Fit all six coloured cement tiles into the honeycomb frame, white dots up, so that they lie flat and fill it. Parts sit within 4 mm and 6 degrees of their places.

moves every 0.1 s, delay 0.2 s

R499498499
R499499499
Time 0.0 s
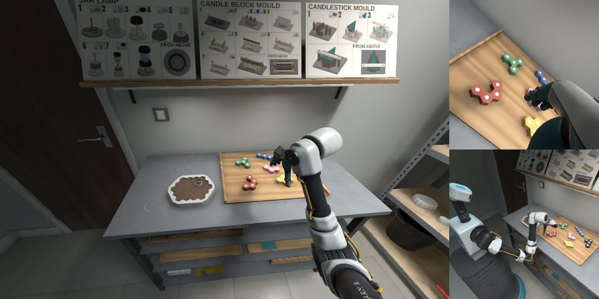C535 R553598360500600500480500598096t515488623i521606624m504606625r487607622l472604602e572614292 E489532

Re503498496
Re503496493
Re503493489
Re503492486
Re502490484
R499500499e502489483
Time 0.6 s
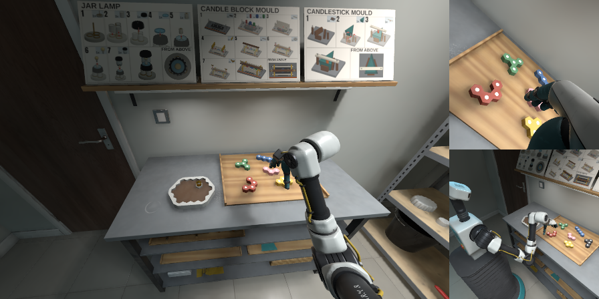C534 R552601361500600500480500598096t515488623i521606624m504606625r487607622l472604602e572616291 E489532

Re502488483
Re502487483
Re501487483
Re501486484
Re501486484
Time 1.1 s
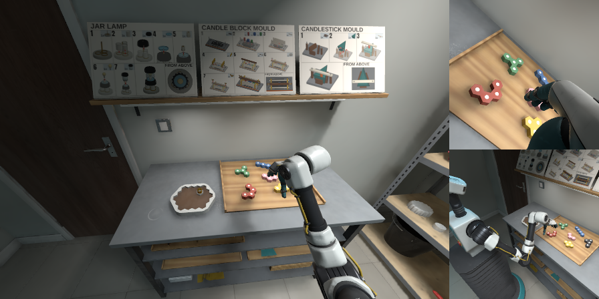C533 R552611363500600500480500598096t515488623i521606624m504606625r487607622l472604602e571620286 E489532

R499499499e501487486
R498498499e501488489
Re502491491
hold
R499498499e503496496
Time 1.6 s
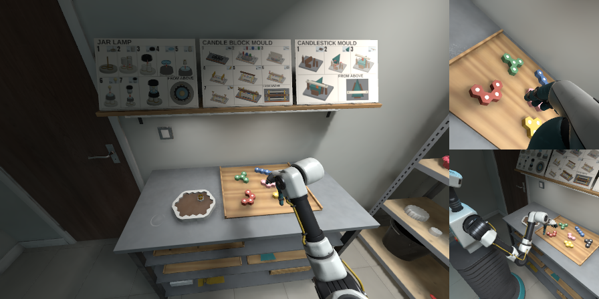C533 R552621364500600500480500598096t515488623i521606624m504606625r487607622l472604602e570624281 E489532

hold
hold
hold
hold
hold
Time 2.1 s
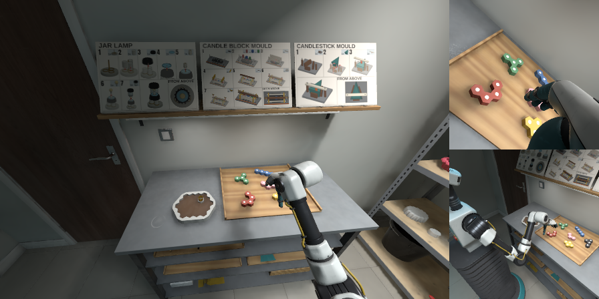C533 R552624364500600500480500598096t515488623i521606624m504606625r487607622l472604602e569625280 E489532

hold
Rr500499500
Ri501500500m501500500r500480501l501492504
Ri502500500m502500500r501448487l503463506
Ri502500500r502438457l507439486
Rr502461448l506448460
Rr502488463l504476457
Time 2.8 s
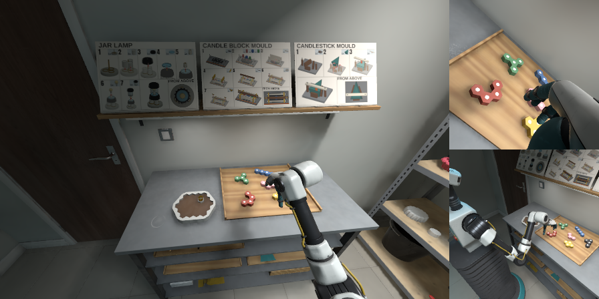C533 R552624364500600500480500598096t515488623i522605624m505606625r488580621l473590608e569625280 E489532

Rr501499488l500497473
Rr500500498l500501490
R500500501t500505501i500493501m500494500r500500497l500501495
R504505507500503500500t500512501i500485501m500488500
R509511515500507500500t500513501m500488500
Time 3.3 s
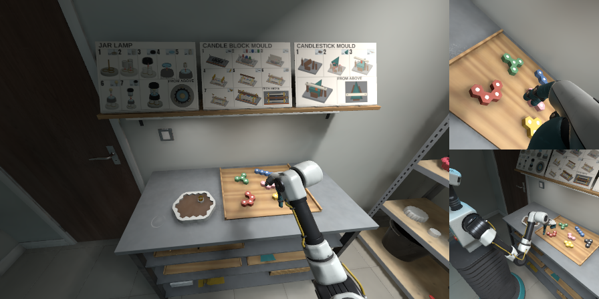C533 R552624364500600500480500598096t515488623i523605624m506606625r490540569l479539561e569625280 E489532

R516520526500512500500t500506500i501496500m500495500
R523527534500516500500t500505500i501498500m500495500
R527531539501518499500t500504500i500497500m500498500
R528533541501519499500t500513501i499492500m500494500r500501498l501500498
R528534542501519499500t500505500i500498500m500498500r500500499l501500500
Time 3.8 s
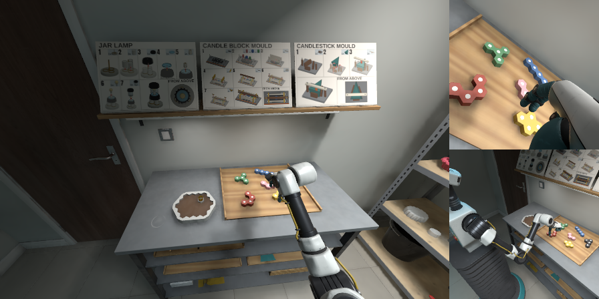C533 R559633375499600499497501600075t515502624i524591625m506592625r490540566l478539559e567625282 E489532

R528534542501520499500t500497500i500502500r500500501
R526531539501518499500r500500501
R523528535501517499500l500500501
R517520526501513499500i500501500
R511512516501508499500
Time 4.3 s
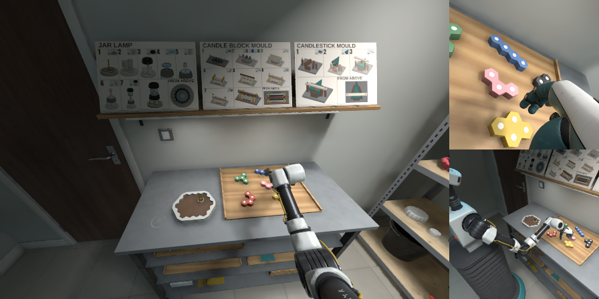C533 R572649394500600499525501597070t515505625i524589626m506590625r490540566l479539559e560619293 E489532

R506504507501504499500
hold
R499498499
hold
hold
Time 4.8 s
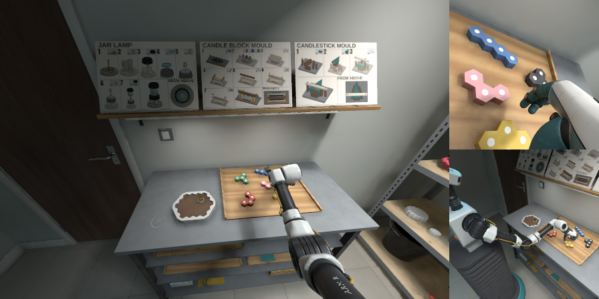C533 R577655402500600499538501593072t515503625i524590626m506590625r490540566l479539560e557614300 E489532

hold
hold
R499496499
hold
R499496498
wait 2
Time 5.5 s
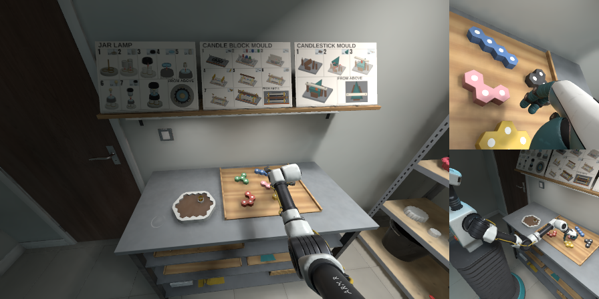C533 R577655402500600500538500593072t515503625i524590626m506590625r490540566l479539560e556614300 E489532

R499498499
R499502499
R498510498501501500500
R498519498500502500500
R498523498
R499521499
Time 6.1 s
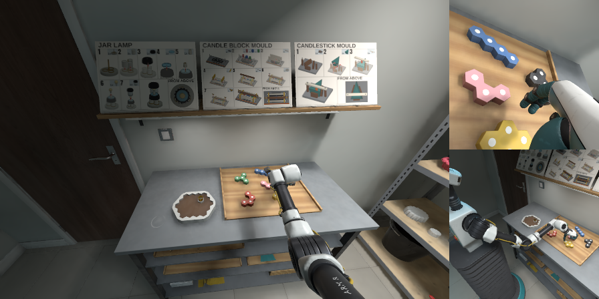C533 R577657402500600500538500592072t515503625i524590626m506590625r490540566l479539560e556615300 E489532

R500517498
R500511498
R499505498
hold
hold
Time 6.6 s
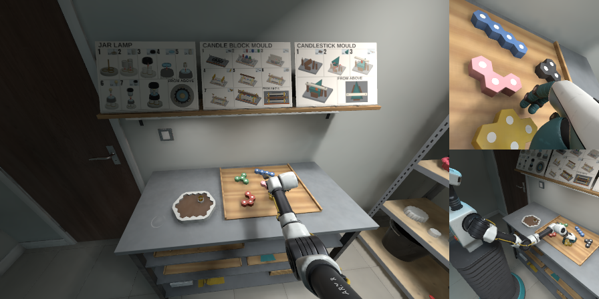C533 R577667401500600499539501592072t515502625i524590626m506590625r490540566l479539560e555615300 E489532

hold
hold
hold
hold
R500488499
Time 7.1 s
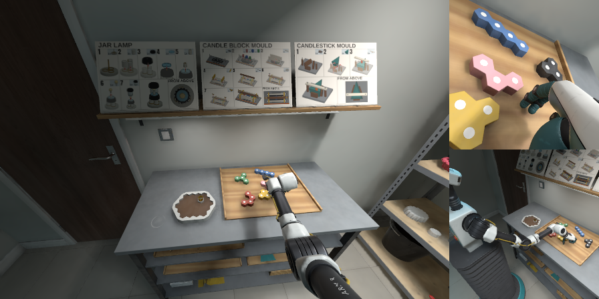C533 R577667401500600500539500592072t515503625i524590626m506590625r490540566l479539560e554615299 E489532

R499478499
R496468499501498500500
R489467499500495500500
R474475501500487500500
R459488504500480500500
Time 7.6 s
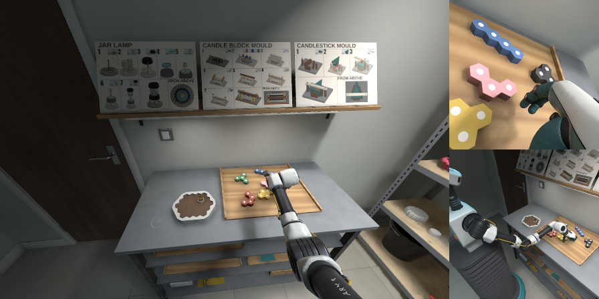C533 R576659401500600500538500593072t515503625i524590626m506590625r490540566l479539560e555615299 E489532

R454496504500478500500
R458497504500480500500
R470497502500485500500
R480498501500490500500
R490499499500495501500
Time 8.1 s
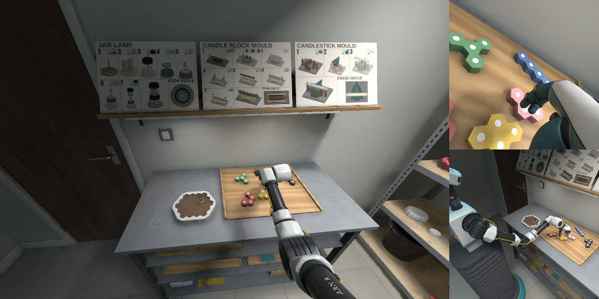C533 R558655403501600500508500600072t515503625i524590626m506590625r490540566l479539560e550615300 E489532

hold
hold
hold
R500508499
R500517499
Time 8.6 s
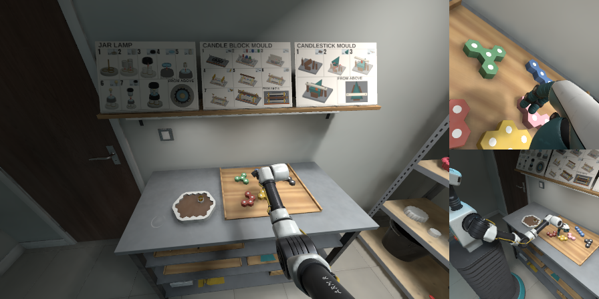C533 R554655404500600500502500600072t515503625i524590626m506590625r490540566l479539560e548615300 E489532

R500523498
R499522498
R499519498
R499514499
R500507499
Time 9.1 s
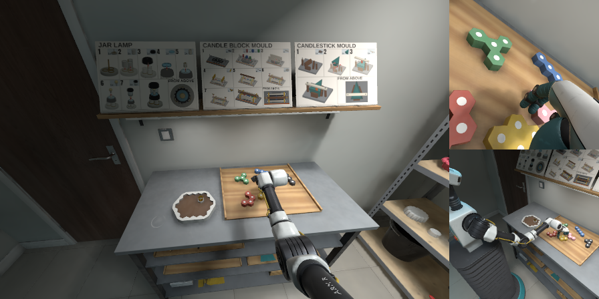C533 R555664403500600499502501600072t515503625i524590626m506590625r490540566l479539560e548616300 E489532

hold
hold
hold
Rt500505500i500495500m501494500
Rt500511500i500489500m501488500
Rt500511500i500489500m500488500
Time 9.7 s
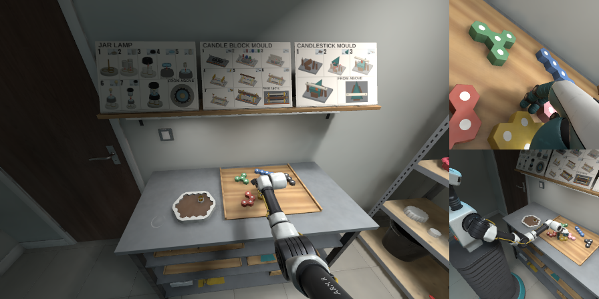C533 R555668404500600500502500600072t515503625i524590626m506590625r490540566l479539560e547616300 E489532

Rt500510500i500490500m500495500
Rt500498500i500499500m500501500
Rt500508499i500496499m500495498r500500499l500500499
Rt501520497i499491498m500489497r500500497l500500497
Rt502529494i499486498m499485496
R499496499r500500497l501500497
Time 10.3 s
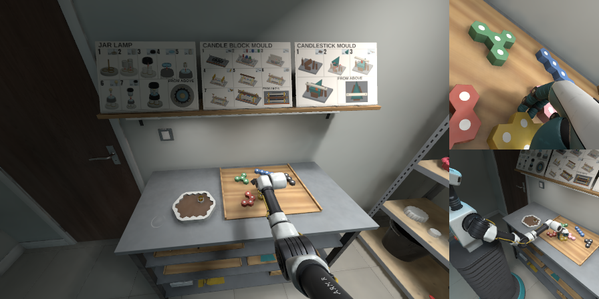C533 R555668404500600500502500600052t515513625i524579625m506579625r490540566l479539559e547616300 E489532

R499486499t502529494i498484498m500484497r500500497
R498475498m500484496r500500497l501501498
R494467496501498499500r500500497l500500498
R486466491500495500500
R470475483500490500500r500500497l500500498
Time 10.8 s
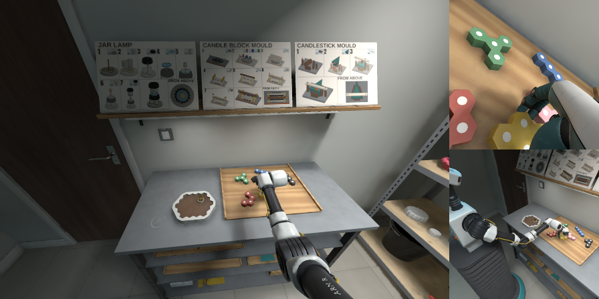C533 R555664403500600500502500600049t515514625i524577626m506578625r491540561l479540555e548616299 E489532

R457488474500486500500
R448497469500484500500
R448498469500483500500t502528494i498486497r499501499l500501499
R450498471499484500500
R457499474499486500500
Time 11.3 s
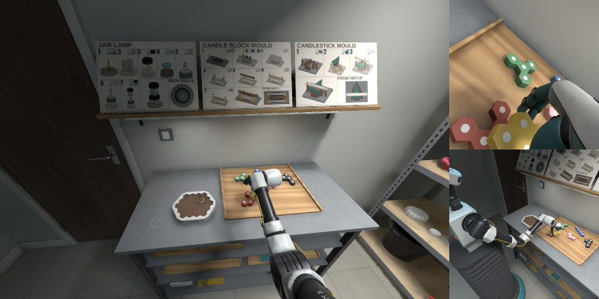C533 R537655393500600501482499598049t515514625i524577626m506577625r491540558l479540552e543622293 E489532

R467498480499489500500t501529493m501485496r500501499l500501499
R478498487500492500500
R489498493
Ri498485497r500502499
hold
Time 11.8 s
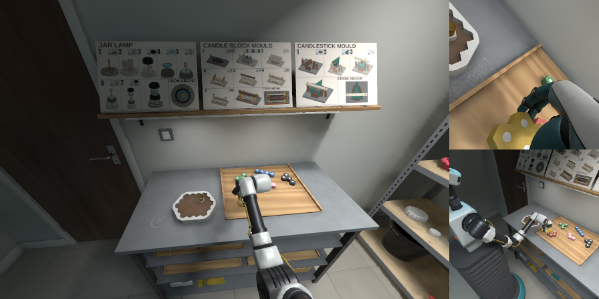C533 R521655384501600500463500593049t515514624i524577625m506577625r490541556l478542551e534627286 E489532

hold
Rt502528494i498486497m500486496 B500499503
B500496510
B499492522
R500498499 B499487534
B498483545
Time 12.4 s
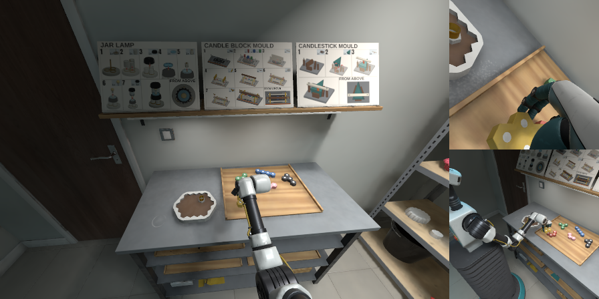C533 R521655383500600500463500593049t515513624i524577625m506577625r490543556l478542551e534627285 E489532

B498480555
B498477563
B499474569
B499472575
B499471579
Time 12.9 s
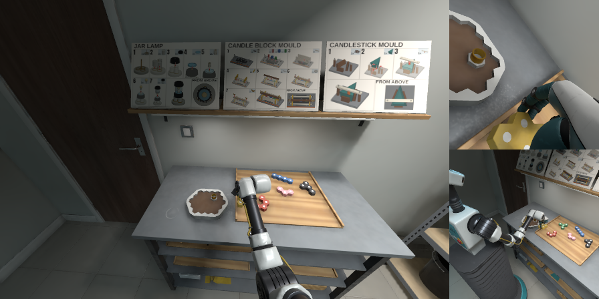C533 R521655384500600500463500593049t515513624i524577625m506577625r490543556l478542551e533627285 E489532

B498470581
B498470579
B498471578
B499473574
B499475568
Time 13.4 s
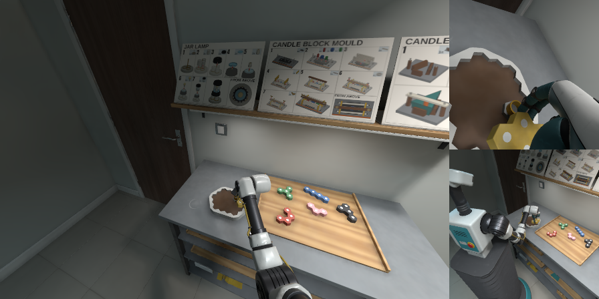C533 R521655383500600500463500593049t515513624i524577625m506577625r490543556l478542551e533627285 E489532

B499477561
B498481551
B499485541
B499489531
B499493519
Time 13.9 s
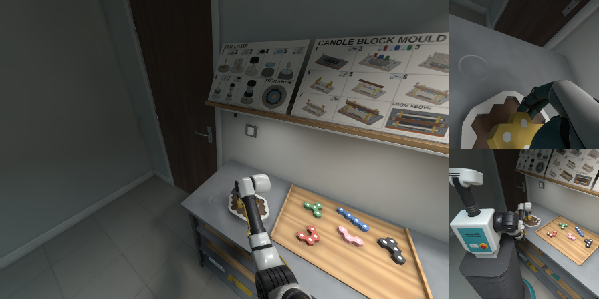C533 R520655383500600500463500593049t515513624i524577625m506577625r490543556l478542551e532627286 E489532

hold
hold
R499499499 B500500500
R502506500501500499500
R505513500501501499500
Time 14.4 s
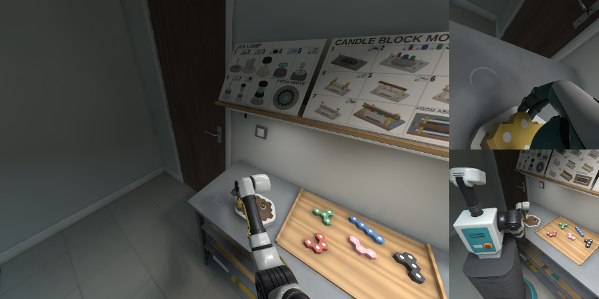C533 R520655383500600500463500593049t515513624i524577625m506577625r490543556l478542551e532627285 E489532

R505515499501501499500
R502511499
R500509499
R499508499
R497507498
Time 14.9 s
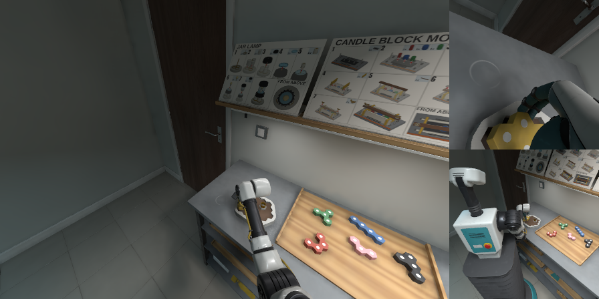C533 R522661384501600501464499593049t515513624i524577625m506577625r490543556l478542551e534628283 E489532

R496506498
hold
hold
hold
R499499499t501514498i499493499m500493498
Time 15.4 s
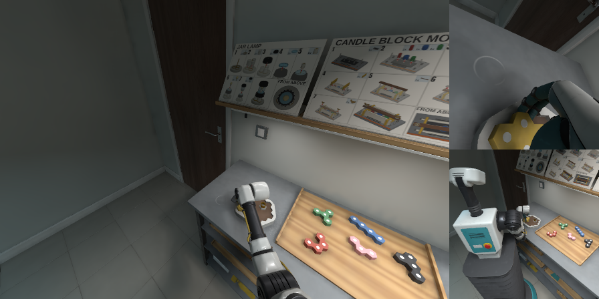C533 R521665384501600501464499593049t515513624i524577625m506577625r490543556l478542551e533628283 E489532

Rt500499500i500499500m500499500
Rt500498500i500502500m500502500
Rt500497500i500505500m500505500
Rt500496500i500508500m500507500r500499502l500499501
R499498499i500508500r500497503l501497503
Rt500499500i500507500r500498506l500499504
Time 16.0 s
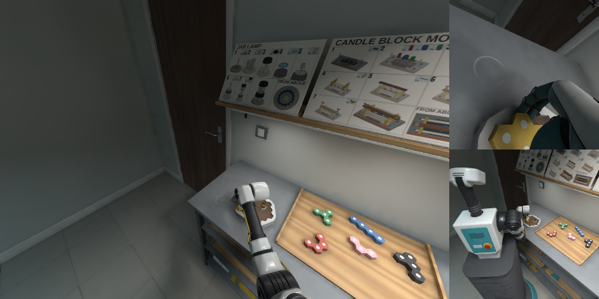C533 R521665384501600501464499593055t515510624i524579625m506580625r490543556l478542551e533628283 E489532

Rt500501500r500499504l500499503
Ri500499500l500501504
Rt500501500r500500502
Rt500501500i500497500
Rr500500502l500500501
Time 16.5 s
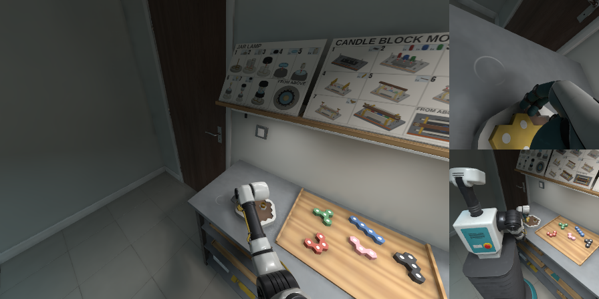C533 R521665384501600501464499593064t515508624i524588625m506585625r490540561l478540555e533628283 E489532

Rr500500502
Rr500500502l500499501 E498501
Rr500500502 E481511
E452528
Rl501500501 E421546
E404556
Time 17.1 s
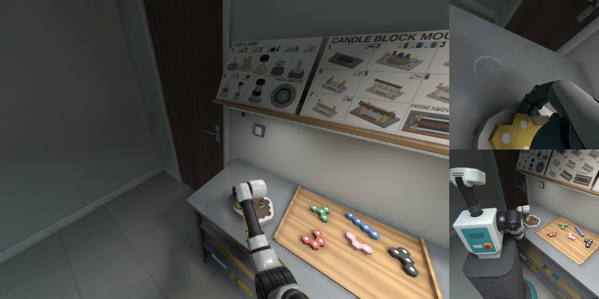C534 R516665384501600501460499592061t515509624i524585625m506585625r490540565l478540559e531628284 E487533

E410553
Rl500499500 E437537
hold
hold
hold
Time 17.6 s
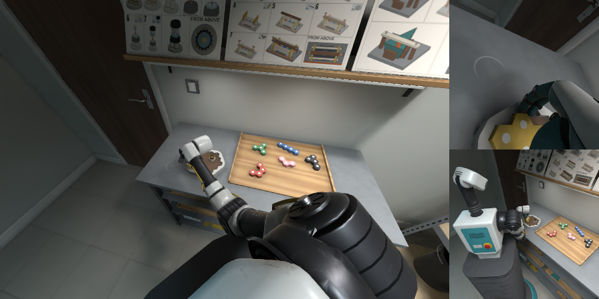C548 R451660380501600502426499568061t515509624i524585625m506585625r490540566l479539559e506623295 E463547

hold
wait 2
R500486498t500504500i500496500m500496500
R504474499500501500500t500505500i500494500m500495500
R519470504500506500500t500505500i500494500m500495500
R538478509500512500500t500504500i500495500m500495500
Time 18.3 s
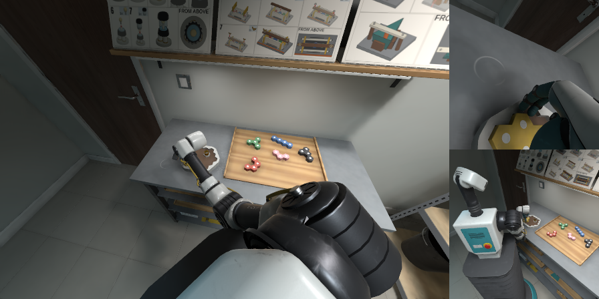C549 R447658379501600502425499566059t515510624i524584625m506584625r490540566l479539559e504623296 E461548

R554488513500516500500t500504500i500496500m500495500
R563494515500519500500t499500500i500500501m500499500
R565498516500520500500t500507499i500497500m500497499r500500499
R565499516499520500500t500502500i500499500m500499500r499500500
R565498517500520500500t501508499i500495499m500495499r500500499
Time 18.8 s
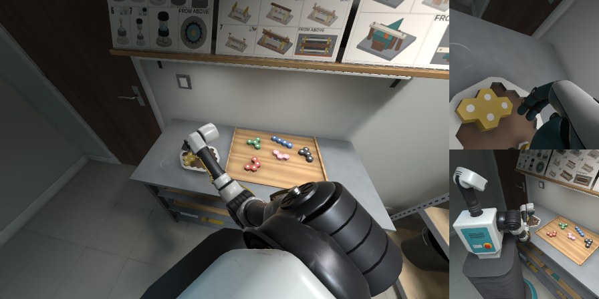C549 R466650384501600502439499579046t515516624i524576625m506577625r490540566l479539559e518625299 E461548

R565498517500521500500t500499500i500501500m500500501r500500501
R564498516500520500500
R565498516500520500500
R565498516500520500500m500501500
R565498517500521500500
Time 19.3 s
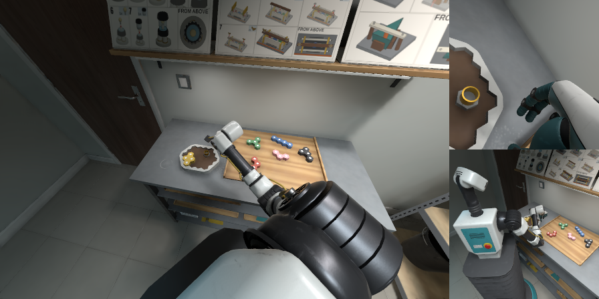C549 R498650393500600501470499595040t515520624i524575625m506575626r490540566l479539559e545623303 E461548

R565498516500521500500
R565498516500520499500
R565499516500520499500
R564499517500520500500
R565498517500521500500
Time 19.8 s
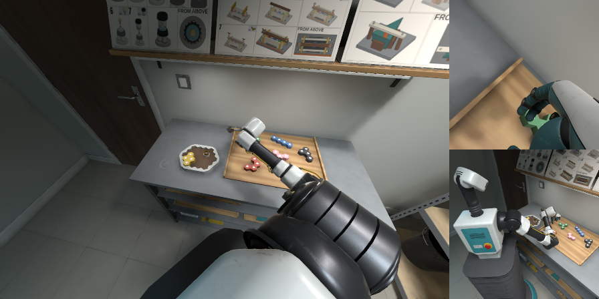C549 R530650402500600500504500600042t515519624i524576625m506576626r490540566l479539559e570610307 E461548

R565497517500520500500
R564498516500520500500
R565498516500520500500
R562498515500520500500
R556497514501518499500
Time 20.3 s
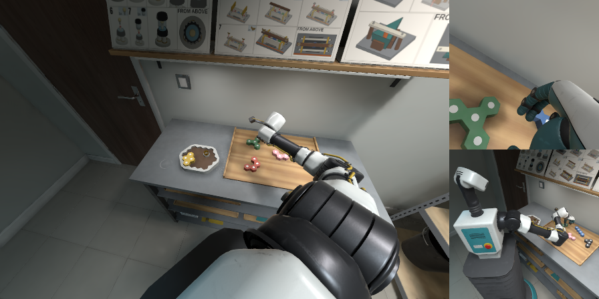C549 R561650410500600500537500593042t515518624i524576625m506576626r490540566l479539559e582595311 E461548

R542498510501513499500
R528498507500509499500
R512499502
hold
hold
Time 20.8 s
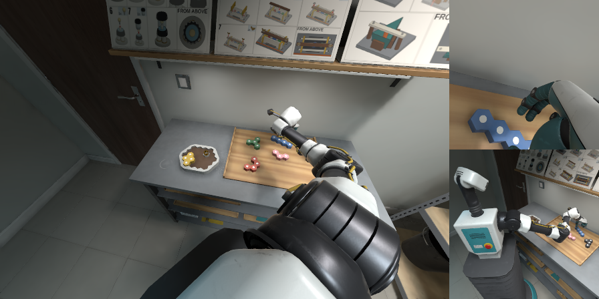C549 R586650417499600500560500580042t515518624i524576625m506576626r490540566l479539559e580592315 E461548

hold
R499498499
hold
hold
R499507499
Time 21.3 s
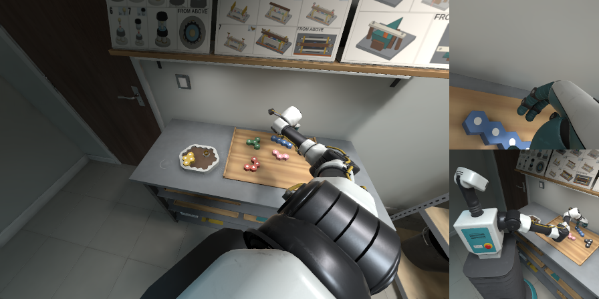C549 R587650417500600500561500579042t515518624i524576625m506576626r490540566l479539559e579593316 E461548

R499516499
R499522499
R499521499
R499518499
R499513499
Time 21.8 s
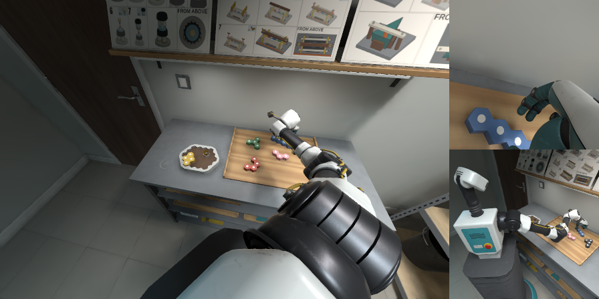C549 R587655418500600500561500579042t515518624i524576625m506576626r490540566l479539559e575596316 E461548

R499507498
hold
hold
hold
Rt500505501i500494500m500494500
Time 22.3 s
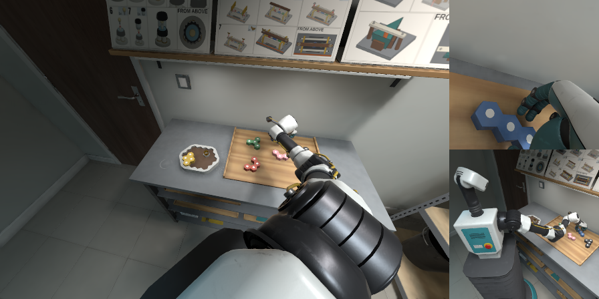C549 R587662418500600500561500579042t515518624i524576625m506576626r490540566l479539559e571600317 E461548

Rt500511501i500488500m500487500
Rt500511500i500488500m500487500
Rt500506499i500495500m500499499
Rt501508498i499498499m500497498r500500499
Rt502519494i499493497m500492496r500500497l501501498
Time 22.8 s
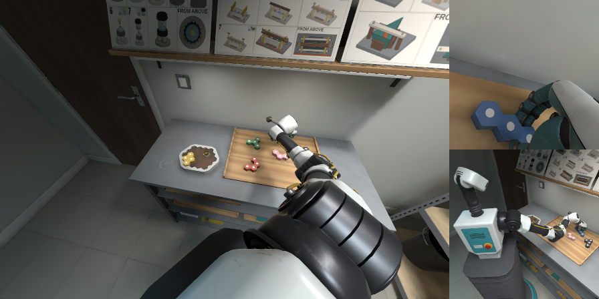C549 R587662418500600500561500579024t515527625i524565626m506565626r490540566l479539559e571600317 E461548

Rt502523492i498490496m500488495
Ri499490497r500500497l501500497
R500495499t502522493i499488497m499487496r500500497l500500498
R500485499r500500497l500500498
R498473498t502523492m499487495r500500497l500500498
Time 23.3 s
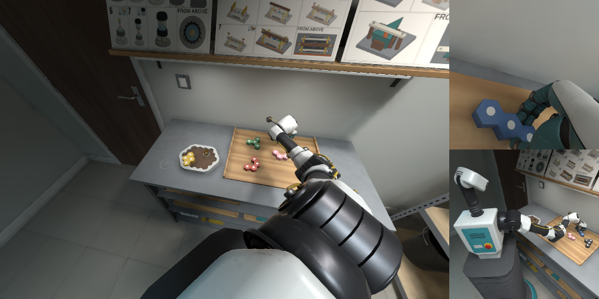C549 R587662417500600500561500579020t516530624i523565625m507565625r490540563l479539557e571600317 E461548

R488467497501499500500t502524491r500500497l501501498
R475468495500498500500t502526490i498488496m499487494l501501498
R458478492500496500500r500501497l500501498
R444488491500494500500
R436497490500493500500
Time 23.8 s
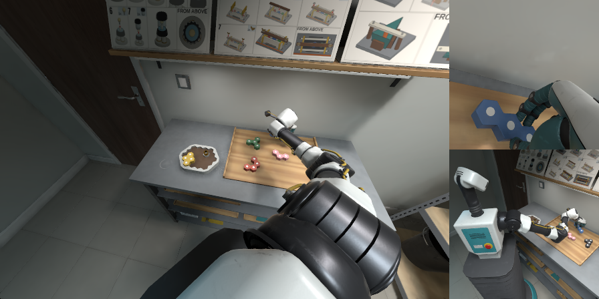C549 R583652417500600500560500580020t516529624i523564625m507564625r490540559l479540553e577595315 E461548

R434498491499493500500r499501499l500501499
R435498491499493500500
R434498490500492501500
R435498490500492501500t501525491r500502499
R436498490500493500500
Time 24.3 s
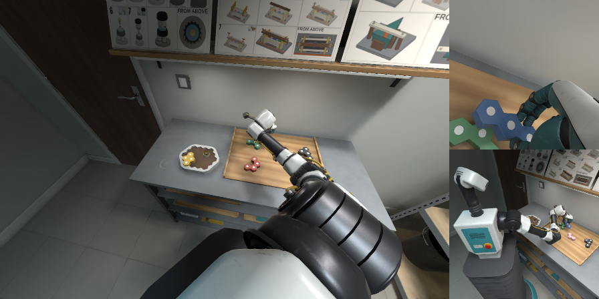C549 R551649412501600500550500586020t516530624i523564625m506564625r490542556l478542551e568605314 E461548

R436498490500493500500
R435498490500493500500
R436498490500493500500
R436498490500493500500
R436499490500493500500
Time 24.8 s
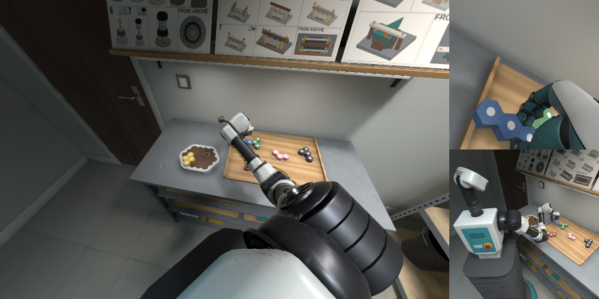C549 R519649408500600500539500592020t515530624i523564625m506564625r490543556l478542551e544617312 E461548

R436498490500493500500
R436498490500493501500
R436497490500493501500
R438497490501493500500
R443497491501494500500
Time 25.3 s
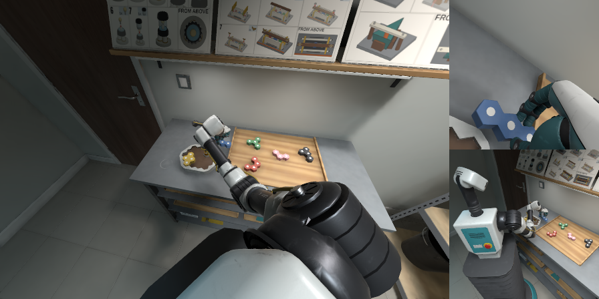C549 R492650404500600500529500596020t515530624i523564625m506564625r490543556l478542551e518619309 E461548

R456498492500495500500
R471498494500497501500
R486498497
hold
hold
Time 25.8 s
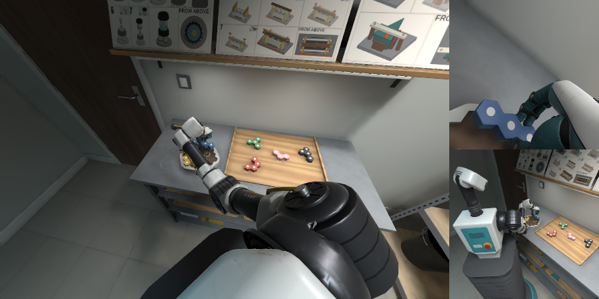C549 R467650400500600500520500598020t515530624i523564625m506564625r490543556l478542551e501615306 E461548

R500498498
hold
hold
R499505497500498499500
R499513497500497499500
R500516497500497499500
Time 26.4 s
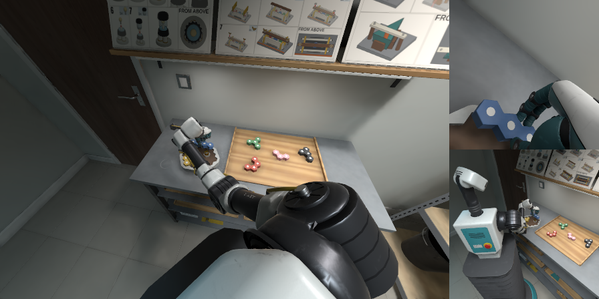C549 R466650400500600500520500598020t515530624i523564625m506564625r490543556l478542551e500615306 E461548

R500512498
R500509498
R500508498
R500507499
R500506499
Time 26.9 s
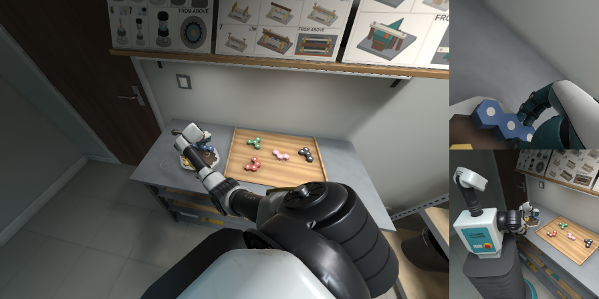C549 R466657400501600500517500599020t515530624i523564625m506564625r490543556l478542551e501616305 E461548

R500503499
Rt500525491i500488496
hold
hold
hold
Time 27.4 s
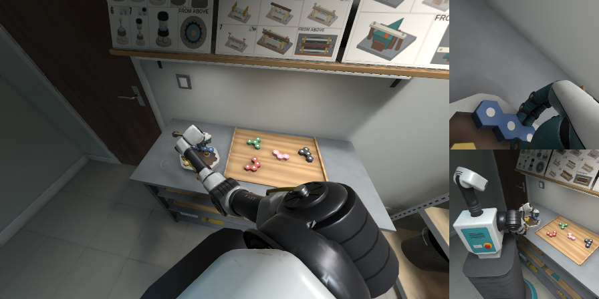C549 R466659400501600500517500599020t515529624i523564625m506564625r490543556l478542551e501616305 E461548

Rt500520493i499492497m499490496
Rt500507498i500497499m500497499
Rt500499500i500501500m500501500
Rt500497500i500503500m500503500
Rt500496500i500505500m500505500
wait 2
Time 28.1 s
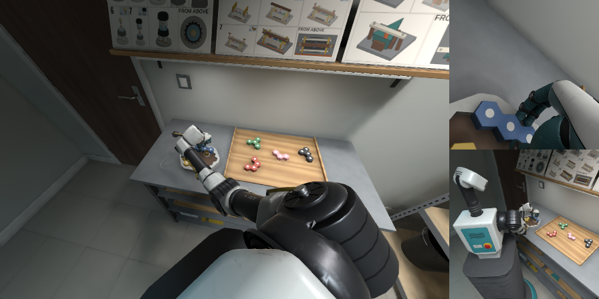C549 R466659400501600500517500599023t515527624i524565625m507565625r490543556l478542551e501616305 E461548

hold
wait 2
R500487499t500494500i500507500m500508500r500498504l500499501
R503476499500501500500m500509500r500499503l501498505
R516470498500504500500i500504500m500505500r500498507l500499504
R533476495500508500500r500500504l500499502
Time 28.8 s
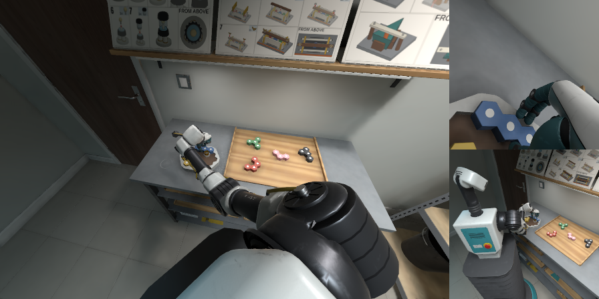C549 R466659400501600500517500599034t515522624i524571625m507571625r490542557l478541552e501616305 E461548

R550485494500511500500r500500504l500500502
R559493494500513500500r500500502
R563498493500515500500m500499500r500500502
R563499493500515500500l500500502
R562498493500515500500r500499501
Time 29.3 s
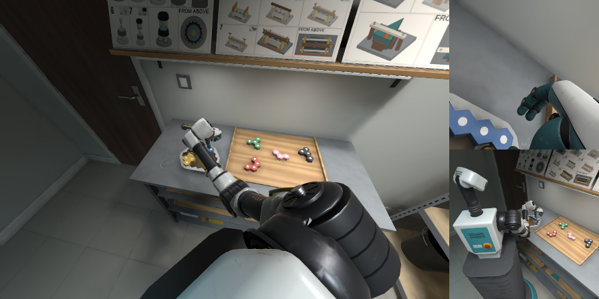C549 R480650399500600500528500596043t515518624i524575625m507576625r490541563l478540556e512620305 E461548

R563498493500515499500r500499501
R562498493499515499500r500499501l501500501
R563498493499515500500
R562497494500515500500
R563498493500515500500l500499501
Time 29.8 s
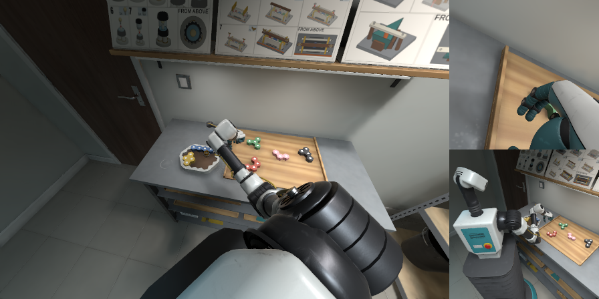C549 R511650396500600501551499586043t515518624i524575625m507576625r490540565l478540559e536623305 E461548

R563498493500515500500
R563498493500515500500
R563498494500515499500
R561498494500515500500
R559498494500514500500
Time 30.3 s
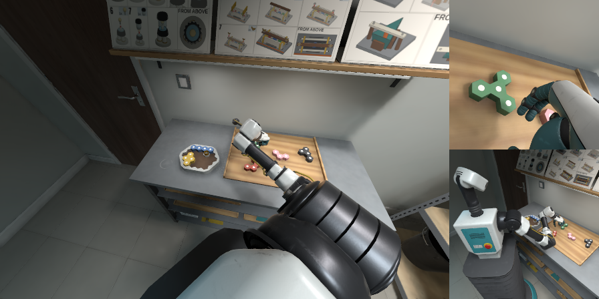C549 R545650393500600500573500568043t515518624i524575625m507576625r490540566l478539560e567613305 E461548

R553497495500513500500
R540497496499510500500
R525497497500507500500
R512497498
hold
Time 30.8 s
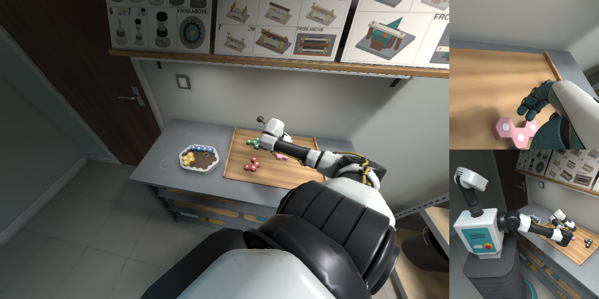C549 R571650391500600500586500551043t515518624i524575625m507576625r490540566l478539560e591586308 E461548

hold
hold
R500508499
R499517499
R498524498
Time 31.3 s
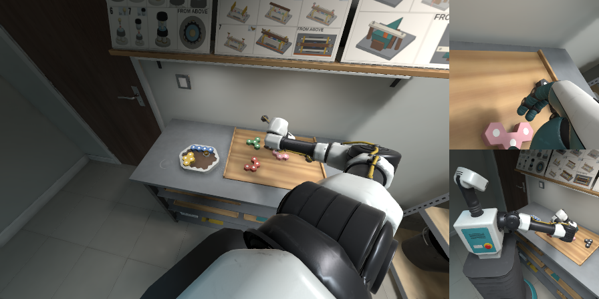C549 R575650391500600501588500548043t515518624i524575625m507576625r490540566l478539560e593579310 E461548

R498522499
R499519499
R499514500
R499507500
R499502499
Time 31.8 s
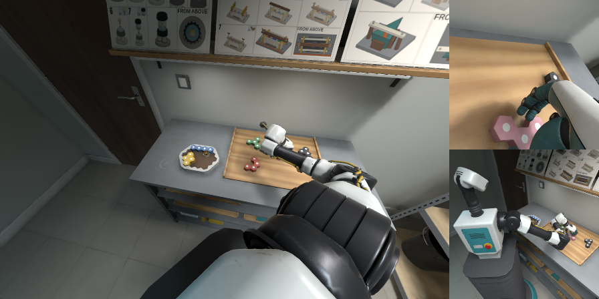C549 R575659391499600500588500548043t515518624i524575625m507576625r490540566l478539560e586596305 E461548

hold
hold
hold
Rt500512500i500489500m500488500
hold
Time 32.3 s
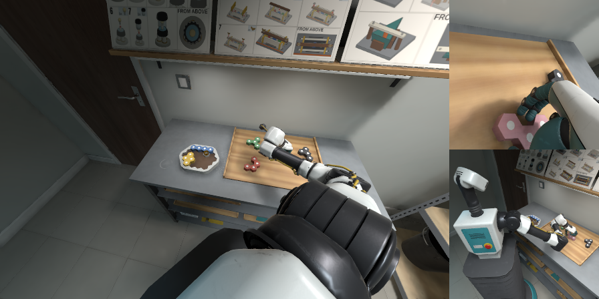C549 R575662391500600501588500548043t515518624i524575625m507576625r490540566l478539560e585599304 E461548

Rt500511500i500489500m500488500
Rt500503500i500496500m499500500
Rt501504499i499499500m499497499l500500499
Rt502515495i499495498m499492496r500501498l501501498
Rt503525491i498489496m500487494r500500497l501500497
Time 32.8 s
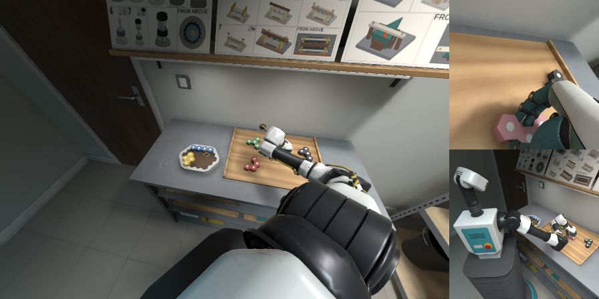C549 R575662391500600501588500548024t515527625i524565626m506566626r490540566l478539560e585599304 E461548

Rt503526490i498488496m500486494r500500497l501501497
R499491500t502526490i498487496m499486494r500500497
R499479500i499487496r500500497l500500498
R494469499500497499500t502525491r500500497l500500498
R484466497500491500500r500500497l500500498
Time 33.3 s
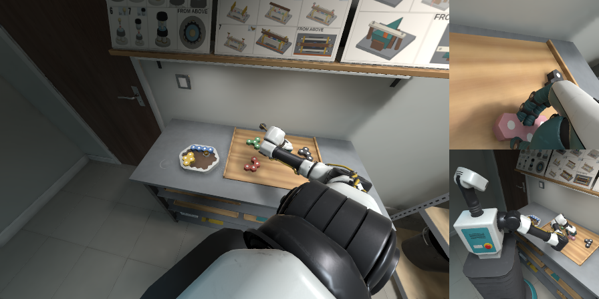C549 R575661391500600500588500548020t515530624i523565625m507565625r490540562l479540556e585598304 E461548

R467474495499482500500
R450485493499472500500r500501497l500501498
R438495491499465500500
R435498491500463500500
R433498491500462500500r499501499l500501499
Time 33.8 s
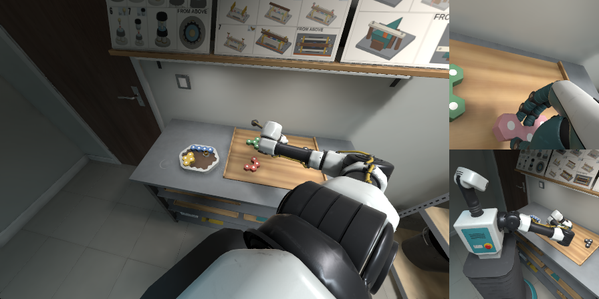C549 R560650389500600500571500571020t515530624i523564625m507565625r490541558l479540553e592585307 E461548

R434499491500462500500
R433499491500462500500
R434499492500462500500r500502499l500500499
R434498492500462501500
R434498491500462501500
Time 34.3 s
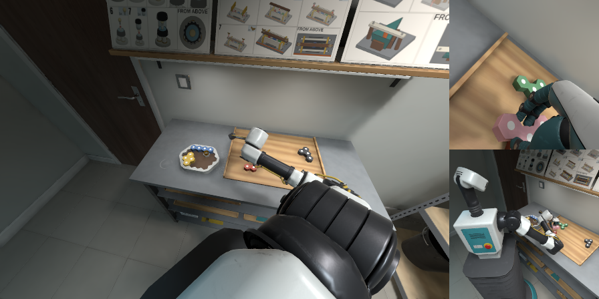C549 R529650384500600500515500599020t515530624i523564625m507565625r490542556l478542552e580607299 E461548

R434498491501462500500
R435499491501462500500
R437499491500463500500
R443499492500467500500
R454498493500473500500
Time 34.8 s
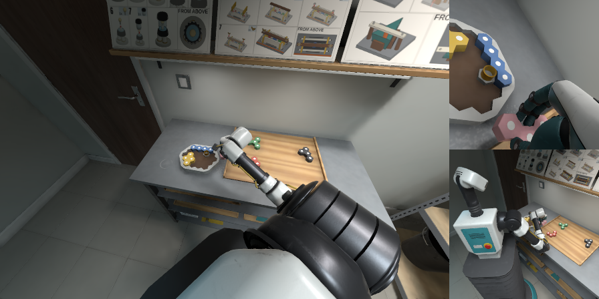C549 R500649381500600500458500591020t515530624i523564625m507565625r490543556l478542551e557622297 E461548

R468498495500481501500
R482498496500489501500
hold
R499498499500499500500t501525491
hold
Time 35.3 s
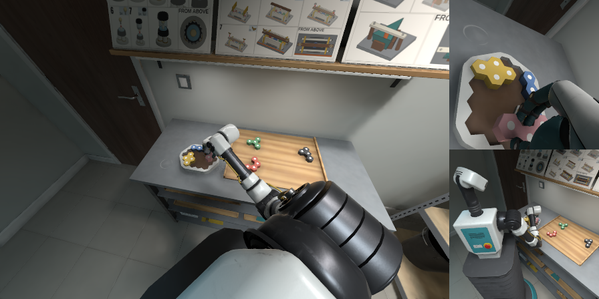C549 R481650378500600500426500567020t515530624i523564625m507565625r490543556l478542551e540625299 E461548

hold
R500503499501501500500
R501509499501501501500
R501511499
R500509499
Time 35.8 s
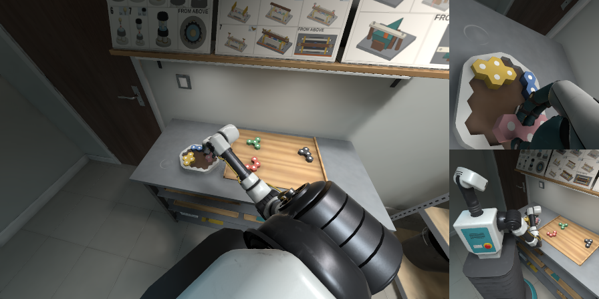C549 R480651378500600500425500566020t514530624i523564625m507565625r490543556l478542551e540625299 E461548

R499508499
R499508499
R499508499
R500508499
R500507499
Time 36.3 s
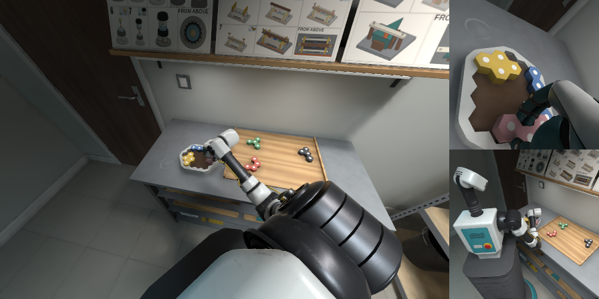C549 R480656378499600500425499567020t514530624i523564625m507565625r490543556l478542551e540626297 E461548

R500506499
hold
hold
R500499499
hold
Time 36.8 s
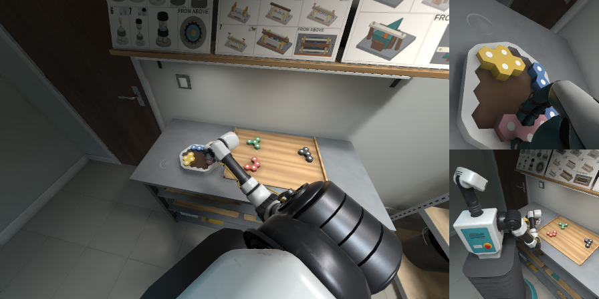C549 R480659378499600501425499567020t514530624i523564625m507565625r490543556l478542551e540627296 E461548

hold
Rt501513496i499494498m499493497
Rt500499500i500499500m500499500
Rt500498500i500502500m500502500
Rt500496500i500504500m500504500
Rt500496500i500504500
Rm500502500
Rt500497500i501500500
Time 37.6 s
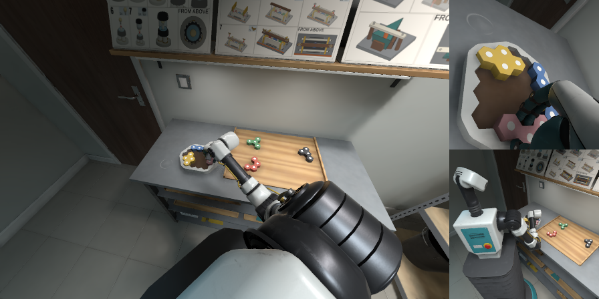C549 R481659378499600500425499567025t514528624i523567625m507568625r490543556l478542551e540627296 E461548

Ri500499500
Rt500497501
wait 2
R500486499t500483500i500513500m500512500r500498504l501499504
R503475500500499500500t501471499i500522500m500521500r500499503l500499503
R519471505501494500500t501479499r500498506l501498506
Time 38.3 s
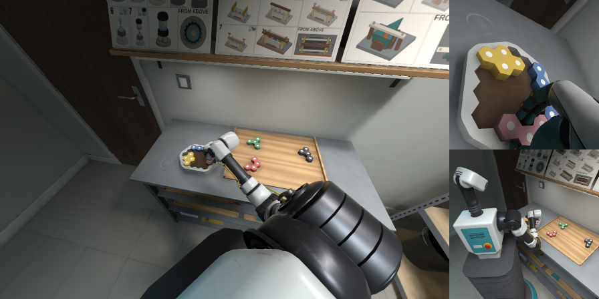C549 R481659378499600500425499567031t514524624i523569625m507570625r490543556l478541551e540627296 E461548

R538478510500488499500t501493500r500499504l500499503
R554487515500483500500t500502501r500500504l500500503
R562494517499480500500r500500502l500500502
R565498518499479500500t500502500r500500502
R566498519500479500500r500500502l501500501
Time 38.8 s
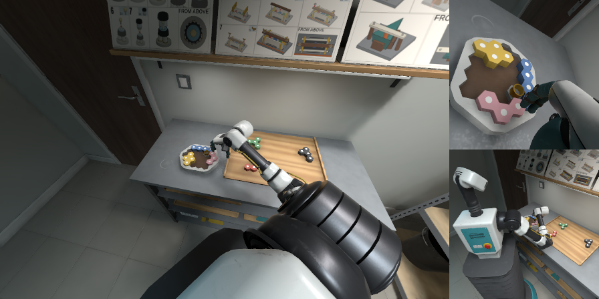C549 R496650383500600501415499553073t515502625i523590625m507590625r490541563l478540557e559617305 E461548

R565497519500479500500r500500502l501500501
R565497519500480500500r500499501
R562497518500480500500r500499501
R556497516500482500500
R543498511500485500500
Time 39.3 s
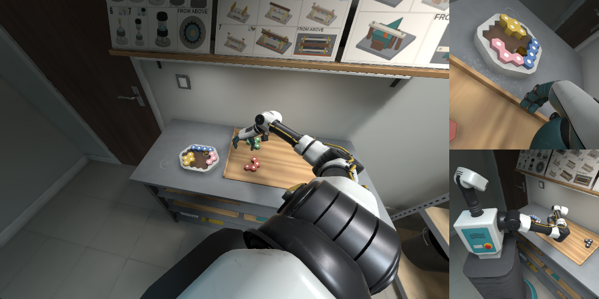C549 R528650392500600500402500520072t515503624i523590625m507590625r490540566l479539559e581591316 E461548

R527498506499490500500
R512499502
R504498500
hold
hold
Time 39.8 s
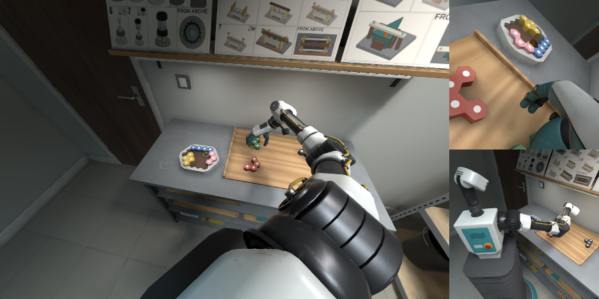C549 R544650397500600500400500502072t515503624i523590625m507590625r490540566l479539559e577588321 E461548

R499498498
B498498500
B495494500
B492490500
B489486500
B485483499
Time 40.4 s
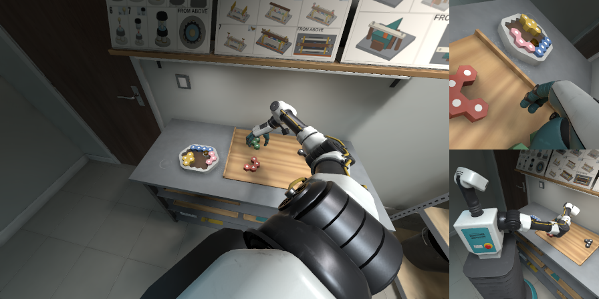C549 R544650397500600500400500502072t515503624i523590625m507590625r490540566l479539559e578588322 E461548

B482479499
B479476499
B477473500
B476471500
B474469499
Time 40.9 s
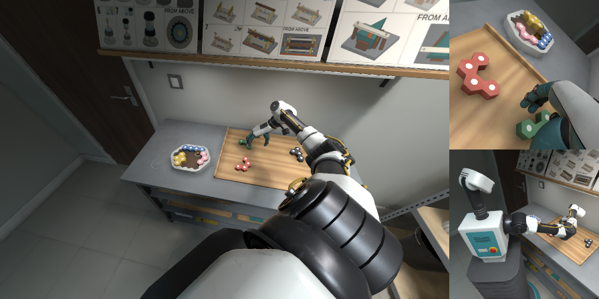C549 R544650397500600500400500502072t515503624i523590625m507590625r490540566l479539559e579588322 E461548

B474469499
B473468499
B473468499
B473468499
B474469500
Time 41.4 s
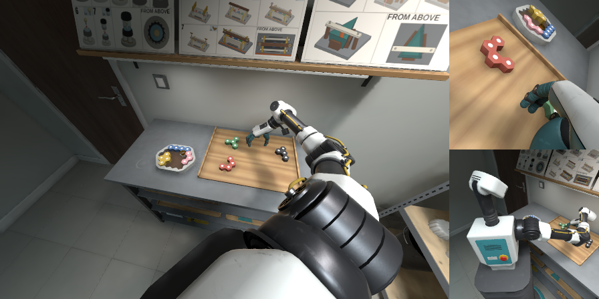C549 R544650397500600500400500502072t515503624i523590625m507590625r490540566l479539559e579588322 E461548

B475471500
B477474499
B480476499
B482479499
B485483500
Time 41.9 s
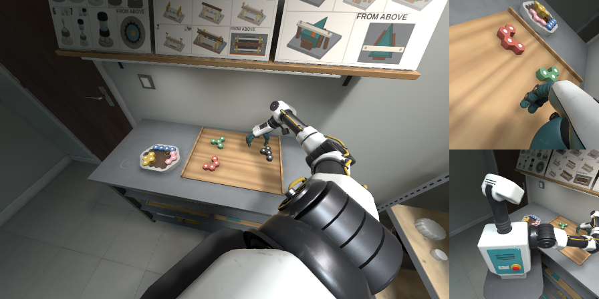C549 R544650397500600500400500502072t515503624i523590625m507590625r490540566l479539559e578588321 E461548

B488486500
B492490500
B495494500
hold
hold
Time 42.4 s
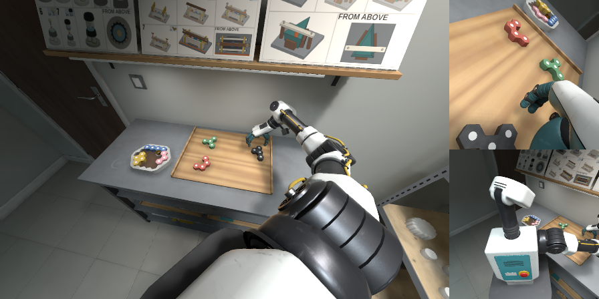C549 R543650397500600500400500502072t515503624i523590625m507590625r490540566l479539559e577588322 E461548

hold
hold
hold
R501508500
R502517500
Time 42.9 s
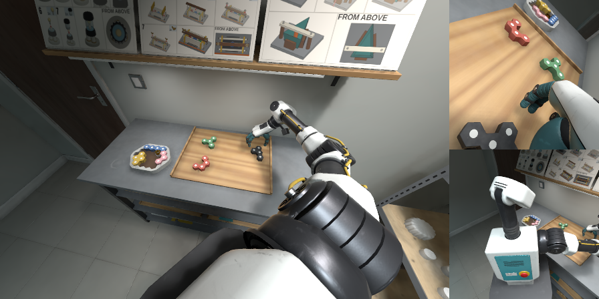C549 R544650397500600500400500502072t515503624i523590625m507590625r490540566l479539559e577588322 E461548

R500523499
R500521499
R500518499
R500514499
hold
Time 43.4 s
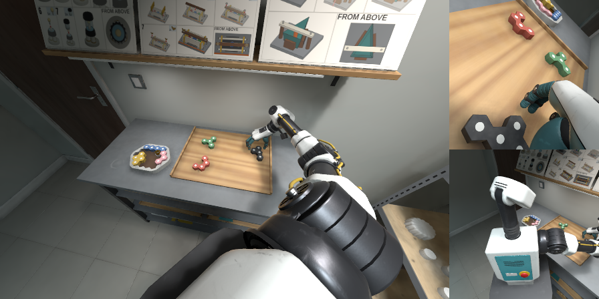C549 R544658397500600499400500502072t515503624i523590625m507590625r490540566l479539559e571592322 E461548

R499501498
hold
hold
hold
Rt500506500i500493500m500494500
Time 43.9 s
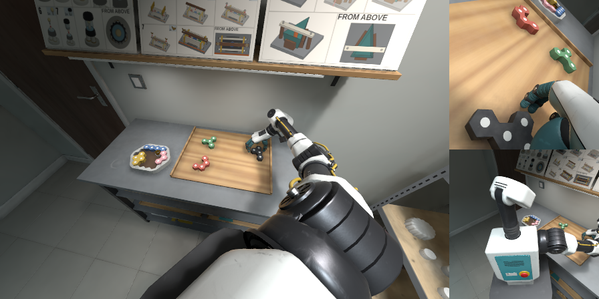C549 R545662397500600500400500502072t515503624i523590625m507590625r490540566l479539559e569594323 E461548

Rt500512500i500487500m500488500
Rt500512500i501487500m500488500
Rt500510500i500495500m500495500
Rt500503500
Rt501514498i499494499m500494498r500500498l500500499
Rt502525496i499488499m499488497r500500497l500500497
Rt502528494i499486498m499486496r500500497
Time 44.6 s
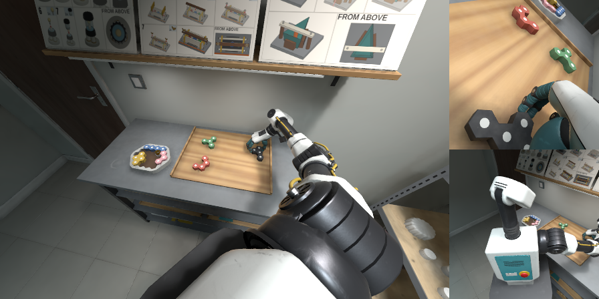C549 R545662398500600500400500502052t515513625i524579625m506581626r490540566l479539559e569594323 E461548

R499496499t502529493i499484497m500484496r500500497l501501497
R499486499i498484497r500500497
R499475499501501500500r500500497l501501498
R495467497501506500500r500500497l500500498
R488467494500512500500
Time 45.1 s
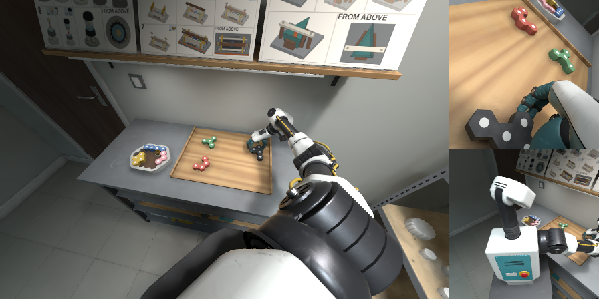C549 R545660398500600500400500502049t515515624i524578625m506579625r490540561l479540555e569594323 E461548

R477477492500522500500r500501497l500500498
R468489490500530500500
R464497488500532500500
R465498489500531501500t502528494m500485497r500501499l500501499
R467498491500530501500
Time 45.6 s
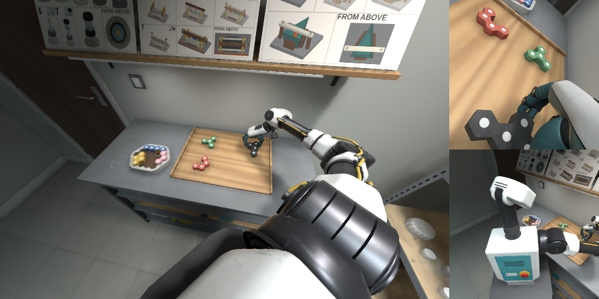C549 R537650396501600500404501529049t515515624i524578625m506579625r490541557l479540552e584584317 E461548

R466499491500531501500
R466498491500532501500t502527495i498485498m500486497r499501499
R464498491501534500500t502526495i498486498m500487497
R463498491501535500500r499501499
R461498490500536500500t502526495m500488497
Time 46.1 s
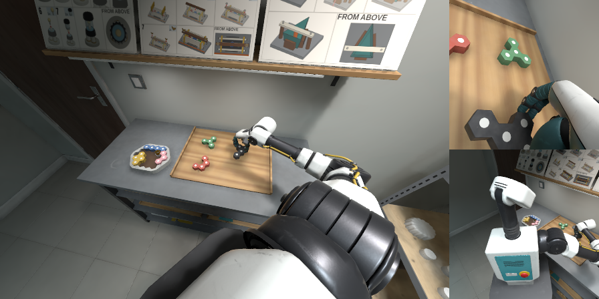C549 R519650391500600500435500576049t515514624i524578625m506578625r490542556l478541551e584594309 E461548

R462498490500536500500t502525495i499487498
R462499490500536499500
R462500490500536499500
R461499489499536499500t502527495i498486498r500501500
R462499489499535499500
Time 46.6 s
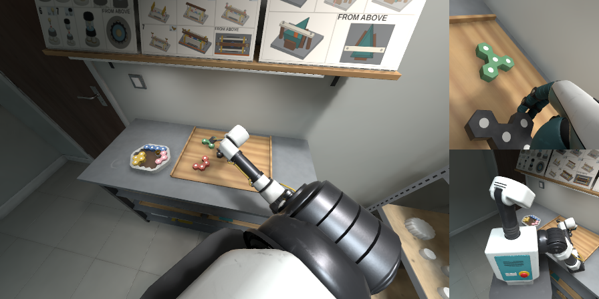C549 R502650386499600501490499600049t515514624i524578625m506578625r489542556l478541551e551623298 E461548

R464499489499533499500
R468499490500529499500
R476498493500522499500
R486498495500514500500
R494498497
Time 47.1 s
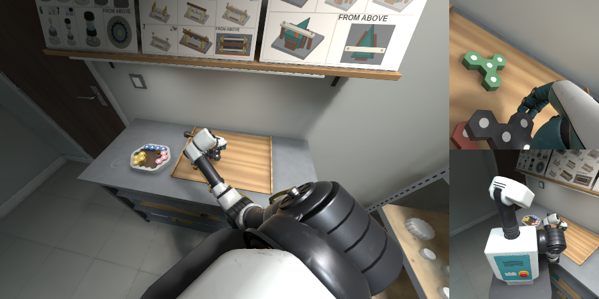C549 R487650382500600500540500592049t515514625i524578626m506578625r490543556l478541551e514627293 E461548

hold
hold
B501501503
B508504513
B517510529
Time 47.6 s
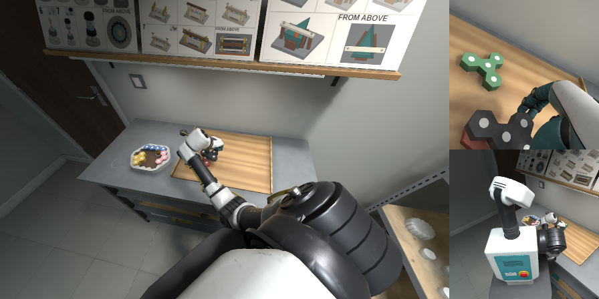C549 R483650381500600500551500586049t515514625i524578626m506578625r490543556l478541551e508625293 E461548

B526516546
B533521558
B537523565
B538524567
B536523564
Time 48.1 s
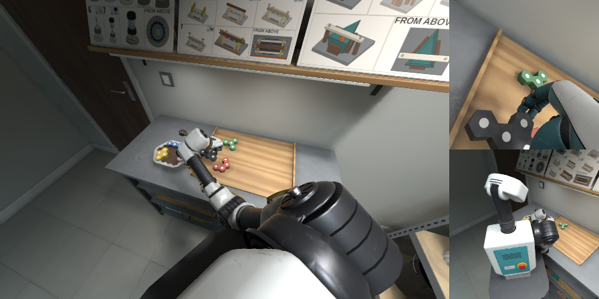C549 R482649382499600501551500586049t515514625i524578626m506578625r490543556l478541551e506625293 E461548

Rt501526494i498486497m501488497 B530519554
B522514541
B513508524
Rt501529494i498485497m500487497
hold
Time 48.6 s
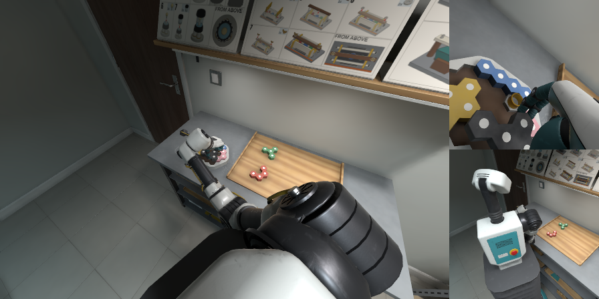C549 R484650381500600500551500586049t515514624i524577625m506578625r490543556l478541551e511625291 E461548

hold
hold
Rt503527495i498486498
hold
hold
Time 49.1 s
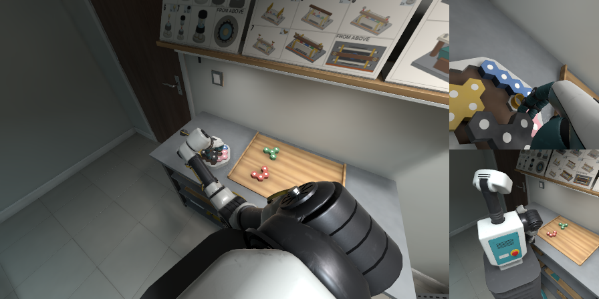C549 R483650381500600500551500586049t514514624i524577625m506578625r490543556l478541551e508625293 E461548

hold
hold
hold
hold
R499503499501500502500
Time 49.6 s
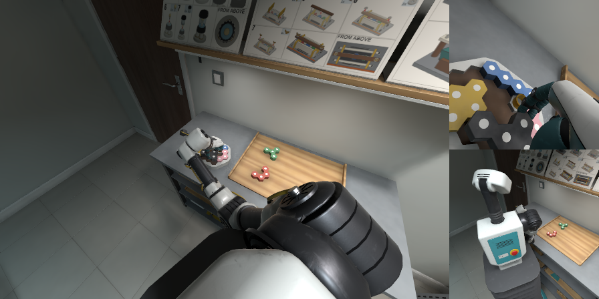C549 R483650381500600500551500586049t515514624i524577626m506578625r490543556l478541551e508625293 E461548

R498507499502499503500
R499510499502499503500
R500508499
R500507499
R500507499
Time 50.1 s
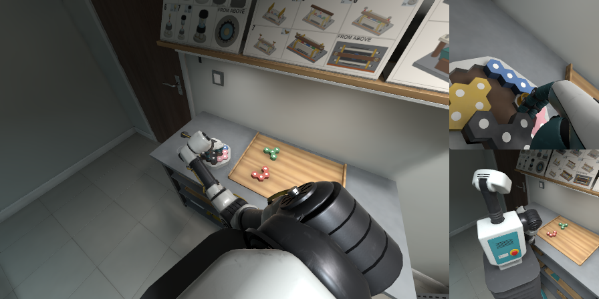C549 R483653382497600502550500586049t515514624i524577626m506578625r490543556l478541551e510626291 E461548

R500507499
R500508498
R500507498
R499506498
R499503499
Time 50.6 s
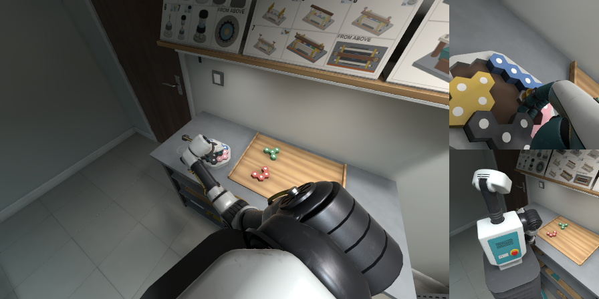C549 R483658382497600502550500586049t515514624i524577626m506578625r490543556l478541551e511627290 E461548

hold
Rt502526495m501488497
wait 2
Rt501513499i499493499m500494499
Rt500501500i499500500m499500500
Rt500498500i500502500m500502500
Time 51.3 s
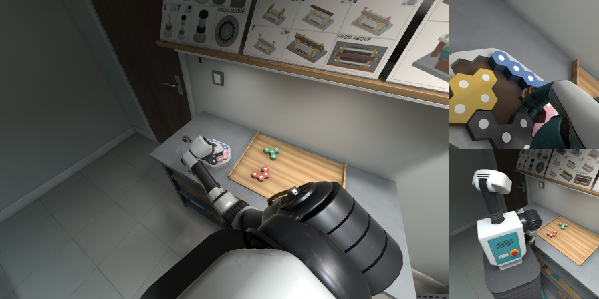C549 R482659382496600502550500586049t515514624i524577626m507578625r490543556l478541551e511627290 E461548

Rt500496500i500504500m500504500
Rt500494500i500507500m500506500r500499502l500499501
Rm500506500r500500504l500499504
Rt500499500i500503500m500502500r500499504l500499503
Rr500499503l501499505
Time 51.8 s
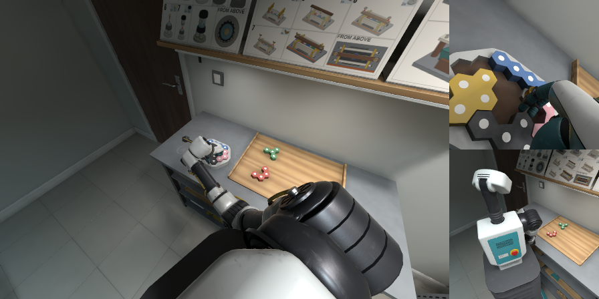C549 R482659382496600502550500586061t514508625i524584626m506584626r490542557l478541552e511627290 E461548

Ri500499500r500497504l501499504
Rt501501500r500498504l501499504
Rt501502500l500500502
Rr500500502
Rt500501500r500500502l500500501
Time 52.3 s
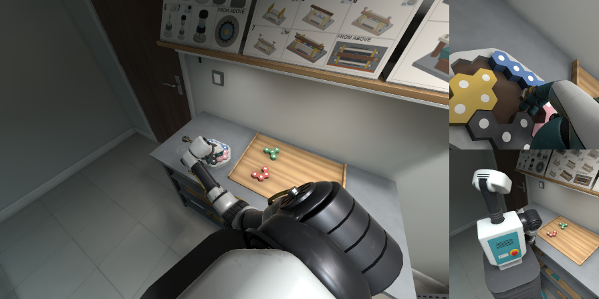C549 R482659382496600502550500586062t515508625i524585626m506585626r490540564l479539559e511627290 E461548

R500497499
R500487499
R500478503
R500479520
R500488538
R501495550
R501498553
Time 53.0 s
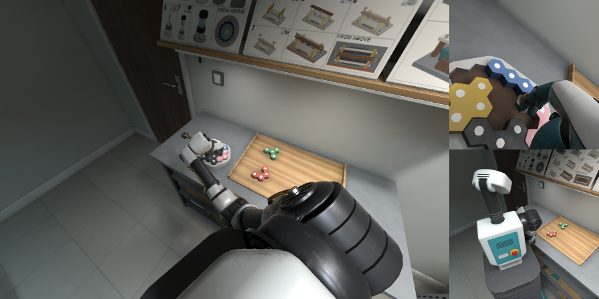C549 R483654385496600502550500586061t515509625i524585626m506585626r490540566l478539560e510625294 E461548

R501499552
R500500548
R500506533
R500513518
R500515507
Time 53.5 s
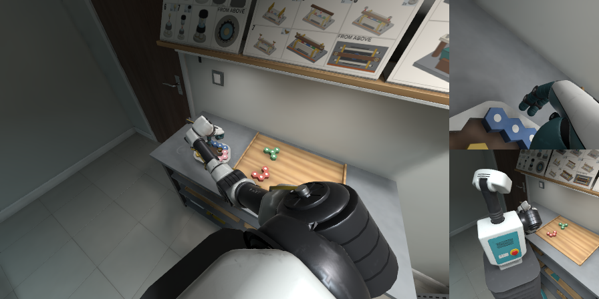C549 R483654409497600502550500586061t515509625i524585626m506585626r490540566l478539560e506612313 E461548

R501510503
R502504503
R502500503
hold
R501498499
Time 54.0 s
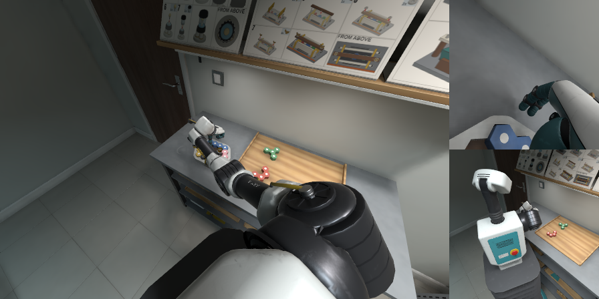C549 R483660415496600502550500586061t515509625i524585626m506585626r490540566l478539560e504608318 E461548

hold
hold
hold
R500486499t500488500i500511500m500511500
R503474498500501500500t500486500
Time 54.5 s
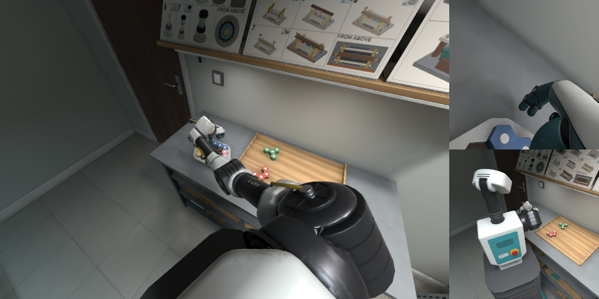C549 R484660416496600502550500586062t515508625i524585626m506585626r490540566l478539560e504607318 E461548

R518470495500503500500t500490499
R536477490500506499500t500499499
R553487487500509499500t500502500
R560494486499510499500
R564498485499511499500
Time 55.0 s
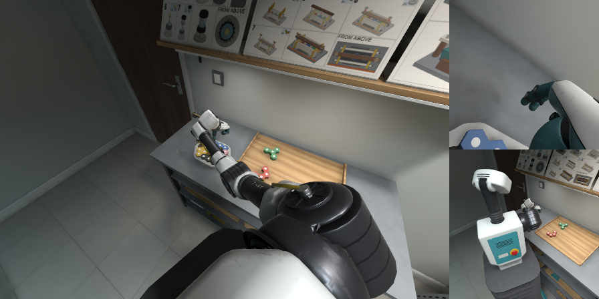C549 R493650414497600503555499584084t515497624i524595626m506596626r490540566l478539560e510610317 E461548

R563498486499511499500
R564498485499511499500
R563497485499510500500
R563498485499510500500
R564498485499511499500
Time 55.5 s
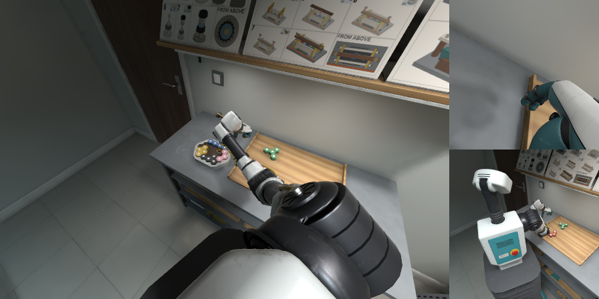C549 R524650408498600502569500572083t515498624i524596626m506596626r490540566l478539560e534616314 E461548

R564498485499511499500
R564497485499511499500
R561497486499510499500
R555497487499509499500
R543498490499508500500
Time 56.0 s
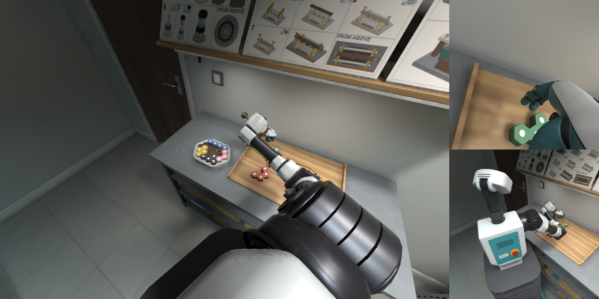C549 R552650402499600501580500560083t515498624i524596626m506596626r490540566l478539560e564610311 E461548

R528498493500505500500
R513498496
hold
hold
hold
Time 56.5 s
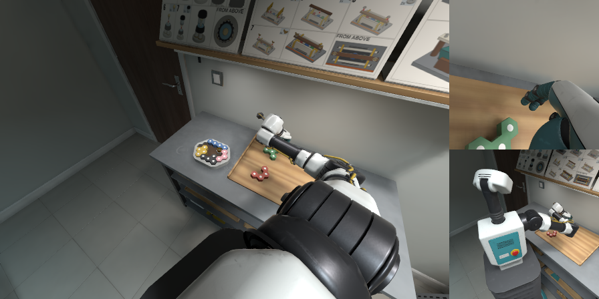C549 R570650398500600501586500551083t515498624i524596626m506596626r490540566l478539560e582596309 E461548

hold
hold
R500508499
R500517499
R499523499
R498521499
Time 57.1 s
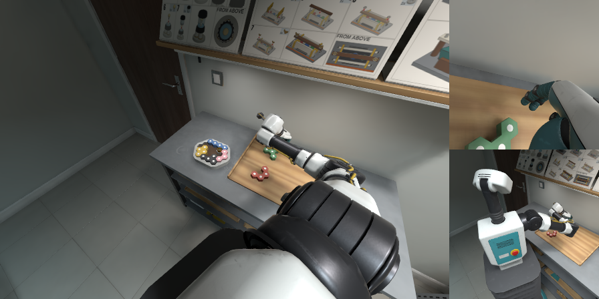C549 R571650398500600501586500551083t515498624i524596626m506596626r490540566l478539560e582597309 E461548

R499518499
R499514499
R499507499
R499502499
hold
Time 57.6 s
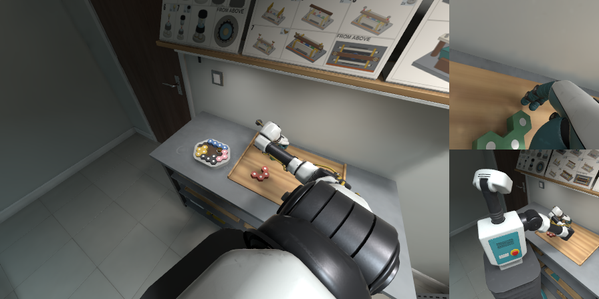C549 R571661398500600500586500551083t515498624i524596626m506596626r490540566l478539560e576605307 E461548

hold
Rt500512500i500490500m500489500
hold
Rt500511500i500491500m500488500
Rt500498500i500497500m500495500
Rt500505500i500499500m500498499l501500499
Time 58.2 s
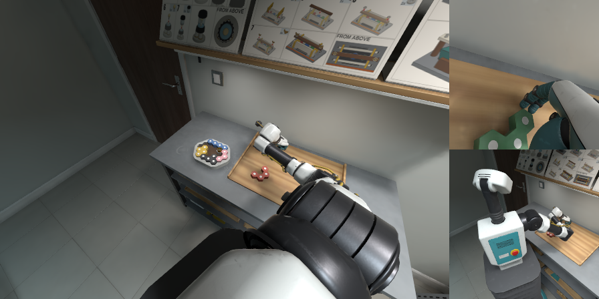C549 R571662398500600501586500551066t515507625i524587626m506588626r490540566l478539560e575606307 E461548

Rt501517499i500495500m500493499r500501498l501500497
Rt501529496i499490499m500489497r500500497
Rt501530496i499488499m500487497r500500497l501500497
R500491499t501530495i499485499m500484497r500500497l501500497
R500479499m500483497r500500497
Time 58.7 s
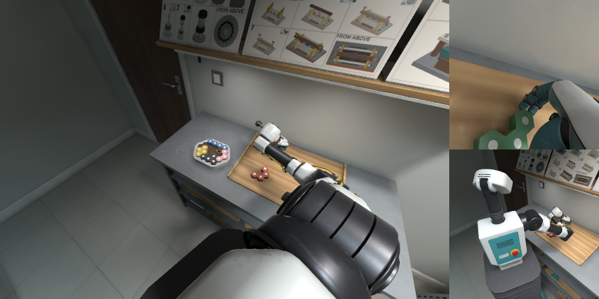C549 R571662398500600500586500551062t516509625i524586626m506586625r490540564l479539557e575606307 E461548

R493469500500498500500r500500497l500500498
R480467499500494500500r500500497l500500498
R463474499500488500500
R447485499499483500500t502530495r500501498l500501498
R435494499499479500500
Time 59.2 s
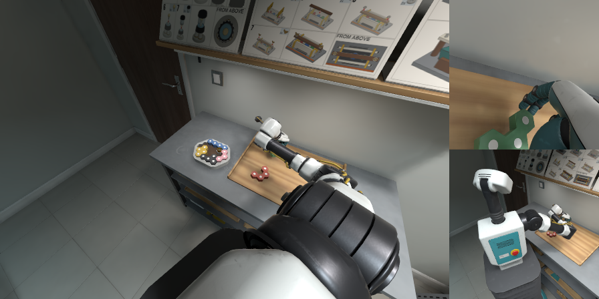C549 R568653397500600501584500554061t515509625i524585626m506585625r490540560l479539554e579601308 E461548

R431498499500478500500
R431499499500477500500r500501499l500501499
R431498499500477500500
R432498499500477500500
R432498499500477500500r499501499l500501499
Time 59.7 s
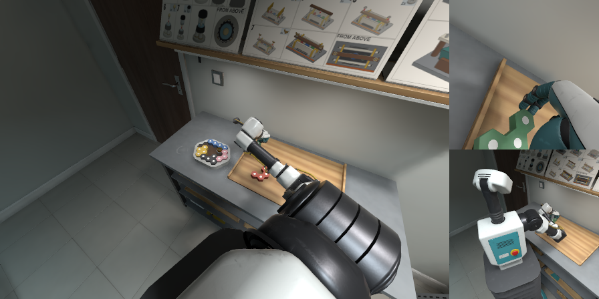C549 R542649397500600500565500576061t516509625i524585626m506585625r490541558l479540552e562614307 E461548

R433499499500478501500
R432498499500477501500
R434498499501478501500m500484497r500501499
R438498498501479500500
R449498498500483500500
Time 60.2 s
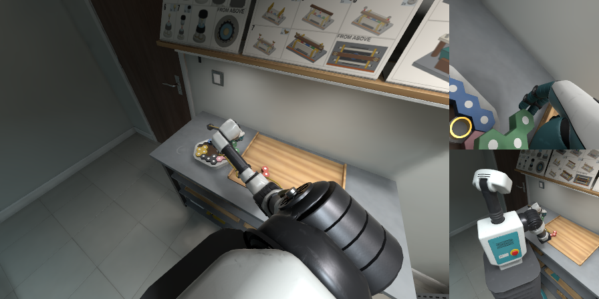C549 R506650397500600499528500596061t516509625i524585626m506585625r490542556l478542551e536623304 E461548

R464498498500488500500
R480498499500493501500
R492498498
hold
hold
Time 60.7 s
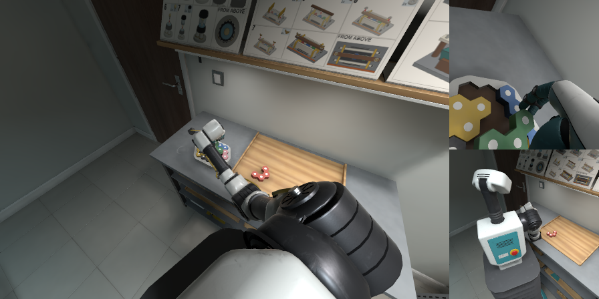C549 R485650397501600500503500600061t516509625i524585626m506585625r490543556l478542550e520623303 E461548

hold
R500502499500499500500
R500507499500498500500
R500509498
R500507498
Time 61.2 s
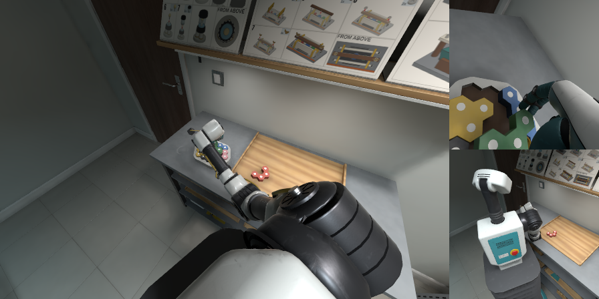C549 R484650397500600500501500600061t516509625i524585626m506585625r490543556l478542550e520623303 E461548

R500506498
R500506499
R500505499
R500504499
R500502498
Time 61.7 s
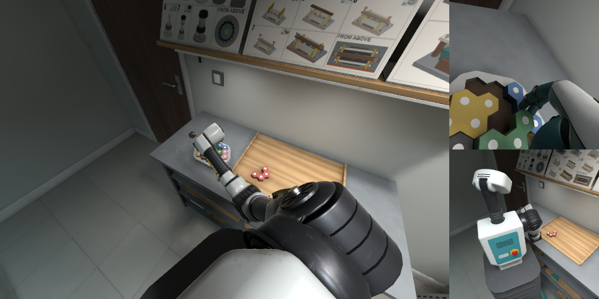C549 R484655397500600500500500600061t516509625i524585626m506585625r490543556l478542550e520624302 E461548

hold
hold
hold
R499499499t500515499i499492500m500492499
Rt500501500i500499500m500499500
R499498499t500498500i500502500m500502500
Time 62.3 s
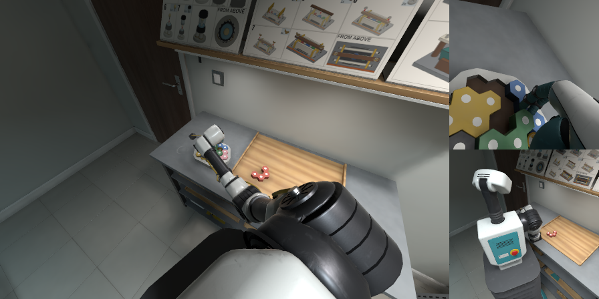C549 R484657397500600500500500600061t516509625i524585626m506585625r490543556l478542550e520624302 E461548

Rt500497500i500505500m500505500
Rt500495500i500506500m500506500r500499502l500499501
Rt500496500i500502500m500503500r500498506l501498505
Rt500498500r500499505l500499504
Rl500500504
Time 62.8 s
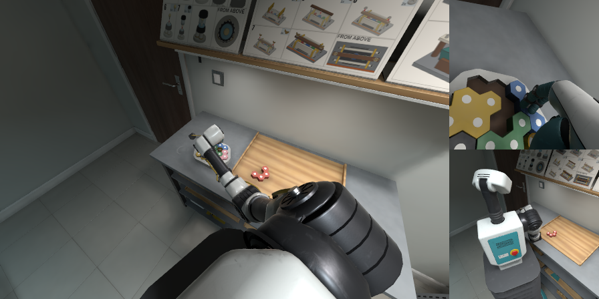C549 R484657397500600500500500600071t515505625i524590626m506590625r490542556l478542551e520624302 E461548

Rr500500502l501499504
Rt500501500r500500502
Rr500500502l501499503
Rr500500502
Rr500500502
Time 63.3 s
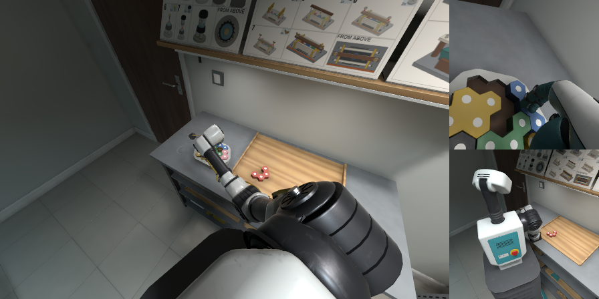C549 R484657397500600500500500600073t515503625i524590626m506591625r490541563l479539558e520624302 E461548

R501496498t500505500i500495500m500494500r500499502
R502486497t500511500i500489500m500488500
R507475493500502500500t500511500i500489500m500488500
R524477481500507500500t500510500i500495500m500495500
R542488469500511500500t499502500i500495500m500495500
R553497461500514500500t499502500m500497500
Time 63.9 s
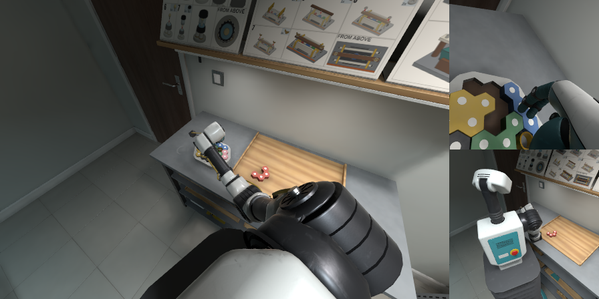C549 R486651395500600500502500600051t516514625i524579626m506579625r490540566l479539559e521624302 E461548

R555498459500515500500t500502500i500498500m500498500
R555499458500515500500t501512498i499494499m500495499r500501498l500500499
R555499458499515499500t500504500i499498500m500498500r500501500l500500501
R554499459499515499500t500498500i500501500m500501500r500500501l500500501
R554499460499515499500
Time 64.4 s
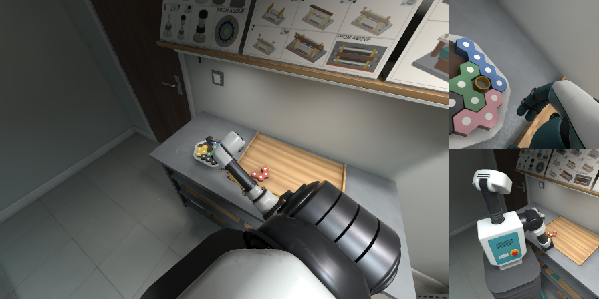C549 R511650377499600501525499597036t515522624i524573625m506574625r490541565l479539559e546628291 E461548

R551499463500514500500
R545498467500512500500
R536499473499510500500
R526499480499508499500
R514499488
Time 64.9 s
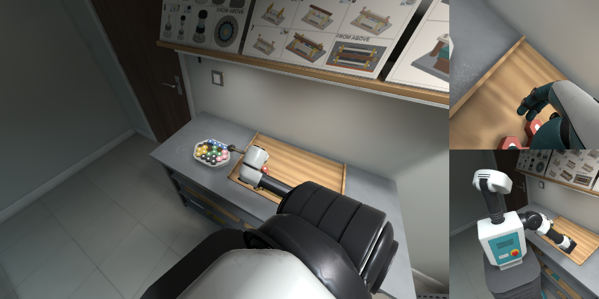C549 R535649360500600501546499589043t515518624i524576626m506576625r490540566l479539560e583612285 E461548

R504499495499502500500
hold
R498500500
hold
hold
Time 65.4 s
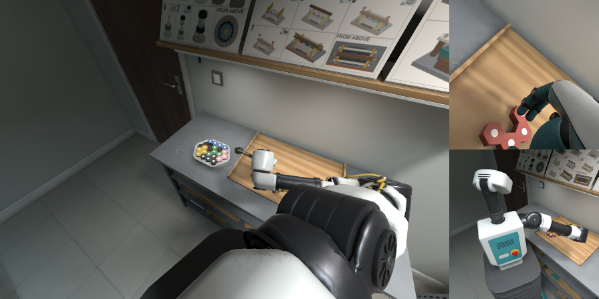C549 R541649355500600500551500586043t515518624i524576626m506576625r490540566l479539560e598590293 E461548

hold
R498501500
R497508501
R497517501
R496523500
R497523499
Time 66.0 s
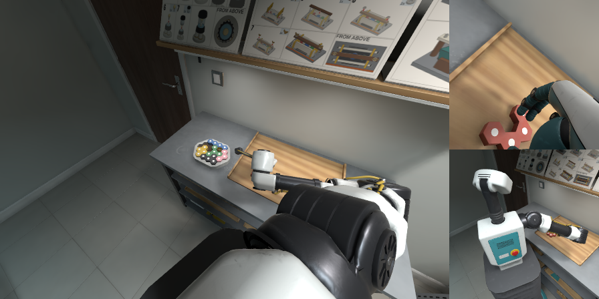C549 R541651355500600500551500586043t515518624i524576626m506576625r490540566l479539560e596594290 E461548

R498519500
R499514500
R498508500
R498503500
hold
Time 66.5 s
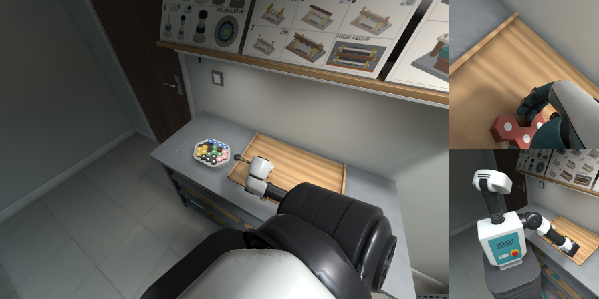C549 R541660356500600500551500586043t515518624i524576626m506576625r490540566l479539560e587610278 E461548

hold
hold
hold
R498500500m500500501
hold
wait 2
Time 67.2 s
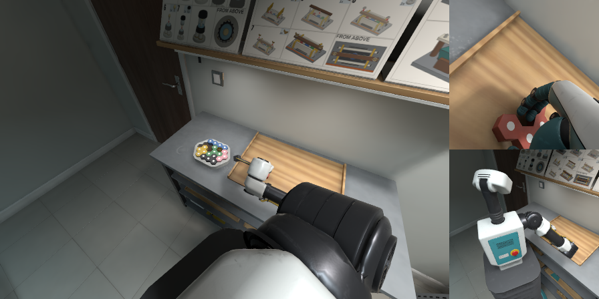C549 R541662356500600500551500586043t515518624i524576626m506576625r490540566l479539560e585612277 E461548

Rt500512500i500488500m500488500
Rm500487500
Rt500512500i500487500m500487499
Rt500504500i500498500m500497500
R498499500t501509497i499495498m500495497r500500499l500500499
Rt502520493i498490496m499490495r500500497l501500497
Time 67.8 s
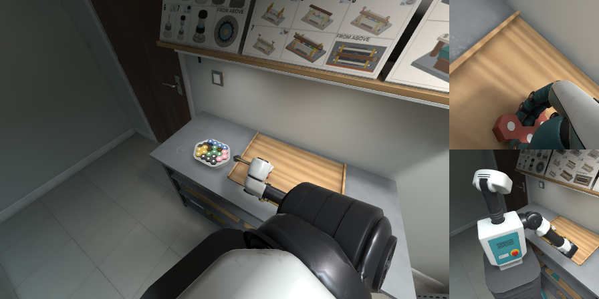C549 R541662356500600500551500586023t515527625i524565626m506565626r490540566l479539560e585612277 E461548

Rt503528489i498485495m499486493
Rr500500497l501500497
R498492500t503527490i498485495m499486494r500500497l501500497
R499480500r500500497
R495471503500497500500r500500497l500500498
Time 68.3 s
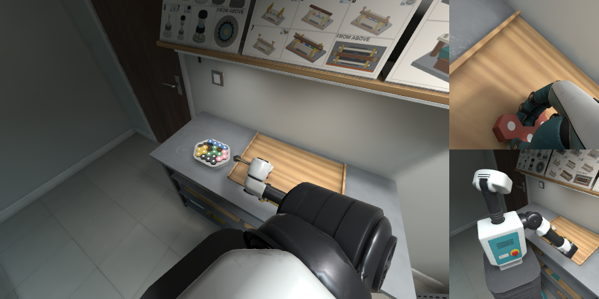C549 R541662356500600500551500586020t515529624i524564625m506564625r490540563l479539557e585612276 E461548

R489467507500491499500r500500497l500500498
R479474513500483499500
R469484521500473500500r500501498l500501498
R462494526500467500500
R459498527500464500500
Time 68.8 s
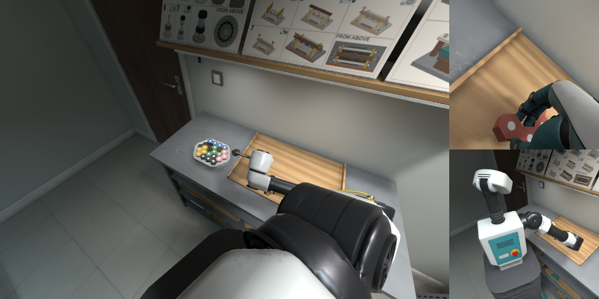C549 R538652357500600500545500590020t515529624i523564625m506564625r490540559l479539553e592602287 E461548

R458499527500464500500r499501499l500501499
R459499528501464500500
R459499528501464500500
R460499528501464501500r500502499l500501499
R460498528500464501500
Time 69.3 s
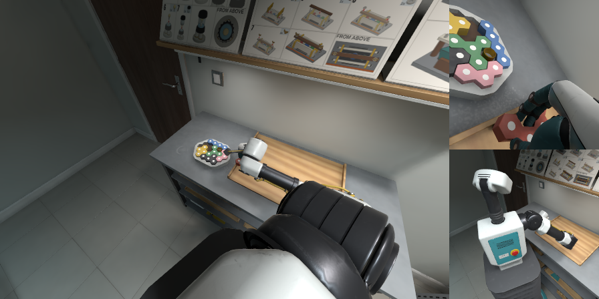C549 R519650371501600499484501599020t515529624i523564625m506564625r490541557l478541551e582609292 E461548

R460498528500464500500
R460498527501464500500
R460498527501464501500
R460498527500464501500
R460497527500464501500
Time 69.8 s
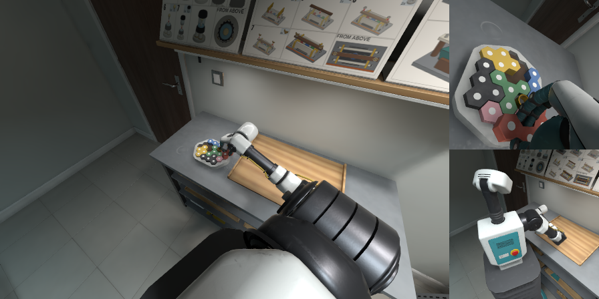C549 R500650384501600499430501572020t515529624i523564625m506564625r490543556l478542550e563616304 E461548

R461497526501465501500
R464497524501467501500
R470497519501473500500
R479496512501481500500
R489497505501489500500
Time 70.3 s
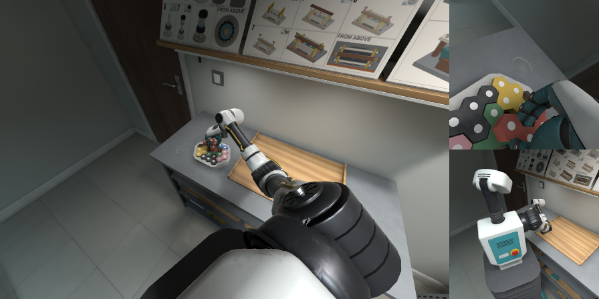C549 R482650397500600499402500521020t515529624i523564625m506564625r490543556l478542550e534610321 E461548

R496497501501495500500
hold
hold
hold
hold
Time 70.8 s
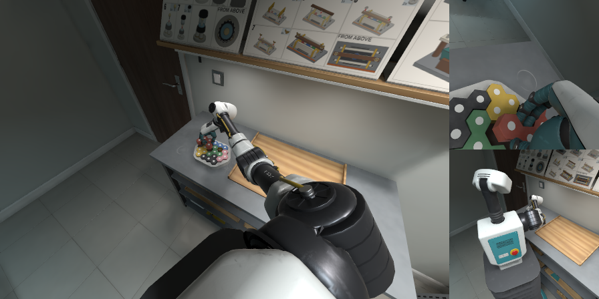C549 R476650401500600500400500502020t515529624i523564625m506564625r490543556l478542550e523603328 E461548

hold
R500496498
R501496497
hold
hold
hold
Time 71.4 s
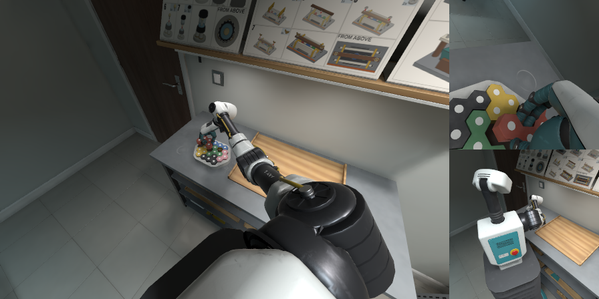C549 R476650401501600500400501502020t515529624i523564625m506564625r490543556l478542550e523603328 E461548

R500502498501498501500t502527490m500487495
R501506497501497502500
R501508497
R501507497
R499506498
R500506498
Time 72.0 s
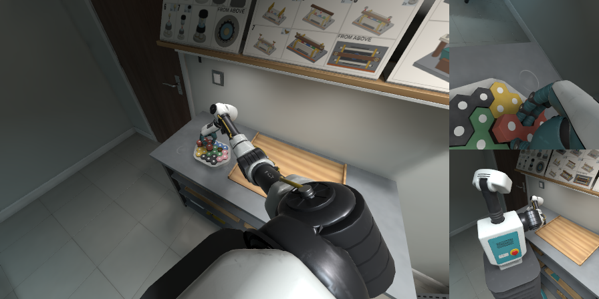C549 R476652401499600501400499499020t514529624i523564625m507564626r490543556l478542550e524603327 E461548

R500505498
R500505498
R500503498
hold
R500499498
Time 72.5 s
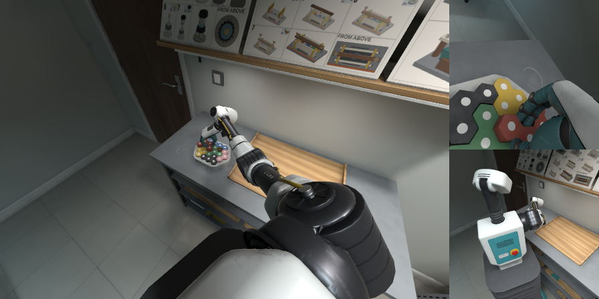C549 R476656401499600501400499499020t515529624i523564625m507563625r490543556l478542550e523604327 E461548

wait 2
Rt501514496i499493498m499493498
Rt500499500i500499500m500499500
Rt500498500i500502500m500502500
Rt500496500i500504500m500504500
Rt500495500i500505500m500507500r500499502l500499501
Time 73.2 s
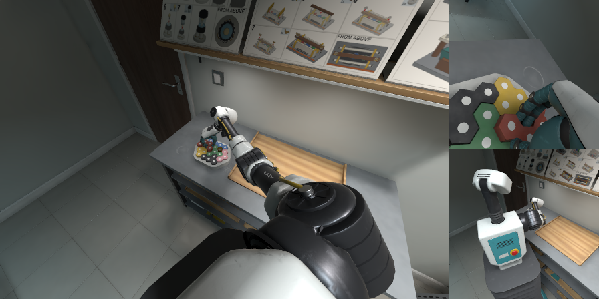C549 R476657401499600501400499499021t515528624i523565626m507564626r490543556l478542550e523603327 E461548

Rt500495500i500505499m499507499r500497503l501498505
Rt501495500r500499505l500499504
Rt501496501i501501500m499501500r500499503l501498504
Ri501499501r500500502l501499504
Rm500498500r500500502l501499504
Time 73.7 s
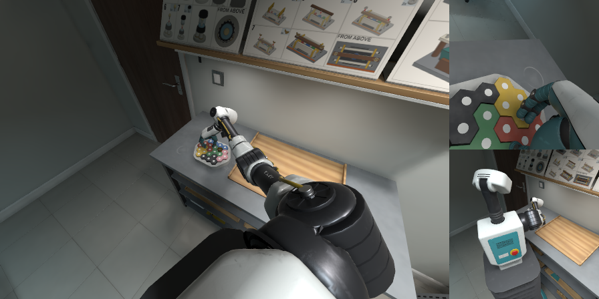C549 R476657401499600501400499499033t515524624i523571625m506572625r490541559l478540554e523603327 E461548

Ri500499500r500500502
Rr500500502
Rr500500502l500500501
R501497498t501490500i500506500m500506500r500500502
R501487498t501475499i500518500m500518500r500500502
R503475497t501462497i500525500m500528500
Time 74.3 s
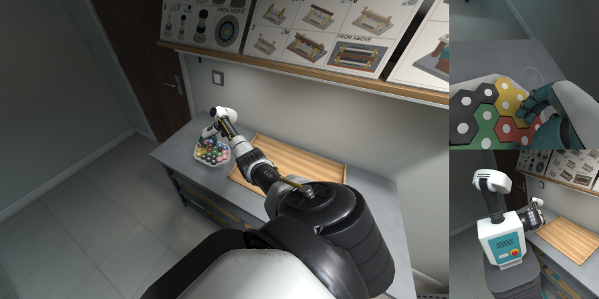C549 R476657401499600501400499499032t515524624i524570625m506570625r490541564l479539559e523603327 E461548

R511463490t500478499i500520500r500499501
R521459482t499494500i500512500
R528457477t499504501m500503500
R528460476
R522469480
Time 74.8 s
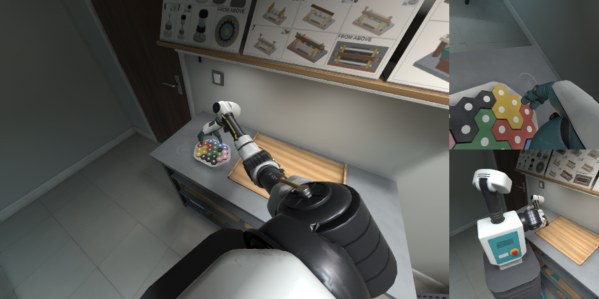C549 R479647398499600501400499499093t516490623i524597626m506598625r490540566l479539560e531606325 E461548

R515479485
R507489492
hold
hold
hold
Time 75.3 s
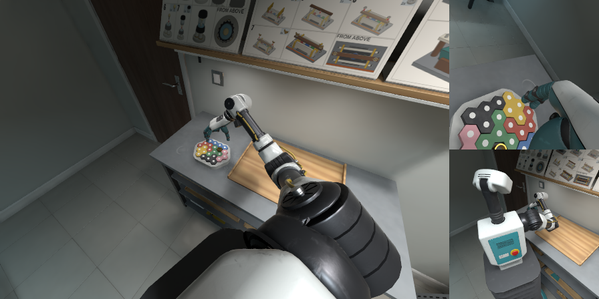C549 R490632390499600501400499499091t515494624i524600626m506600625r490540566l479539560e548605324 E461548

hold
hold
hold
hold
hold
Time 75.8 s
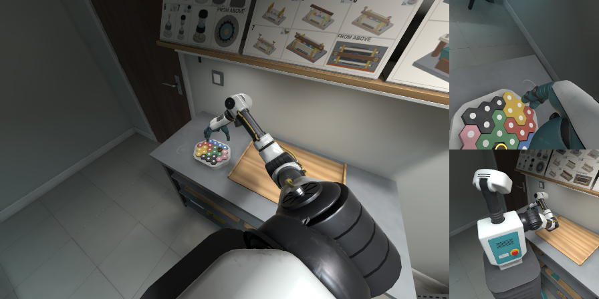C549 R490632390499600501400499499091t515494624i524600626m506600625r490540566l479539560e548605324 E461548

hold
hold
hold
hold
hold
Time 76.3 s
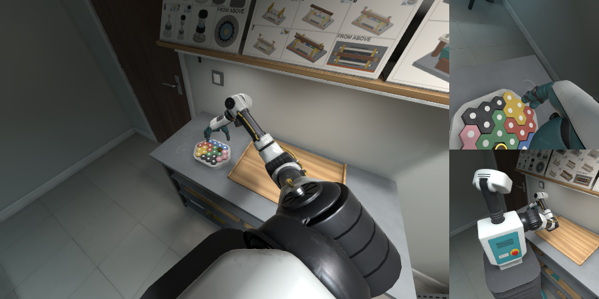C549 R490632390499600501400499499091t515494624i524600626m506600625r490540566l479539560e548605324 E461548

done
